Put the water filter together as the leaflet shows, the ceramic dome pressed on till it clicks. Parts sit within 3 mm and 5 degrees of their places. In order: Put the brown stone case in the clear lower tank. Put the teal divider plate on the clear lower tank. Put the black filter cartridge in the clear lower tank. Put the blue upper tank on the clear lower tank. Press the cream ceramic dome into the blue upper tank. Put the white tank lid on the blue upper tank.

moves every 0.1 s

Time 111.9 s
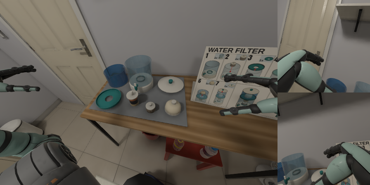C545 R549549286430546555547472583080t513490603i518589604m503590605e602598214 L414531307569536563555530422081t513510603i518411604m503411605e390595274 E533532

R500501498 L501500498
R500497498e502492503 L500498497e511498520
R500490497501500500500e509477495 L498490494501500499500e517487534
R500482496e511465488 L495478490503500499500e514478526
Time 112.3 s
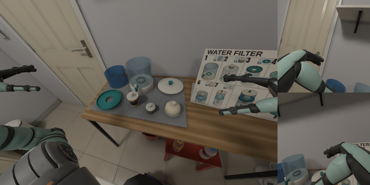C545 R549548287430546555547471583080t513490603i518589604m503590605e605596213 L414531307569535563556531423081t513510603i518411604m503411605e393594281 E533532

R500476495e509459488 L493469486504500499500e506474510
R500472496e507456491 L491464483504500498500e500472503
R501475498500500500500e503462494 L492467485503500497500e502474503
R502481499e498469494 L494474489502500498500e506480504
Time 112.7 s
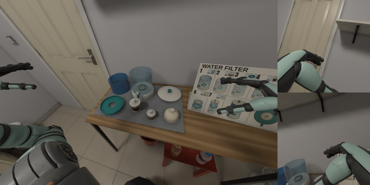C542 R553549292431546556548471583080t513490603i518589604m503590605e613589211 L415529309571530564556533424081t513510603i518411604m503411605e395592288 E533532

R502483499e497472495 L494476490503500498500e507481504
R501481499e497472497 L494475489503500498500e506481504
R501481499e497471498 L494475488503500498500e506480504
R502482498e497471497 L495476489e507481504
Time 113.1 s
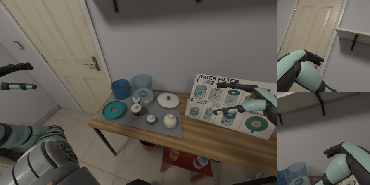C540 R557552298431546556548471583080t513490603i518589604m503590605e617590211 L416529311572524565556534425081t513510603i518411604m503411605e398595293 E533532

R502486499e496473497 L496479490502499499500e509483505
R502492499e496479497 L497486492e513490506
R502499500499500501500e498488502 L499495496e512498506
hold
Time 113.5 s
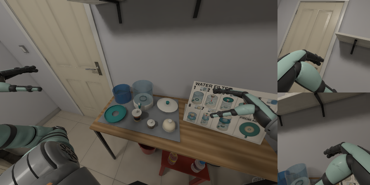C538 R560557302431546556549472583080t513490603i518589604m503590605e618588209 L418532313572523566557535426081t513510603i518411604m503411605e402596296 E533532

hold
hold
hold
E497501
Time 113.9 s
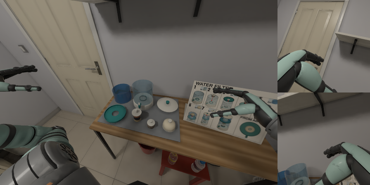C538 R560557302431546556548472583080t513490603i518589604m503590605e619588209 L417531312572523566557535426081t513510603i518411604m503411605e401596295 E533532

E479503
E452508
E428512
E424512
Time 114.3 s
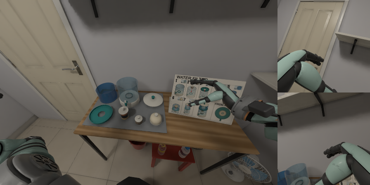C541 R543555312421546540530472591080t513490603i518589604m503590605e620587234 L401530293556523579571535439081t513510603i518411604m503411605e389595273 E521534

E443509
hold
hold
hold
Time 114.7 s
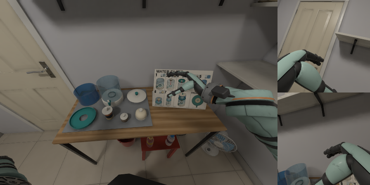C543 R530555318416546528517472595080t513490603i518589604m503590605e617586252 L392529278544523587579535450081t513510603i518411604m503411605e383594256 E513535

hold
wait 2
L509499503495503499500t500499500i500501500m500501500
L518498511488506497500t500494501i500506501m500507500e492493485
L527500518482508496500t500489501i500512501m500512500e486486472
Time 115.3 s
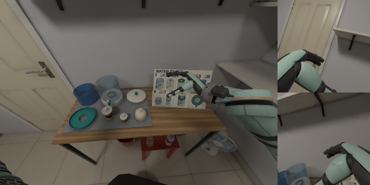C543 R530555318416546528516472595080t513490603i518589604m503590605e617586252 L396529281548530582578528444081t513508604i518413605m503412605e380592251 E513535

L534503524478509496500t500485501i500514501m500512500e482476469
L538508528477509496500t500487500i500512500m500512500e484468479
L540513531477509496500t500489500i500511500m500512500e487468496
L539517530479508497500t500495500i500502500m500502500e492471510
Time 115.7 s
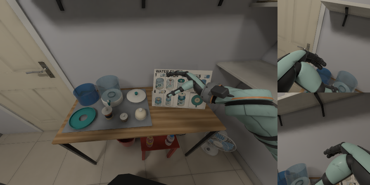C543 R529555318416546528516472595080t513490603i518589604m503590605e617586252 L412533293560552560570502429052t513493605i518429606m503428605e372577240 E513535

L537520528481508498500t501478497i500514499m500508499e496476518
L534521526484507499500t500496500i500503500m500504500e499481521
L531522524486506500500t501486498i500510499m500507499e500485520
L530522522488506501500t499507501i500497500m500502500e501488520
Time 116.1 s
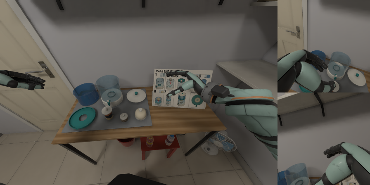C543 R529554318416546528516472595080t513490603i518589604m503590605e617586252 L427543305566565538562481424033t513481604i518437605m504434605e370566246 E513535

L528523521490506502500e503490521
L526524520491506502500e503492519
L525524519492506502500e505490519
L524524518493506503500t500501500e505490519
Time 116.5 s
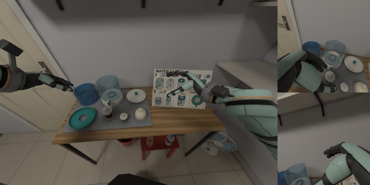C543 R529555318416546528516472595080t513490603i518589604m503590605e617586252 L439554314566572521556471422039t512487605i518435605m504435605e371559255 E513535

L523525517494506504500
L523526517495506504500
L523527517496506504500
L522528516497507504500e508486519
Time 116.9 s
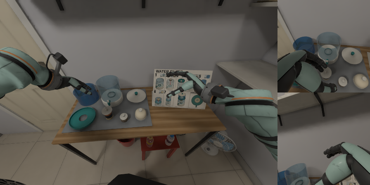C543 R529555318416546528516472595080t513490603i518589604m503590605e617586252 L449566322563577508551467420040t512487605i518434605m504435605e374549262 E513535

L521530517497508505500e511495526
Re494500508 L522534518498508507500e515516536
L524538519498509508500e519537542
L527541519499511509500e525545542
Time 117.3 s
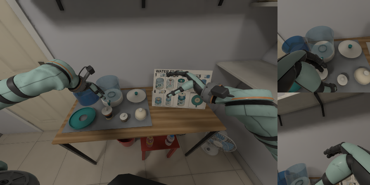C543 R529555318416546528516472595080t513490603i518589604m503590605e617586252 L456579329556583498545468417040t512487605i518434605m504435605e380553276 E513535

L527544517500512511500e528546536
L525546515502512513500
L524547513503512514500
L521547510504513515500
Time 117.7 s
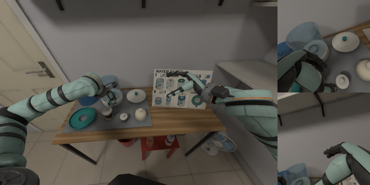C543 R529555318416546528516472595080t513490603i518589604m503590605e617586252 L467602338537592489533476409040t512487605i518434605m504435605e392570289 E513535

L519547508506514516500
L515546505506513517500
L511542501506512517500
L508532498505509514500
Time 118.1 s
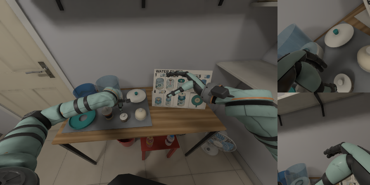C543 R529555318416546528516472595080t513490603i518589604m503590605e617586252 L472619341514599491521488403040t512487605i518434605m504435605e403582293 E513535

L505522497504506511500
L503511497
L502503498501501502500
hold
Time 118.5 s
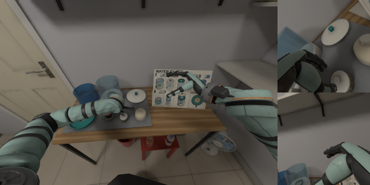C543 R529555318416546528516472595080t513490603i518589604m503590605e617586252 L473628341501600494514494401040t512487605i518434605m504435605e406586294 E513535

hold
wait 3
L502500497
hold
hold
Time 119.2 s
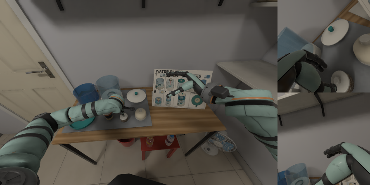C543 R529555318416546528516472595080t513490603i518589604m503590605e617586252 L473628340501600495514495401040t512487605i518434605m504435605e406586294 E513535

hold
L500508498t500494500i500505500m500504500
L499516498
L499520498i500505500m500504500
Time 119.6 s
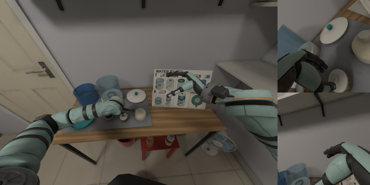C543 R529555318416546528516472595080t513490603i518589604m503590605e617586252 L472632340501600494514494401032t512482605i518438605m504438605e406587293 E513535

L500520498t500495500i500505500m500504500
L501516498t500495500i500505500m500504500
L501511498i500505500m500504500
L501506498t500495500i500505500m500504500
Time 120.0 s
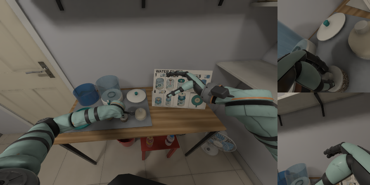C543 R529555318416546528516472595080t513490603i518589604m503590605e617586252 L472638340501600494514494401022t513478605i518444605m504443605e406591291 E513535

L501502498t500495500i500505500m500504500
Lt500495500i500505500m500504500
Lt500495500i500505500m500504500
Lt500495500i500505500m500504501
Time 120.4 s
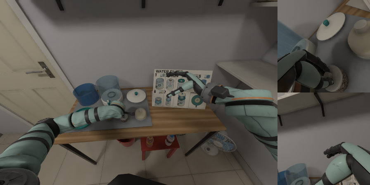C543 R529555318416546528516472595080t513490603i518589604m503590605e617586252 L472639340501600495514494401013t513473605i518449606m504447605e406591291 E513535

Lt500500499i500501500m500504501
Lt500500499m500505500
Lm500506499
Li500502499m500502499
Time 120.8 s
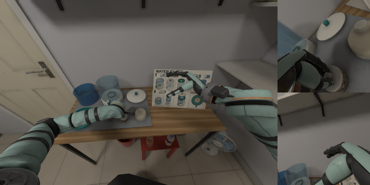C543 R529555318416546528516472595080t513490603i518589604m503590605e617586252 L472639340501600495514495401011t513474605i518449606m504452606e406591291 E513535

Lt501493498i500505498
Lt501488497i500507498m500502499
Lt501487497i499507498m500503499
Lt501490498i499506499
Li499506498
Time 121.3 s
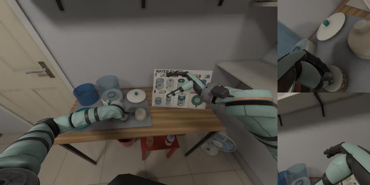C543 R529555318416546528516472595080t513490603i518589604m503590605e617586252 L472639340501600495514495401009t513472605i518450606m503452606e406591291 E513535

hold
hold
L501492499500499500500
L500481499
L500468500500497500500
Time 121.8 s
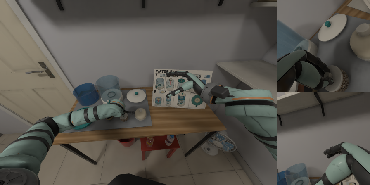C543 R529555318416546528516472595080t513490603i518589604m503590605e617586252 L472636340501600495515494401009t513472605i518450605m503452606e406589291 E513535

L499456501500495500500
L497451504499494500500t501489496i500508497m500503498
L496450507499493500500t501488496m500504498
L494450511500493501500i499509497
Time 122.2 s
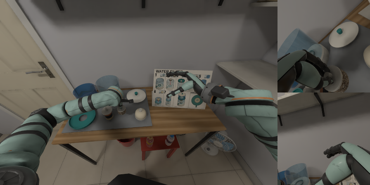C543 R529555318416546528516472595080t513490603i518589604m503590605e617586252 L470615343502600494523494403008t513472604i518451605m503452605e406579297 E513535

L491451514500492501500
L488453518500492500500
L486456522500492500500
L484461526500492500500
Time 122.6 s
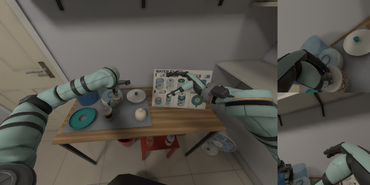C543 R529555318416546528516472595080t513490603i518589604m503590605e617586252 L465595352502600495535494406008t513472604i517450605m503452605e406565301 E513535

L482465530500492500500
L479472534500491501500
L477479537501492501500e512500507
L475486539501493500500e515506508
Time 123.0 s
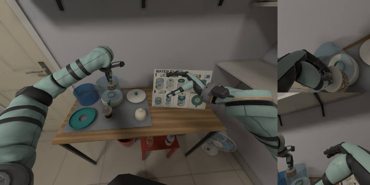C543 R529555318416546528516472595080t513490603i518589604m503590605e617586252 L455582368503600494546493412008t513472604i517450605m503452605e409558304 E513535

L475493539501493500500
L476500538501493501500
L478505535502494501500
L483507526502496501500
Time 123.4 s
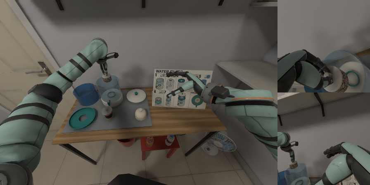C543 R529555318416546528516472595080t513490603i518589604m503590605e617586251 L444581385504600494555493417008t513472604i517450605m503452605e416559308 E513535

L489507516502497501500
L494505507
hold
Lt500488496i500509497
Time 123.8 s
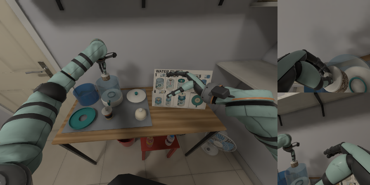C543 R529555317416546528516472595080t513490603i518589604m503590605e617586251 L441583391504600495557494418008t513472604i517450605m503452605e419559309 E513535

hold
L502501496
L502508496501500500500
L502517497502500501500
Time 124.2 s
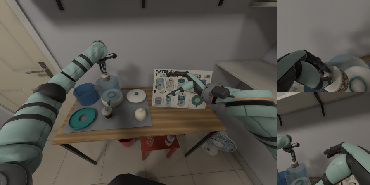C543 R529555318416546528516472595080t513490603i518589604m503590605e617586251 L441585391503600496557495418008t512472604i518451605m503452605e418560308 E513535

L501525497503500502500
L501532497503500502500
L502538497
L502542497
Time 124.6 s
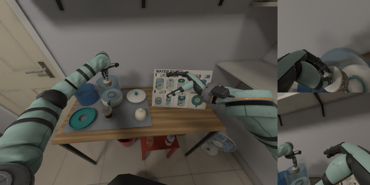C543 R529555318416546528516472595080t513490603i518589604m503590605e617586252 L441599391501600499557499418008t512472604i518451605m503451605e417567307 E513535

L501543497
L501541497
L501534497
L501525497
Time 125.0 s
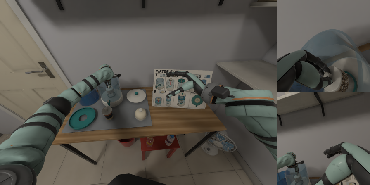C543 R529555317416546528516472595080t513490603i518589604m503590605e617586251 L441617391501600499557499418008t512472604i518451605m503451605e418575305 E513535

L501518496
L501514496
L501511497
L501508497
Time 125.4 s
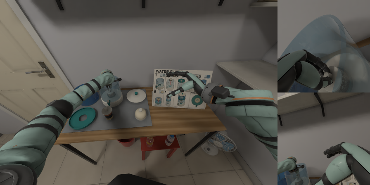C543 R529555318416546528516472595080t513490603i518589604m503590605e617586251 L441624391501600499557499418008t512472604i518451605m503451605e418578304 E513535

L501504497
L501501497
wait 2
Lt501493498i499505498m501503499
L501500497t500499500i500501500m500501500
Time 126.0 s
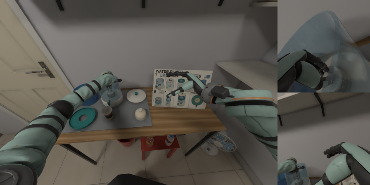C543 R529555318416546528516472595080t513490603i518589604m503590605e617586252 L441625391501600500557499418008t512472604i518451605m503451606e418578304 E513535

L501499497t500501500i500499500m500499500
L501497497t500501500i500499500m500498500
L501489497t500502500i500498500m500498500
L501478497t500502500i500498500m500497500
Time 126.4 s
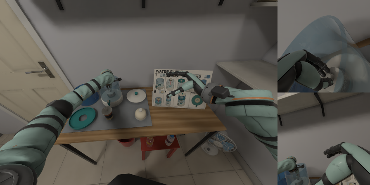C543 R529555318416546528516472595080t513490603i518589604m503590605e617586251 L441622391501600500557499418012t511474605i518449606m503449606e418578304 E513535

L501466497t501507500i500492500m500492500e501483506
L502457497t501512500i500488500m500487500
L501455497t501516500i500484500m500484500
L501458497t501518500i500482500m500483500
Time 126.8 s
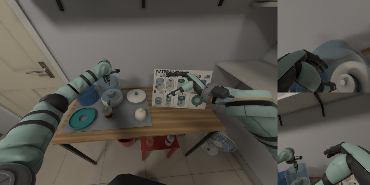C543 R529555318416546528516472595080t513490603i518589604m503590605e617586252 L441604391501600500557499418039t512487605i518435606m503435606e416570306 E513535

L499467496t500519500i499482500m501482500
L497478492501499500500t500515499i499485499m501485499
L489484484503497499500t500509499
L479489475505496498500
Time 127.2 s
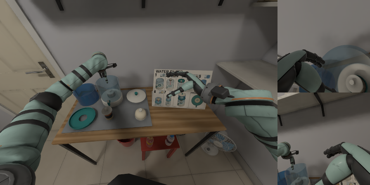C543 R529555318416546528516472595080t513490603i518589604m503590605e617586251 L437594387502600503559502420073t512503604i517418605m504418605e412567304 E513535

L470495468506494497500t500502500
L464501464507492496500
L462507464508491495500
L462514465509491495500e460495460
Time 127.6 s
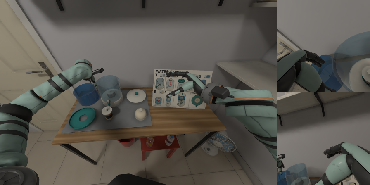C543 R530555318416546528516472595080t513490603i518589604m503590605e617586252 L422596373507598516569507428075t512505604i517417605m504417605e393566290 E513535

L462520467510491495500
L463524469509490495500
L464527471509490495500
L466531473510491495500
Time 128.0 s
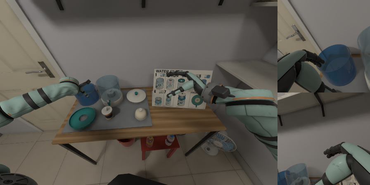C543 R530554318416546528516472595080t513490603i518589604m503590605e617586252 L405606361511594533579512440075t512505604i517417605m504417605e378561271 E513535

L467535476510491495500
L469537478510490495500
L471538479509491496500
L472540480509492496500
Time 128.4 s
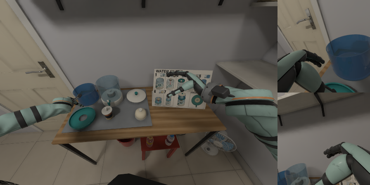C543 R530554318416546528516472595080t513490603i518589604m503590605e617586252 L391623353513587547587513452075t512505604i517417605m504417605e373561259 E513535

L474540483508492496500
L478538485507493497500e504547480
L485529488505495498500e507548480
L490520491504496499500e508536486
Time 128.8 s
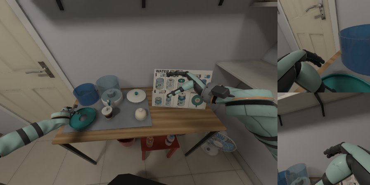C543 R530555318416546528516472595080t513490603i518589604m503590605e617586252 L383637348512582556591512462075t512505604i517417605m504417605e373576249 E513535

L496510494e507522497
L500503497
hold
hold
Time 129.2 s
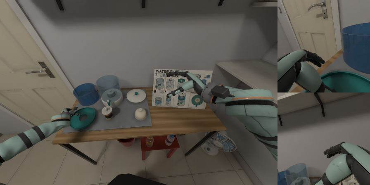C543 R530555318416546528516472595080t513490603i518589604m503590605e617586252 L382639348512581557592513463075t512505604i517417605m504417605e374581247 E513535

L500507499e506514503
L500515499e510523501
L500518499e510521502
L501518499
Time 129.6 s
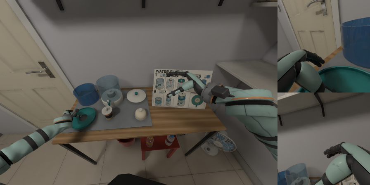C543 R530555318416546528516472595080t513490603i518589604m503590605e617586252 L381644348512581557592513463075t512505604i517417605m504417605e377587246 E513535

L501515498
L501510498
hold
L501503498
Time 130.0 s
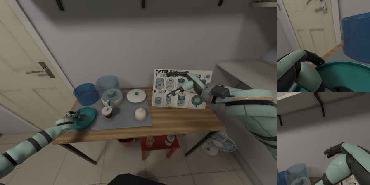C543 R529555318416546528516472595080t513490603i518589604m503590605e617586252 L381648348512581557592513463075t513504604i517417605m504417605e378590246 E513535

hold
Lt499500500
Lt499497500i500504500m500503500
Lt499495500i500506500m500505500
Li500506500m500505500
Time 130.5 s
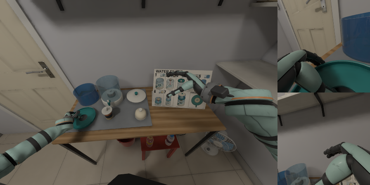C543 R529555318416546528516472595080t513490603i518589604m503590605e617586252 L381649348512581557592512462070t514504604i517422605m504420605e378590246 E513535

Lt499494500i500506500m500505500
Lt499493500i500501500m500505500
Lt499492500m500505500
Lt498492500m500505500
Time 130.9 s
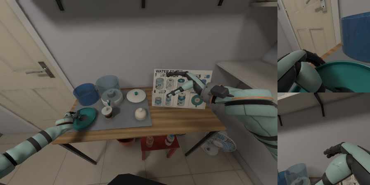C543 R529555318416546528516472595080t513490603i518589604m503590605e617586252 L381649348512581557592513463062t515499604i517423605m504426605e378590246 E513535

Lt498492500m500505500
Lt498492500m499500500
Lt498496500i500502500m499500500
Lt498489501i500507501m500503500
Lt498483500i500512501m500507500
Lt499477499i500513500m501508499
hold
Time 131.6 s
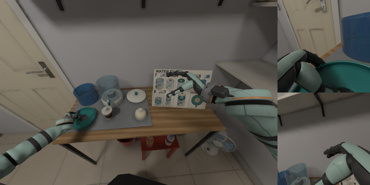C543 R529555318416546528516472595080t513490603i518589604m503590605e617586252 L381649348512581557592513463056t515496605i517427606m504428605e378591246 E513535

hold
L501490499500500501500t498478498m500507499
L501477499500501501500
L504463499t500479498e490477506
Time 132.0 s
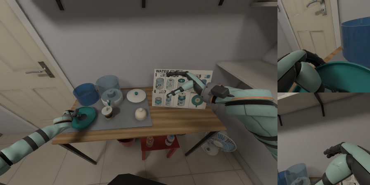C543 R529555318416546528516472595080t513490603i518589604m503590605e617586252 L382642348512581557591513462046t513489605i517431606m504430605e377588245 E513535

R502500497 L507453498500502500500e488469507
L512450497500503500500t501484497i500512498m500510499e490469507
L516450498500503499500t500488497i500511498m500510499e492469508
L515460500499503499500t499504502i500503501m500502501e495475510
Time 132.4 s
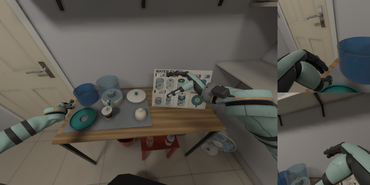C543 R530555318416546528516472595080t513490603i518589604m503590605e617586252 L387621348515581557590513458012t514468601i517445604m504442604e372573246 E513535

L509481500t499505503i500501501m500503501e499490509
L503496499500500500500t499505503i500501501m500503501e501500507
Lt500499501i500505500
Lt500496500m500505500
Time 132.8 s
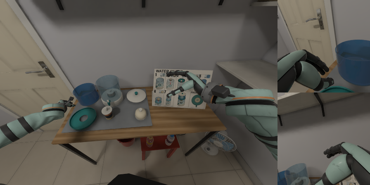C543 R529554318416546528516472595080t513490603i518589604m503590605e617586252 L388618348515581556590512458017t513474605i517446605m504444605e371570246 E513535

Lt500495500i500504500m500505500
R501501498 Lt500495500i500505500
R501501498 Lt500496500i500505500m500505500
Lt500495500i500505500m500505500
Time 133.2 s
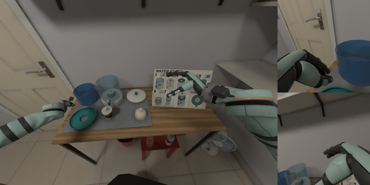C543 R529554318416546528516472595080t513490603i518589604m503590605e617586252 L388618348515581556590512458005t513468605i517452605m504450605e371570246 E513535

Lt499495500i500505500m500505500
Lt499500500i500501500m499500500
L499508497t500510500i500491500m500493500
L495519496500499500500t500516500i500485500m500487500
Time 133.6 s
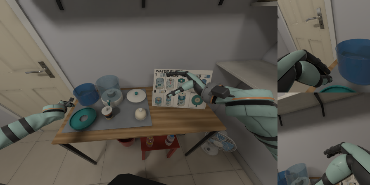C543 R529554318416546528516472595080t513490603i518589604m503590605e617586252 L387621348515581556590512458008t513470605i517451605m503449605e371571246 E513535

L492531496501498500500t500520500i500481500m500483500
L491539496501497501500t500520500i500480500m500482500e509529502
L494536496t500520500i500481500m500481500
L496526496t500519500i500481500m500481500
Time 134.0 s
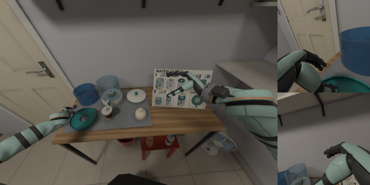C543 R529554318416546528516472595080t513490603i518589604m503590605e617586252 L384636347513581557591513461054t513494605i517427606m503427605e374581245 E513535

L498514496500499500500m500487500
L500504498
Lt500503499
hold
L501500498
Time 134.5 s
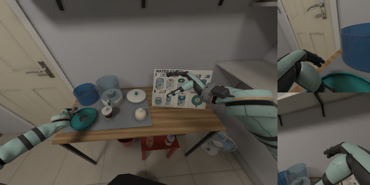C543 R529554318416546528516472595080t513490603i518589604m503590605e617586252 L383638347512581557591513461075t512504605i517417606m503417605e375584245 E513535

L501506498
L501513498
L500518498
L501520498e507513508
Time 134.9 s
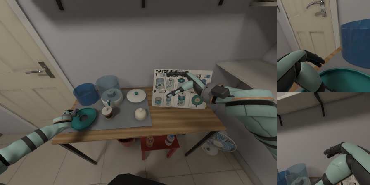C543 R529554318416546528516472595080t513490603i518589604m503590605e617586252 L383643347513581557591513461075t512505604i517417606m503417605e377587244 E513535

L501516498
L501511498
L500506498
L501502498
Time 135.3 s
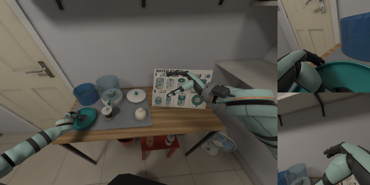C543 R529554317416546528516472595080t513490603i518589604m503590605e617586252 L383648347513581557591513461076t513505604i517417606m503417605e378590245 E513535

hold
hold
Lt499497500m500501500
Lt499494500i500504500m500505500
hold
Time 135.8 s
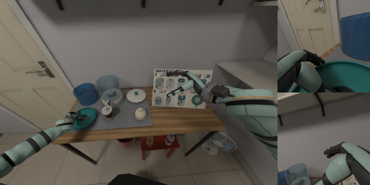C543 R529554318416546528516472595080t513490603i518589604m503590605e617586252 L383648347513581557591513461073t513504604i517418606m503418605e378590245 E513535

Lt499493501m500505500
Lt499493501i500503500m500505500
Lt499493501i500503500m500505500
Lt499494500i500503500m500501500
Li500503500m500499500
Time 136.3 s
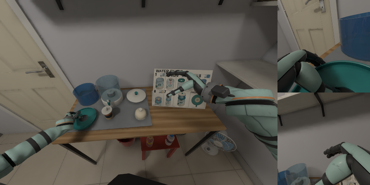C543 R529554318416546528516472595080t513490603i518589604m503590605e617586252 L383648347513581557591513461061t514498605i517424606m503424605e378590245 E513535

Li500503500
Lt498495500i500503500
Lt498494500i500498500
Lt498497500i501500500m500501500
Lt499490500i500505500m500503500
Lt499483499i500511500m500506499
Lt499479499i500513500m500507500
hold
Lt499479498i500514500m500507500
Lm500507499
hold
L500500499501500501500
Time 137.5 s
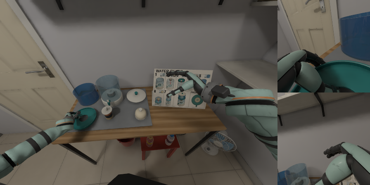C543 R529554318416546528516472595080t513490603i518589604m503590605e617586252 L383648347513581557591513461056t515494605i518425606m503426605e378590245 E513535

L501500499502500504500
L502498499503500507500
L502490499502500506500
L502480499
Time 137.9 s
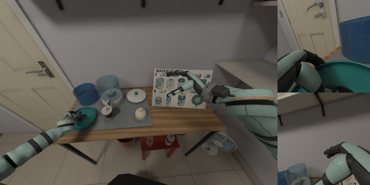C543 R529554317416546528516472595080t513490603i518589604m503590605e617586252 L383646347507580559590520462056t513494605i518425606m503426605e379591244 E513535

L503467498500501500500e490479505
L505455497500502499500e487469505
L508449497500503499500t503480498e487465505
L511448497499503499500e489465507
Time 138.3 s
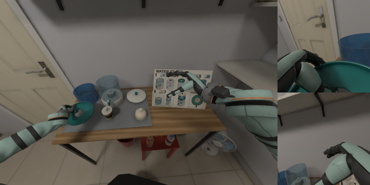C543 R529554318416546528516472595080t513490603i518589604m503590605e617586252 L386626347510580559589519459056t512494605i518425606m503426605e373579244 E513535

L515449499499503498500e493470510
L519450502499503498500t504479498i499513499e495470513
L523453506499503499500e498474519
L527456511499503499500e502480526
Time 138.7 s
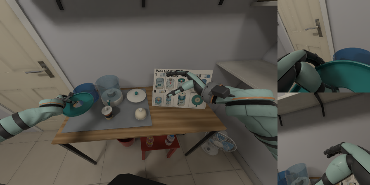C543 R529554317416546528516472595080t513490603i518589604m503590605e617586252 L394605349514581557588517455056t514494605i518425605m503426605e371565247 E513535

L530460518499504498500e506484533
L532466524499504498500e510492539
L532475530500503498500
L532482535500503498500
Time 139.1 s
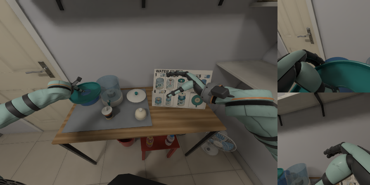C543 R529555318416546528516472595080t513490603i518589604m503590605e617586252 L406593359518581556586515451056t514494605i518425605m503426605e374562262 E513535

L531488539499504498500
L530494542499504498500
L528499543500504498500
L527503544500504498500
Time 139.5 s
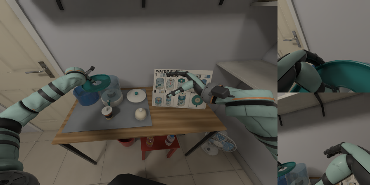C543 R529554317416546528516472595080t513490603i518589604m503590605e617586252 L420590380523582553583511446056t514494605i518425605m503426605e386572281 E513535

L524506543500503498500
L520509540501503499500
L515509531501502499500
L510508520
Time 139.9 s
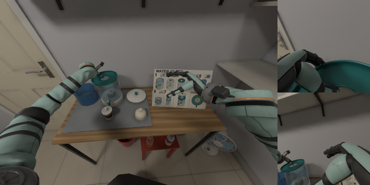C543 R529555317416546528516472595080t513490603i518589604m503590605e617586252 L427593396526582551582510443056t514494605i518425605m503426605e400576294 E513535

L506506509
L503503501
hold
hold
hold
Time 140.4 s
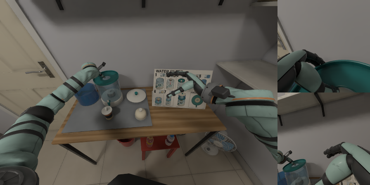C543 R529554317416546528516472595080t513490603i518589604m503590605e617586252 L428595399526581552581510443056t514494605i518425605m503426605e403577296 E513535

L501500498
L501501498
L501505498501500502500
L501508497501500504500
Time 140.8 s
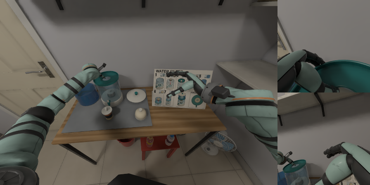C543 R529554317416546528516472595080t513490603i518589604m503590605e617586252 L428596399524582552581512443056t514494605i518425605m503426605e403577296 E513535

L501508497501500503500
L501507498
L501506498500500501500
L501506497e503499503
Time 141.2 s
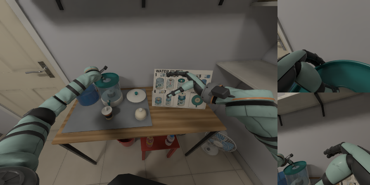C543 R529554317416546528516472595080t513490603i518589604m503590605e617586252 L428600399522582553581515443056t514494605i518425605m503426605e403579295 E513535

L501506497
L501504497
hold
hold
hold
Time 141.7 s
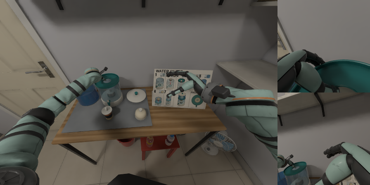C543 R529554317416546528516472595080t513490603i518589604m503590605e617586252 L428601399522582553581515443057t515495605i517425605m503426605e403579295 E513535

L501500498500500500500t501488499i499508500m500504500
Lt500498500i500501500m500501500
Lt500501500i500499500m500499500
L501498498t500501500i500499500m500498500
L501490498t500502500i500498500m500498500
L501481497t500502500i500497500m500497500
L501480492501501499500t500506500i500495500m500495500
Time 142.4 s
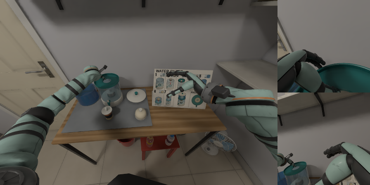C543 R529554317416546528516472595080t513490603i518589604m503590605e617586252 L428597399522582553581515443062t515497605i518422605m503423605e403577295 E513535

L499483485501503498500t499505500i500497500
L497486473502505496500
L497489462502508494500t499501500e469492473
L498492453503510492500t499500500
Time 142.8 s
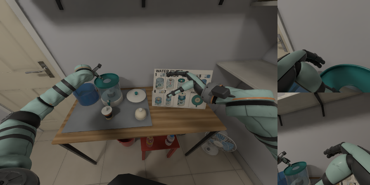C543 R529554317416546528516472595080t513490603i518589604m503590605e617586252 L427590389531579553577512437070t514502605i518419605m503419605e392574287 E513535

L501494448503512491500
L506500447503513490500
L510506449503513490500
L515513452503514489500
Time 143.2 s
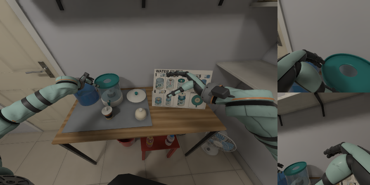C543 R529555317416546528516472595080t513490603i518589604m503590605e617586252 L429590367551570550566506425070t513502605i518419605m503419605e377569267 E513535

L519520456503514489500
L521530462503513490500
L521538470503513490500
L518542477503512491500
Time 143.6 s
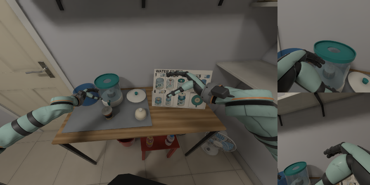C543 R529555318416546528516472595080t513490603i518589604m503590605e617586252 L438602351570558541550501413070t513502605i518419605m503419605e375578252 E513535

L513542483503510492500
L508534489502507494500
L505523493501504496500
L502512495
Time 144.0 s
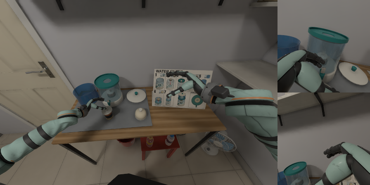C543 R529555318416546528516472595080t513490603i518589604m503590605e617586252 L442616346579550535540500409070t513502605i518419605m503419605e378588246 E513535

L501504497500501500500
hold
hold
L502503498t500498500i500503500m500503500
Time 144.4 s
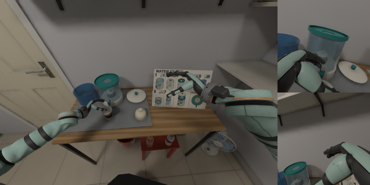C543 R529555318416546528516472595080t513490603i518589604m503590605e617586252 L442617345579550534540500408070t513502605i518419605m503419605e377588246 E513535

L502507498t500496500i500505500m500505500
L501508498i500505500
L501508498t499496500i500505500m500505500
L501508498t499496500i500505500m500505500
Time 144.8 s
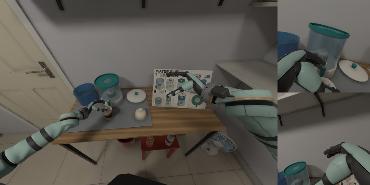C543 R529555318416546528516472595080t513490603i518589604m503590605e617586252 L442619345579550534540500408062t513498605i518424605m503424605e378590245 E513535

L502508498t500496500i500505500m500505500
L502508498t500496500i500505500m500505500
L501508498t500496500i500505500m500505500
L501507498t500496500i500505500m500505500
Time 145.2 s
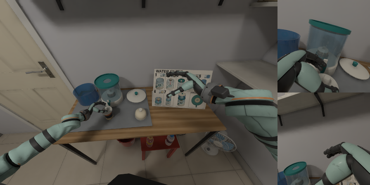C543 R529555318416546528516472595080t513490603i518589604m503590605e617586252 L442623345579550534540500408050t513493605i517431605m503430605e380593245 E513535

L501507498t500496500i500505500m500505500
L502508498t500496500i500505500m500505500
L502507498t500496500i500505500m500505500
L501504498t500496500i500505500m500505500
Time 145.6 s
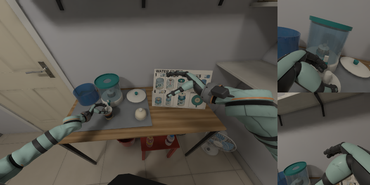C543 R529555318416546528516472595080t513490603i518589604m503590605e617586252 L442627345579550534540500408040t513489605i517437605m503436605e381594244 E513535

Lt500496500i500505500m500505500
Lt500495500i500505500m500505500
Lt500495500i500505500m500505500
Lt500495500i500505500m500505500
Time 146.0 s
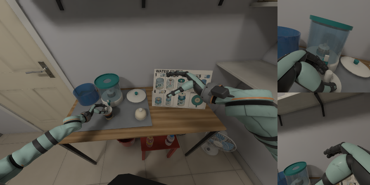C543 R529555318416546528516472595080t513490603i518589604m503590605e617586252 L442627345579550534540500408029t513484605i517443605m503442605e381595244 E513535

Lt500495500i500505500m500505500
Lt500495500i500505500m500505500
Lt500494500i500505500m500505500
Lt500494500i500505500m500505500
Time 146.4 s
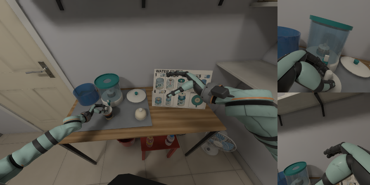C543 R529555318416546528516472595080t513490603i518589604m503590605e617586252 L442627345579550534540500408017t513478605i517448605m503448605e381595244 E513535

Lt500494500m500506500
Lt500494500i500499500m500506500
Lt500495499i500503499m500501499
Lt501490497i500507498m500502498
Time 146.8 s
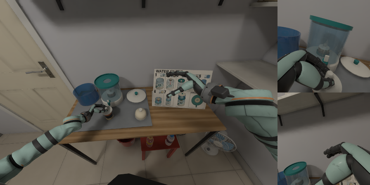C543 R529555318416546528516472595080t513490603i518589604m503590605e617586252 L442627345579550534540500408012t513475605i517449606m503451607e381594244 E513535

Lt501486495i500511497m500504497
Lt501486495
Lt501485495i499511496m501507497
hold
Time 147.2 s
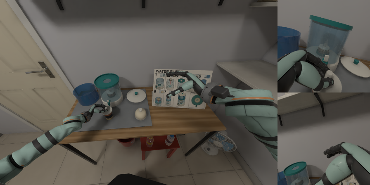C543 R529555318416546528516472595080t513490603i518589604m503590605e617586252 L442627345579550534540500408010t513474605i518451606m503451605e381595244 E513535

hold
L502497498
L502493498e496492509
L502486498500499500500e495490509
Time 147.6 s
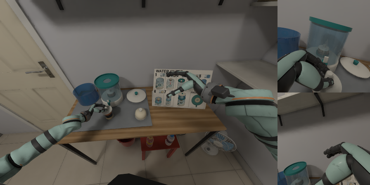C543 R529554317416546528516472595080t513490603i518589604m503590605e617586252 L442624345579550534540500408010t513474605i518452606m504452605e380593244 E513535

L502479498500498500500e495489507
L503469498501497500500e495487508
L505461498501497500500e494486510
L506455499500496500500e494485513
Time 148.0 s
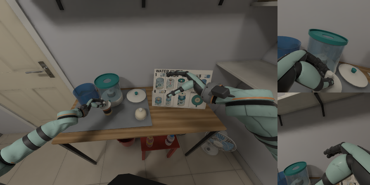C543 R529554317416546528516472595080t513490603i518589604m503590605e617586252 L443610345577550538544500410010t513474605i518452606m504452605e378589245 E513535

L507452501500495499500e495483517
L509450503500495500500e497481523
L510450505500494500500e498480527
L510452509501494500500e501479531
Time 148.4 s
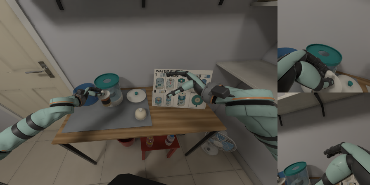C543 R529554318416546528516472595080t513490603i518589604m503590605e617586252 L447588348574550545552500415010t513474605i518452606m504452605e376582253 E513535

L510454513501494500500e504478535
L508458520500494500500t502485495m500505498
L505463526500493500500
L501471533501493500500
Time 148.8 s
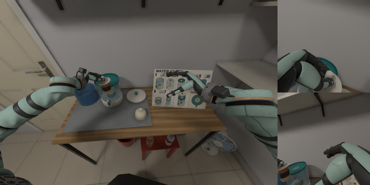C543 R529554317416546528516472595080t513490603i518589604m503590605e617586252 L449572357570550551559500419010t513474605i518452606m504452605e379572268 E513535

L497481538501494500500
L493491540500494500500
L490499541500494500500
L488505539501495500500
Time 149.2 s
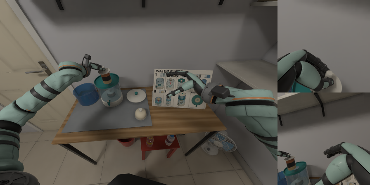C543 R529554317416546528516472595080t513490603i518589604m503590605e617586252 L445568378564550558567500426010t513474605i518452606m504452605e386572281 E513535

L488509534501496500500
L490511525501497500500
L492510517501497500500
L495507510
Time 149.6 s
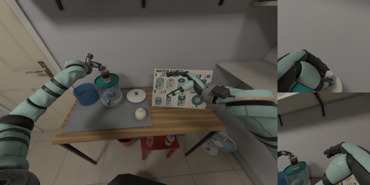C543 R529554317416546528516472595080t513490603i518589604m503590605e617586252 L441571388562550561570500428010t513474605i518452606m504452605e391575285 E513535

L498504504500499500500
L499502501
Lt503485495
hold
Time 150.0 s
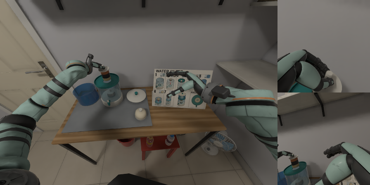C543 R529554317416546528516472595080t513490603i518589604m503590605e617586252 L440572390562550561570500429010t513474605i518452606m504452605e392575286 E513535

hold
L500504498499500501500
L499509499498500501500
L500510499
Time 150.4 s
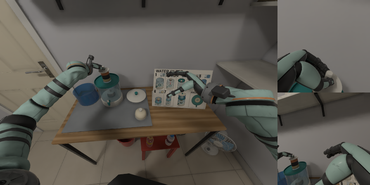C543 R529554317416546528516472595080t513490603i518589604m503590605e617586252 L439574391561551560570499429010t513474604i518452606m504452605e392576286 E513535

L501511498
L501517497
L501522497
L501526498e504510499
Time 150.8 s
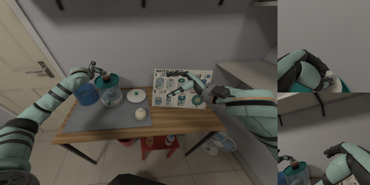C543 R529554317416546528516472595080t513490603i518589604m503590605e617586252 L439583391561551560570499429010t513474604i518452606m504452605e392580285 E513535

L502527498
L501525497
L501521497
L501516498
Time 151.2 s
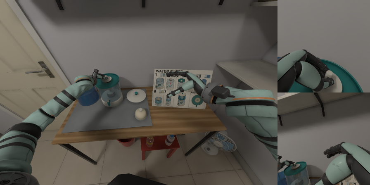C543 R529554317416546528516472595080t513490603i518589604m503590605e617586252 L439594391561551560570499429010t513474604i518452606m504452605e393585282 E513535

L501510498
L502505497
hold
L501500498499500500500
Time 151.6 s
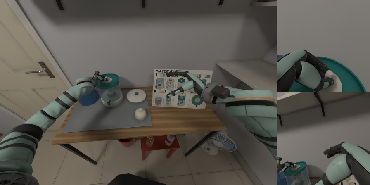C543 R529554317416546528516472595080t513490603i518589604m503590605e617586252 L439596391561551560570499429010t513474604i518452606m504452605e394587282 E513535

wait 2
Lt502488497i500508497m500504499
Lt501496499i500503499m500501499
Lt500501500i500499500m500499500
L502498498t500501500i499498500m500498500
L502488498500500501500t500501500i500498500m500498500
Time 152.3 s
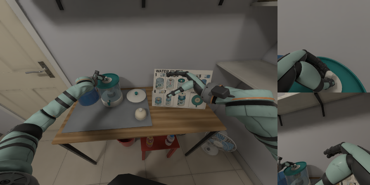C543 R529554317416546528516472595080t513490603i518589604m503590605e617586252 L439595391561552560570499429014t513477605i518450606m504450606e394586282 E513535

L500477497500500503500t500502500i500498500m500497500
L494469494501501508500t500505500i500493500m500493500
L487466491501502513500t500507500i500490500m500490500
L478474487501502516500t500504500
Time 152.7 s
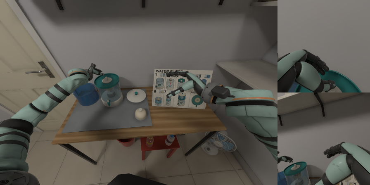C543 R529554317416546528516472595080t513490603i518589604m503590605e617586252 L434582389554560559569510428027t513482605i518442606m504442605e390578283 E513535

L470487485501502518500e481474488
L469501485501502519500
L471511486501502518500
L473516487500502518500
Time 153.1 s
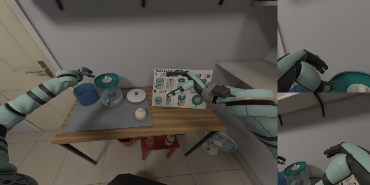C543 R529554317416546528516472595080t513490603i518589604m503590605e617586252 L422583384539570559562527427030t513482605i518439606m504439605e381568275 E513535

L476520487500502518500
L478522487501502518500
L478524488501502519500
L479526489501502519500
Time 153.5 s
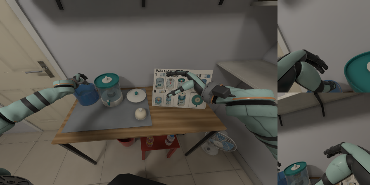C543 R529554317416546528516472595080t513490603i518589604m503590605e617586252 L409594379518579559547546425031t513482605i518439606m504439605e377567268 E513535

L480527489501502518500
L480529489501502518500e500510495
L480530489501502518500
L480531489501501518500
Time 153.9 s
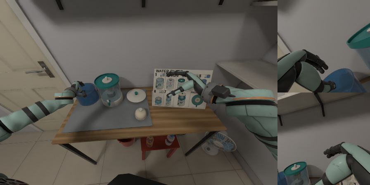C543 R529554317416546528516472595080t513490603i518589604m503590605e617586252 L399607375498580560530558424031t513482605i518439606m504439605e376570263 E513535

L481532490501501517500
L484526491501501512500
L488518493500501508500
L495509495
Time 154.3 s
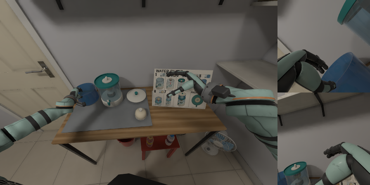C543 R529554317416546528516472595080t513490603i518589604m503590605e617586252 L392617372486578561518563424031t513482605i518439606m504439605e376577260 E513535

L499502497
L501500498
hold
L501501498501500501500t500499500i500501500m500501500
L500509498
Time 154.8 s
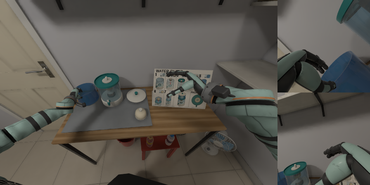C543 R529554317416546528516472595080t513490603i518589604m503590605e617586252 L392617372485578561518563424031t513482605i518439606m504439605e376577259 E513535

L500518498e508514507
L500523498e510518508
L501523498
L501519498
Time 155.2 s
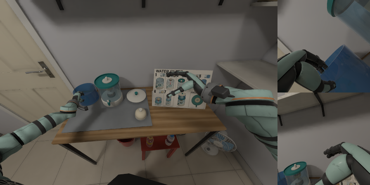C543 R529554317416546528516472595080t513490603i518589604m503590605e617586252 L392627372485577561518563425029t513482605i518440606m504440605e379584259 E513535

L501513498
L501507498
hold
hold
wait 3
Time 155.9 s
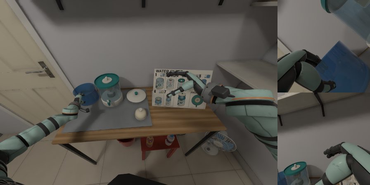C543 R529554317416546528516472595080t513490603i518589604m503590605e617586252 L392631372485577561518563425029t513482605i518440606m504440605e381587259 E513535

L500498498
hold
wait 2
Lt499494501i500503501m499504501
Lt501487497i500503500m500506498
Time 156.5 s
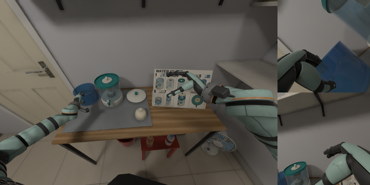C543 R529554317416546528516472595080t513490603i518589604m503590605e617586252 L392630372485577561518563425027t513481605i518441606m503441606e380587259 E513535

Lt501486497m500507498
Lt502486496i500504500m500507497
Lt502487495i501503500m500506498
Lt502488495m500505498
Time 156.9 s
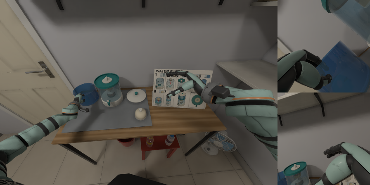C543 R529554317416546528516472595080t513490603i518589604m503590605e617586252 L392630372485577561518563425006t514465602i518443606m503449603e380587259 E513535

Lt502488494m500505499
Lt502487493
Lt501487493
Lt501489494
Li500504500
Lt501491495
L500498499
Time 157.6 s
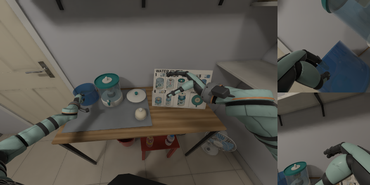C543 R529554317416546528516472595080t513490603i518589604m503590605e617586252 L392630372485578561518563424003t515461599i519441607m503449604e380587259 E513535

L501489499
L501478498
L499464496501501500500
L498453495e488463503
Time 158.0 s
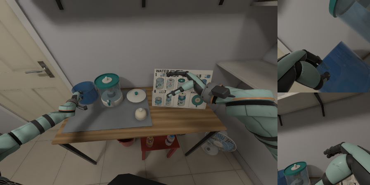C543 R529554317416546528516472595080t513490603i518589604m503590605e617586252 L392624372485578561518563424003t515461599i519442607m503449604e377580258 E513535

L497448493501502500500
L495447491501502500500
L495447489501502500500
L495446486
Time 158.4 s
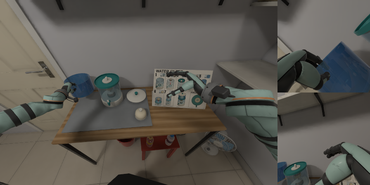C543 R529554317416546528516472595080t513490603i518589604m503590605e617586252 L390599369488578562516563424003t514461599i519442607m503449604e372558256 E513535

L498446484502501500500
L506448484502503500500e501467489
L517453486502503500500e500484490
L527458488502502500500
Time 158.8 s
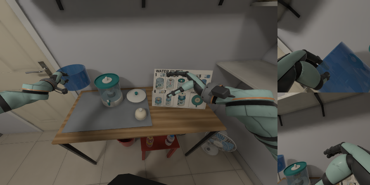C543 R529554317416546528516472595080t513490603i518589604m503590605e617586252 L393578364490577563513564424003t514461599i519442607m503450604e371543250 E513535

L538466493502502500500
L546475498501502500500
L550483501501503500500
L551489502502503500500
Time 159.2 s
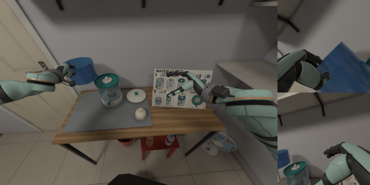C543 R529554317416546528516472595080t513490603i518589604m503590605e617586252 L409568364492577564511564424003t514461599i519442607m503449604e375534256 E513535

L551493504502502500500e536451537
L550496506502502500500e542456538
L548500506501502499500
L542503506501502499500
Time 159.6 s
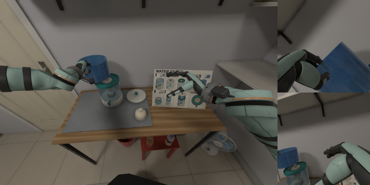C543 R529555317416546528516472595080t513490603i518589604m503590605e617586252 L433566367494576565509565425003t514461599i519442607m503449604e391516271 E513535

L531505504
L519506501
L509503499
hold
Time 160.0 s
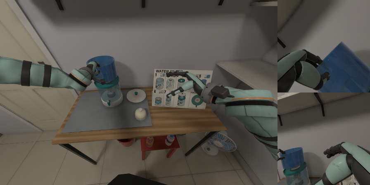C543 R529555317416546528516472595080t513490603i518589604m503590605e617586252 L442569369496576565508565425003t514461599i519442607m503449604e399513277 E513535

hold
hold
L501503498
L501507498e502507507
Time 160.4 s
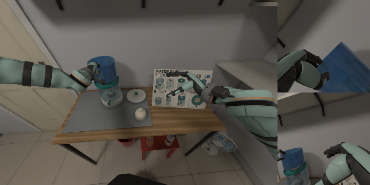C543 R529555317416546528516472595080t513490603i518589604m503590605e617586252 L442570369496576565508565425003t514461599i519442607m503449604e400513277 E513535

L501509499500500499500e501509508
L500509499e501509508
L500508498499500500500e503506507
L501508497498500500500
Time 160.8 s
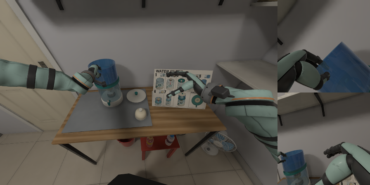C543 R529554317416546528516472595080t513490603i518589604m503590605e617586252 L442574369496577563509563423003t514461599i519442607m503449604e399515279 E513535

L502507498
L502506498
L501506497502500500500
L501505497
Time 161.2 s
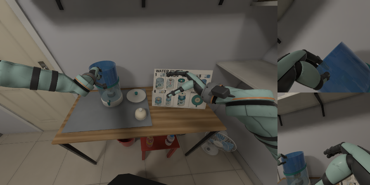C543 R529554317416546528516472595080t513490603i518589604m503590605e617586252 L442577369497577564509564423003t514461599i519442607m503449604e400516280 E513535

L501505497503500500500
L501505496
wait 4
Lt501493496i500503499m500503498
Lt500498499i500501500m500501500
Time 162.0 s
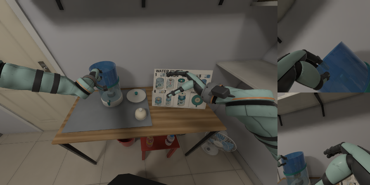C543 R529554317416546528516472595080t513490603i518589604m503590605e617586252 L442579369497576565509565424003t514461599i519442607m503449604e400517281 E513535

L501499498t500501500i500499500m500499500
L501497498i500498500m500499500
L501489498t500502500i500498500m500498500
L501481497500500500500t500502500i500497500m500497500
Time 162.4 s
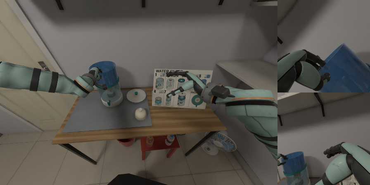C543 R529554317416546528516472595080t513490603i518589604m503590605e617586252 L442576369497576565509565425007t514463599i520440607m503447605e400517280 E513535

L499475492499503499500t500508502i500495499m500494500
L496474485497505497500t499517504i499493499m500489500
L493479476497509495500t499523505i499491499m500485501
L490488469497512493500t499520503
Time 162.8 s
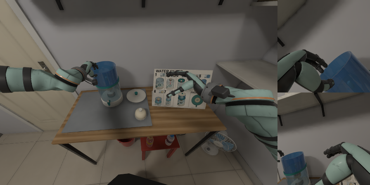C543 R529554317416546528516472595080t513490603i518589604m503590605e617586252 L440566361508578562504562421035t513481604i519432606m503435605e389518269 E513535

L489499466497513492500i499497499m501493500
L490509466499514491500t500507501
L492522468501513490500
L494535470501511490500t500502500
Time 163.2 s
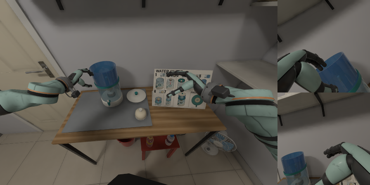C543 R529554318416546528516472595080t513490603i518589604m503590605e617586252 L436572348530576558497561421048t513491605i518430605m504430605e373539252 E513535

L501543476500509492500
L509546482499507494500
L516543488496505495500
L521540493494503496500
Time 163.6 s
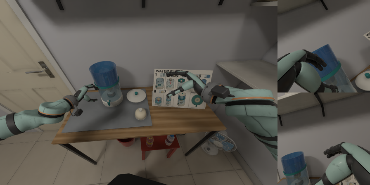C543 R529554318416546528516472595080t513490603i518589604m503590605e617586252 L440589342541574553496560420048t513491604i518430605m504430605e370555248 E513535

L526536497493502498500
L529532499491501500500
L532528501490500501500
L536525502488499502500
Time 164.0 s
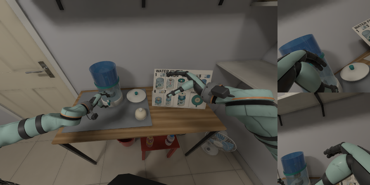C543 R529554318416546528516472595080t513490603i518589604m503590605e617586252 L455605342542580542496548412048t513491604i518430605m504430605e374567259 E513535

L540524504486499504500
L544522505485499505500
L547519505485499506500
L549516506485500507500e542519547
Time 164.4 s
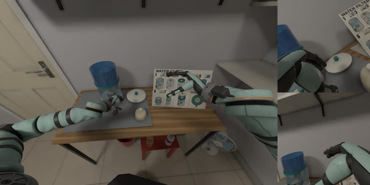C543 R529554317416546528516472595080t513490603i518589604m503590605e617586252 L474615344535591523494527404048t513491604i518430605m504430605e387580278 E513535

L550514506485499509500e548514547
L550512506486499510500e553511543
L549511506488499511500e555507537
L544511505490499511500
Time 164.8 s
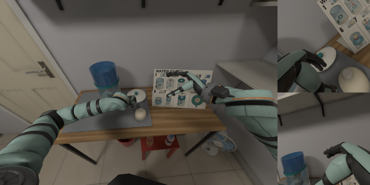C543 R529555317416546528516472595080t513490603i518589604m503590605e617586252 L495621347520598505493506400048t513491604i518430605m504430605e410586297 E513535

L533508503493499509500
L522505501496500506500
L511503500499500503500
hold
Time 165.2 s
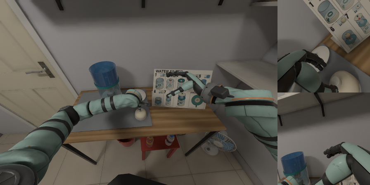C543 R529555317416546528516472595080t513490603i518589604m503590605e616586252 L502624348512599499493500400048t513491604i518430605m504430605e424586303 E513535

hold
L501500498500500500500
L501500498
L501501498t500497500i500503500m500503500
L501508498t500495500i500505500m500505500
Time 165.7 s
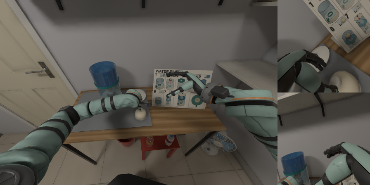C543 R529555317416546528516472595080t513490603i518589604m503590605e617586252 L502624348512599499493500400048t513491604i518430605m504431605e424586303 E513535

L501515498t500495500i500505500
L500519498t500495500i500505500m500505500
L500519498t500496500i500505500m500505500
L501515499t500496500m500505500
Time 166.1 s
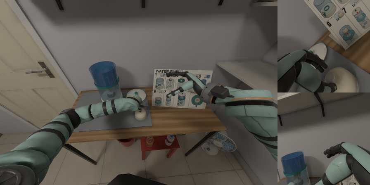C543 R529555317416546528516472595080t513490603i518589604m503590605e617586252 L502631348512599499493500400036t513485604i518437605m504437605e425590301 E513535

L501511498t500496500i500504500m500505500
Lt500496500i500504500m500505500
L501501498t500496500i500504500m500505500
Lt499496500i500504500m500505500
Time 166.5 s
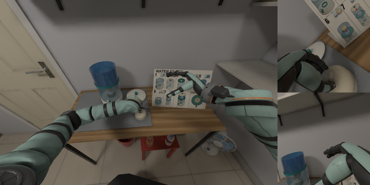C543 R529555317416546528516472595080t513490603i518589604m503590605e617586252 L502634348512599499493500400026t513481604i518442605m504443605e425591300 E513535

Lt499496500i500504500m500505500
Lt500496500i500504500m500505500
Lt500495500i500504500m499500500
Lt500499500i499500500m500501500
L501501498t501492498i500504499m500503499
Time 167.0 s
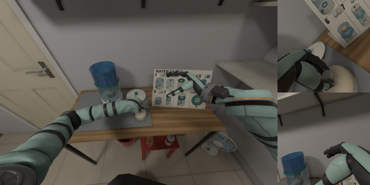C543 R529555317416546528516472595080t513490603i518589604m503590605e617586252 L502634348512599499493500400019t513477605i517445605m503446606e425591300 E513535

Lt501485495i500509497m500506497
hold
Lt501485496i499510497m500507498
hold
L501495499
L501484499500499500500m501506498
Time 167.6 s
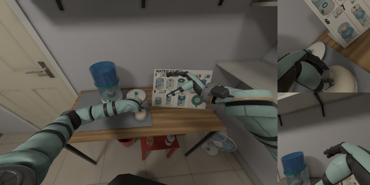C543 R529555318416546528516472595080t513490603i518589604m503590605e617586252 L502633348512599499493500400017t512476604i517446605m503448605e425591300 E513535

L500471499500497500500t501484495i500510497
L499459499500496500500t501485495i500509497e499480511
L498451499500495501500t501483494i500510496e499475513
L497448500500493501500t502481493i499512496m500507497e501473513
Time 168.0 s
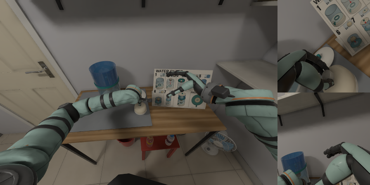C543 R529554317416546528516472595080t513490603i518589604m503590605e617586252 L501614348512599500500500400016t512476604i518447605m504448606e425583304 E513535

L495448502500493500500t502479492i499513495m500508496
L493448504500493500500i499513496
L491448505500492501500
L489448505500492501500
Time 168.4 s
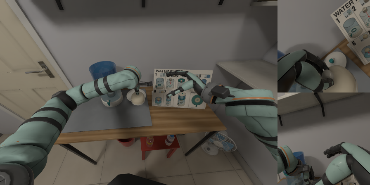C543 R529554317416546528516472595080t513490603i518589604m503590605e617586252 L497592351512599502512501401016t513475604i518446605m503448605e425570309 E513535

L487449507499492500500
L484451509499491500500
L481453511500491500500
L479455513500491500500
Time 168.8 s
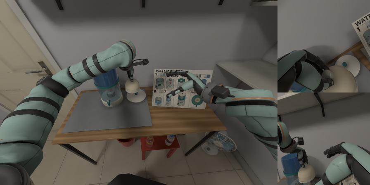C543 R529554317416546528516472595080t513490603i518589604m503590605e617586252 L489570356512599503525500403016t513475604i518446605m503448605e423553311 E513535

L476458515500491501500
L473461517501492501500e494485497
L470465519501492500500e494491497
L467469521500492500500e496493498
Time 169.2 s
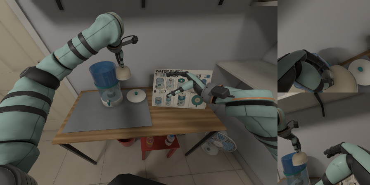C543 R529554317416546528516472595080t513490603i518589604m503590605e617586252 L476554365512599504537500407016t513475604i518446605m503448605e421543310 E513535

L464474522500492500500
L462480524501492501500
L462485525501492501500
L461492526501492500500
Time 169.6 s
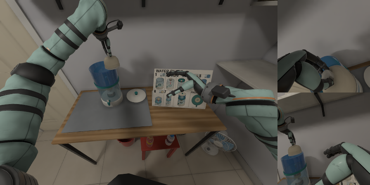C543 R529554317416546528516472595080t513490603i518589604m503590605e617586252 L461546376511599505546499411016t513475604i518446605m503448605e419539308 E513535

L460499526501493500500
L460506525501493501500
L467512521501494501500
L477517514501496501500
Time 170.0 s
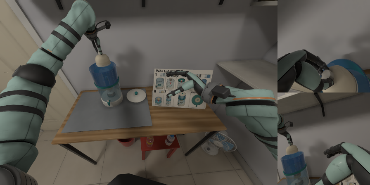C543 R529554317416546528516472595080t513490603i518589604m503590605e617586252 L443549389511599506556499417016t513475604i518446605m503448605e419540308 E513535

L487523507501497501500
L496529501
L500533498
L501535497
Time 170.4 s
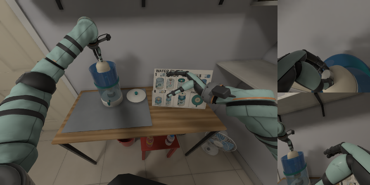C543 R529554317416546528516472595080t513490603i518589604m503590605e617586252 L440562391510599507557500418016t513475604i518446605m503448605e416547308 E513535

L501532497
L502525497
L502515497
L502506496
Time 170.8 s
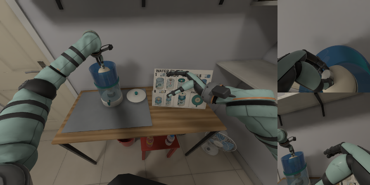C543 R529554317416546528516472595080t513490603i518589604m503590605e617586252 L441572391510599507557500418016t513475604i518446605m503448605e413553306 E513535

hold
hold
hold
L501502497502500501500t501480493i499514494
L502506497503500502500
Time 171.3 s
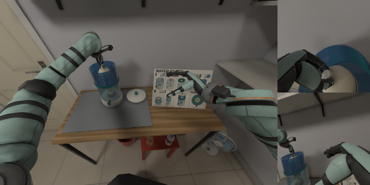C543 R529554317416546528516472595080t513490603i518589604m503590605e617586252 L440573391509599508557501418016t513475604i518446605m503448605e412554306 E513535

L502507497502500502500
L501506497
L501508497
L501510496
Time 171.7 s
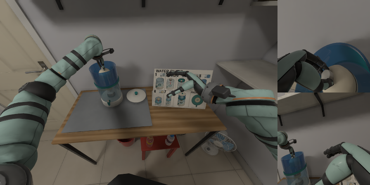C543 R529554317416546528516472595080t513490603i518589604m503590605e617586252 L440575391507599510557504418016t512476604i518447605m503448605e412555306 E513535

L501510497500500500500
L501510499
Lt503479493i499513496m501508498
hold
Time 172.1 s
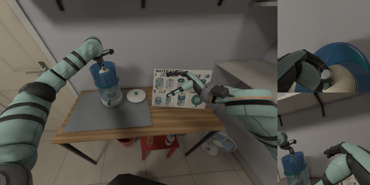C543 R529554318416546528516472595080t513490603i518589604m503590605e616586253 L440575392507599511557505418016t512475604i518447604m503447604e411556307 E513535

L501509498
L501504498
L501499498
L502499498
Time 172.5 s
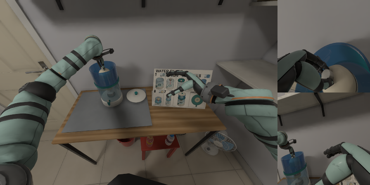C543 R529554318416546528516472595080t513490603i518589604m503590605e616586252 L440575391507599510557504418016t513475604i519446605m504447605e412555306 E513535

hold
hold
L501499496
hold
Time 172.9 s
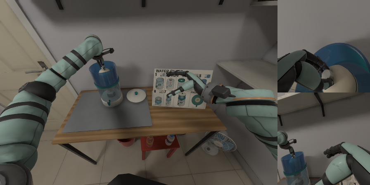C543 R529554317416546528516472595080t513490603i518589604m503590605e617586252 L440575391507599510557504418016t513475604i519446605m504447606e412555306 E513535

L501500497
L501500496
L501502496
L501505496
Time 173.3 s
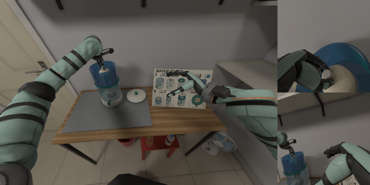C543 R529554317416546528516472595080t513490603i518589604m503590605e617586252 L440575391507599510557504418016t513475604i519446605m504447606e411555306 E513535

L501509497
L501512498
L501508499
hold
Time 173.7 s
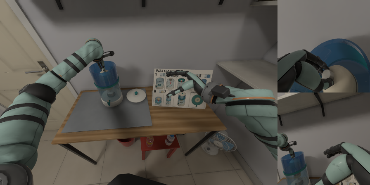C543 R529554317416546528516472595080t513490603i518589604m503590605e617586252 L440578391507599510557504418016t513475604i519446605m504447606e411557305 E513535

hold
L501498496500500500500
L501500496
L501504497
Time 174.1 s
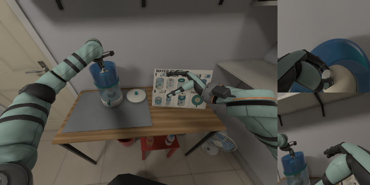C543 R529554317416546528516472595080t513490603i518589604m503590605e617586252 L440578391508599510557504418016t513475604i519446605m504447606e411557305 E513535

L501508498
L502509497
L502510496
L502512497
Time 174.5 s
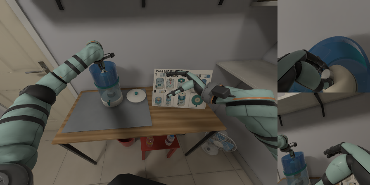C543 R529554317416546528516472595080t513490603i518589604m503590605e617586252 L440581391507599511557504418016t513475604i519446605m504447605e410558305 E513535

L502514498
L501516498
L501517498
hold
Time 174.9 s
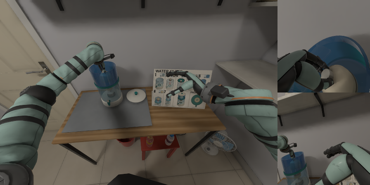C543 R529554318416546528516472595080t513490603i518589604m503590605e616586253 L440581392507599511557505418016t513475604i519446605m504447605e410559306 E513535

L501515498
L501509498
L501502498
L501501498
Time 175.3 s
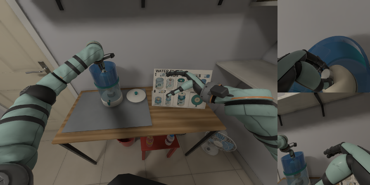C543 R529554318416546528516472595080t513490603i518589604m503590605e616586253 L440580391507599510557504418016t513475604i519446605m504447605e410558306 E513535

hold
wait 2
L502501497t501484495i499510497m500506498
L501500497t500495499i500503499m500502499
L501499497t500501500i500499500m500499500
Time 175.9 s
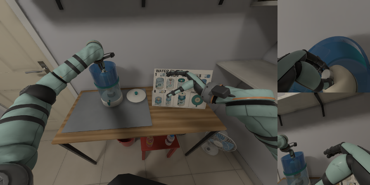C543 R529554317416546528516472595080t513490603i518589604m503590605e617586252 L440580391507599510557504418017t513475604i519446605m504447606e411558305 E513535

L501497496t500501500i500499500
L502489496t500502500i500498500m500498500
L502479497t500502500i500498500m500498500
L502472497t500505500i500495500m500493500
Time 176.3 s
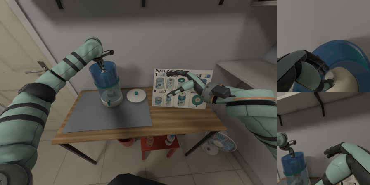C543 R529554317416546528516472595080t513490603i518589604m503590605e617586252 L440575390508599510557504418021t513478604i519443605m504445606e411556305 E513535

L504471498t500510500i499489500m500488500
L512477501501500498500t500514500i499486500m500485499
L522483505503500496500i499490500
L534487510504500495500
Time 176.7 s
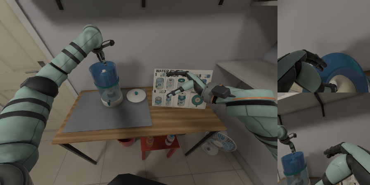C543 R529554317416546528516472595080t513490603i518589604m503590605e617586252 L445565392511599512557503418047t513490605i518430606m504430605e416551308 E513535

L544491512505500493500m500498500
L549499512506499492500i500499500
L550508511507499491500t500501500
L546520508507500490500
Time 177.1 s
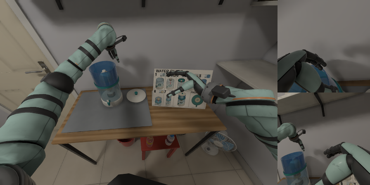C543 R529554317416546528516472595080t513490603i518589604m503590605e617586252 L463563398520596518558503419051t513493604i518429605m504428605e430551313 E513535

L541531505508500489500
L535540502508499489500
L528546499507499489500
L523550496508500489500e497531495
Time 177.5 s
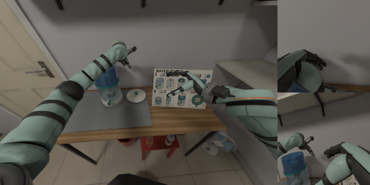C543 R529554317416546528516472595080t513490603i518589604m503590605e617586252 L482580402537588529559502420052t513493604i518428605m504428605e434562313 E513535

L518552494508500489500
L514552493507500490500
L512554493507500490500
L509555493507500490500
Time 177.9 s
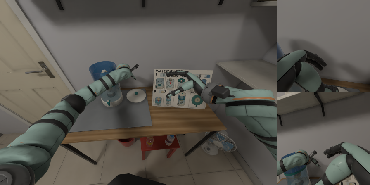C543 R529554317416546528516472595080t513490603i518589604m503590605e617586252 L489603401550578539560501420052t513493604i518428605m503428605e431577309 E513535

L507555492506500490500
L506552493506500491500e505526489
L506548494505500493500e510521491
L505537495503500495500e512516493
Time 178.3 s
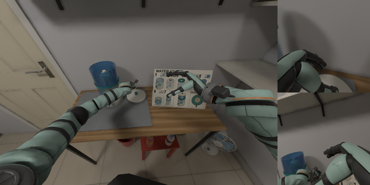C543 R529554317416546528516472595080t513490603i518589604m503590605e617586252 L492626399559567544560500420052t513493604i518428605m504428605e432590303 E513535

L504524496502499497500e512510496
L503512497502499498500
L501504497501500499500
hold
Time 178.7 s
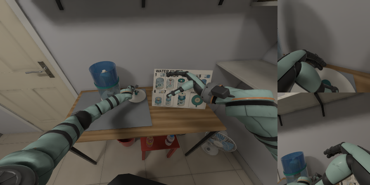C543 R529554317416546528516472595080t513490603i518589604m503590605e617586252 L493632398561564546560500420052t513493604i518428605m504428605e434594301 E513535

hold
L501507499t500497500i500502500m500503500
L501514499t500495500i500504500m500505500
L500518499t500495500i500504500m500505500
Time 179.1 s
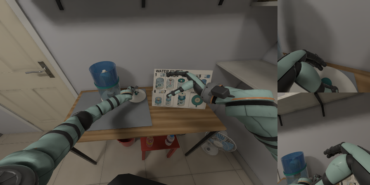C543 R529554317416546528516472595080t513490603i518589604m503590605e617586252 L493634399561564546560500420050t513492604i518429605m504430605e436594301 E513535

L500518498t500495500i500505500m500505500
L500515497t500496500i500505500m500505500
L500510496t500496500i500505500m500505500
L500505497t500496500i500505500m500505500
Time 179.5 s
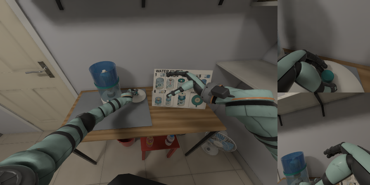C543 R529554317416546528516472595080t513490603i518589604m503590605e617586252 L492642399561564546560500420037t513486604i518436606m504437605e438596300 E513535

Lt500496500i500506500m500505500
Lt500496500i500506500m500505500
Lt500496500i500506500m500505500
Lt500496500i500506500m500505500
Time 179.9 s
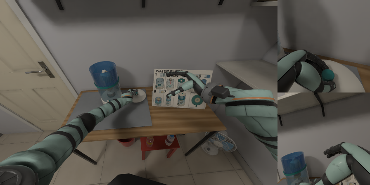C543 R529554317416546528516472595080t513490603i518589604m503590605e617586252 L492642399561564546560500420027t513482605i518442606m504443605e439597300 E513535

Lt500496500i500500499m500505500
Lt500501500m500505500
Lt500496499i500505499m500501499
Lt501489498i500509499m500502499
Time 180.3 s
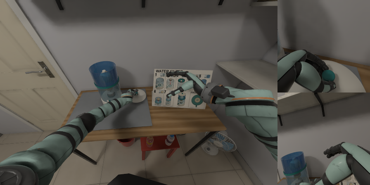C543 R529554317416546528516472595080t513490603i518589604m503590605e617586252 L492642399561564546560500420024t513482605i518444605m504446605e439596300 E513535

Lt501482496i499512498m500503498
Lt501482495i499512497m500505498
L501499497t501482495i499513496m500506498
L501490497
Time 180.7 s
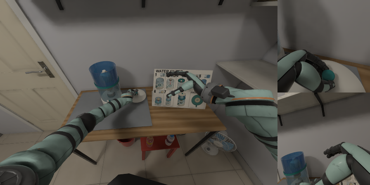C543 R529554317416546528516472595080t513490603i518589604m503590605e617586252 L492642399561564546560500420022t512480604i518445606m503446605e439597300 E513535

L500478497t502483495
L501465497500499501500e490486508
L502455496e489482510
L503450496500499500500e490482509
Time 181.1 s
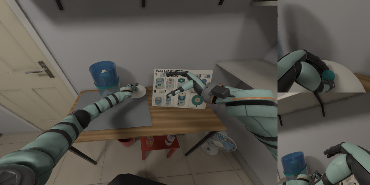C543 R529554317416546528516472595080t513490603i518589604m503590605e617586252 L493625398560565547561500421022t512480604i518445606m503446605e433592302 E513535

L504447495e493481509
L504447494500499500500e495481509
L504446493500498500500e497481509
L504447492e499481509
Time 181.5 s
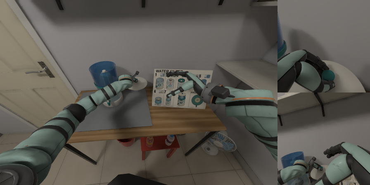C543 R529554317416546528516472595080t513490603i518589604m503590605e617586252 L493605397559564548563500422022t512480604i518445606m503446605e430585305 E513535

L504447491500499500500e500480509
L503447489500498500500e501480509
L502448489500498500500e501480508
L499448488500498500500e500479508
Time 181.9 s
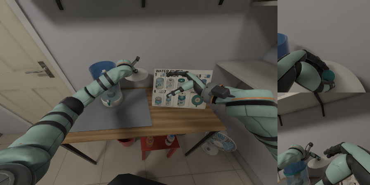C543 R529554317416546528516472595080t513490603i518589604m503590605e617586252 L494579393558564550565500424022t512480604i518445606m503446605e429577308 E513535

L495448486500498500500e498478506
L488451486e493480504
L480455486500499500500e487481501
L468464488500498500500e478485497
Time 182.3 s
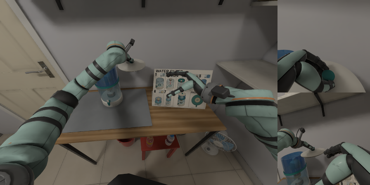C543 R529554317416546528516472595080t513490603i518589604m503590605e616586252 L486559388557564552567500426022t512480604i518445606m503446605e426569310 E513535

L458474491500498500500e471488492
L452485494499498500500
L449494497500498500500
L449501500500498500500
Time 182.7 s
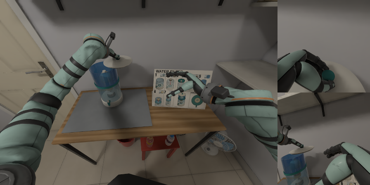C543 R529555317416546528516472595080t513490603i518589604m503590605e617586252 L465554387556564553569500428022t512480604i518445606m503446605e412566305 E513535

L450504503t503483495i499514495
L453507504500499500500
L456509504500498501500
L466508503
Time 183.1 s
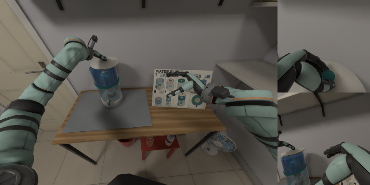C543 R529555317416546528516472595080t513490603i518589604m503590605e617586252 L444557389554565554570500429022t513480604i517445605m503447605e400566296 E513535

L478506502500499500500
L489503500
hold
hold
hold
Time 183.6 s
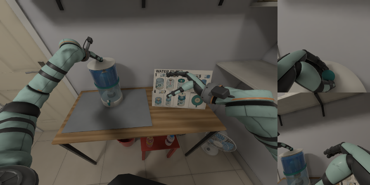C543 R529555317416546528516472595080t513490603i518589604m503590605e617586252 L440559390554564554571500429022t513480604i517445605m503447605e397567294 E513535

hold
L501504498499500503500
L501508499498500505500
L501508499498500504500
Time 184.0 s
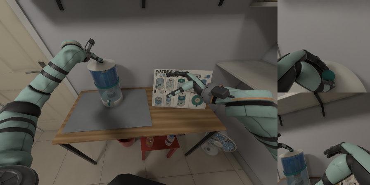C543 R529555317416546528516472595080t513490603i518589604m503590605e617586252 L439561391551568553571502429022t513480604i517445605m503447605e397567294 E513535

L501507498499500502500
L502506498
L503505499501500499500
L502505498503500498500
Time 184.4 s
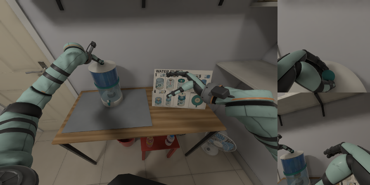C543 R529555317416546528516472595080t513490603i518589604m503590605e617586252 L440564391551567553571502429022t513480604i517445605m503447605e397568294 E513535

L501505496503500497500
L500503496502500498500
hold
Lt501483496m500504499
L502500498
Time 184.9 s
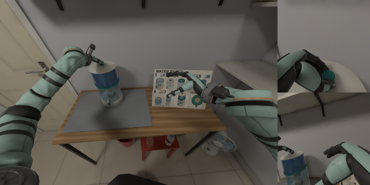C543 R529555317416546528516472595080t513490603i518589604m503590605e617586252 L440565391553565555571503429022t513481604i517445605m503447605e396570293 E513535

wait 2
Lt500491498i500507498m500502499
Lt500500499i500500501m501500500
L501499498t500501500i500499500m500499500
L501497498t500502500i500499500m500498500
L501489498t500502500i500498499m500498500
L501478496500498500500t500502500i500497500m500497500
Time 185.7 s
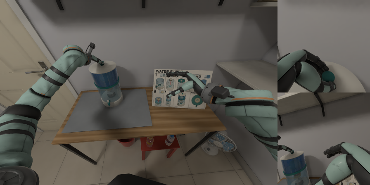C543 R529555317416546528516472595080t513490603i518589604m503590605e617586252 L440563391553565555571502429027t513483604i517443606m503444605e396569293 E513535

L499468488500495500500t500507500i500491500m500490500
L496461480500493499500t500505500i500491500m500490500e497479502
L493460471500492499500t500503500m500492500
L491463465500491499500
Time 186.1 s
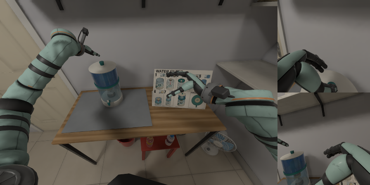C543 R529555317416546528516472595080t513490603i518589604m503590605e617586252 L437547383548564560577502437041t513488604i517434605m503435606e394560293 E513535

L491468463499491499500
L493472464499492499500
L495479472499494499500
L497486481499496500500
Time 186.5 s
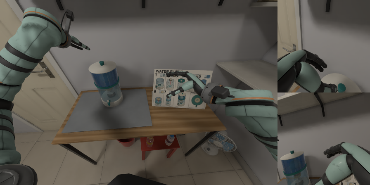C543 R529555317416546528516472595080t513490603i518589604m503590605e617586252 L433535370541564565584500446042t513488604i517433605m503434606e389550288 E513535

L500493489
hold
L501500498
hold
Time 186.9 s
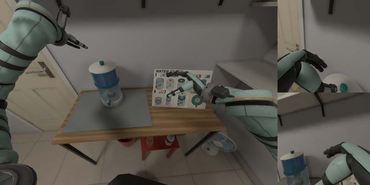C543 R529555318416546528516472595080t513490603i518589604m503590605e617586252 L432533368540564565585500448042t513488604i517433605m503434606e388548287 E513535

hold
hold
hold
hold
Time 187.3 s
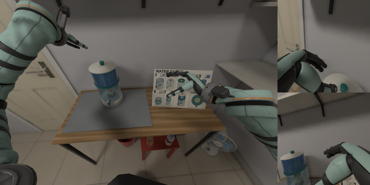C543 R529555317416546528516472595080t513490603i518589604m503590605e617586252 L432533368540564565585500448042t513488604i517433605m503434606e388548287 E513535

hold
hold
hold
hold
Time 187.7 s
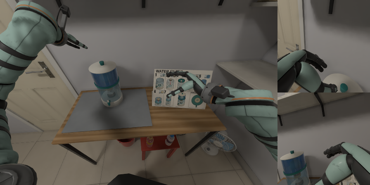C543 R529555317416546528516472595080t513490603i518589604m503590605e617586252 L432533368540565565585500448042t513488604i517433605m503434606e388548287 E513535

done
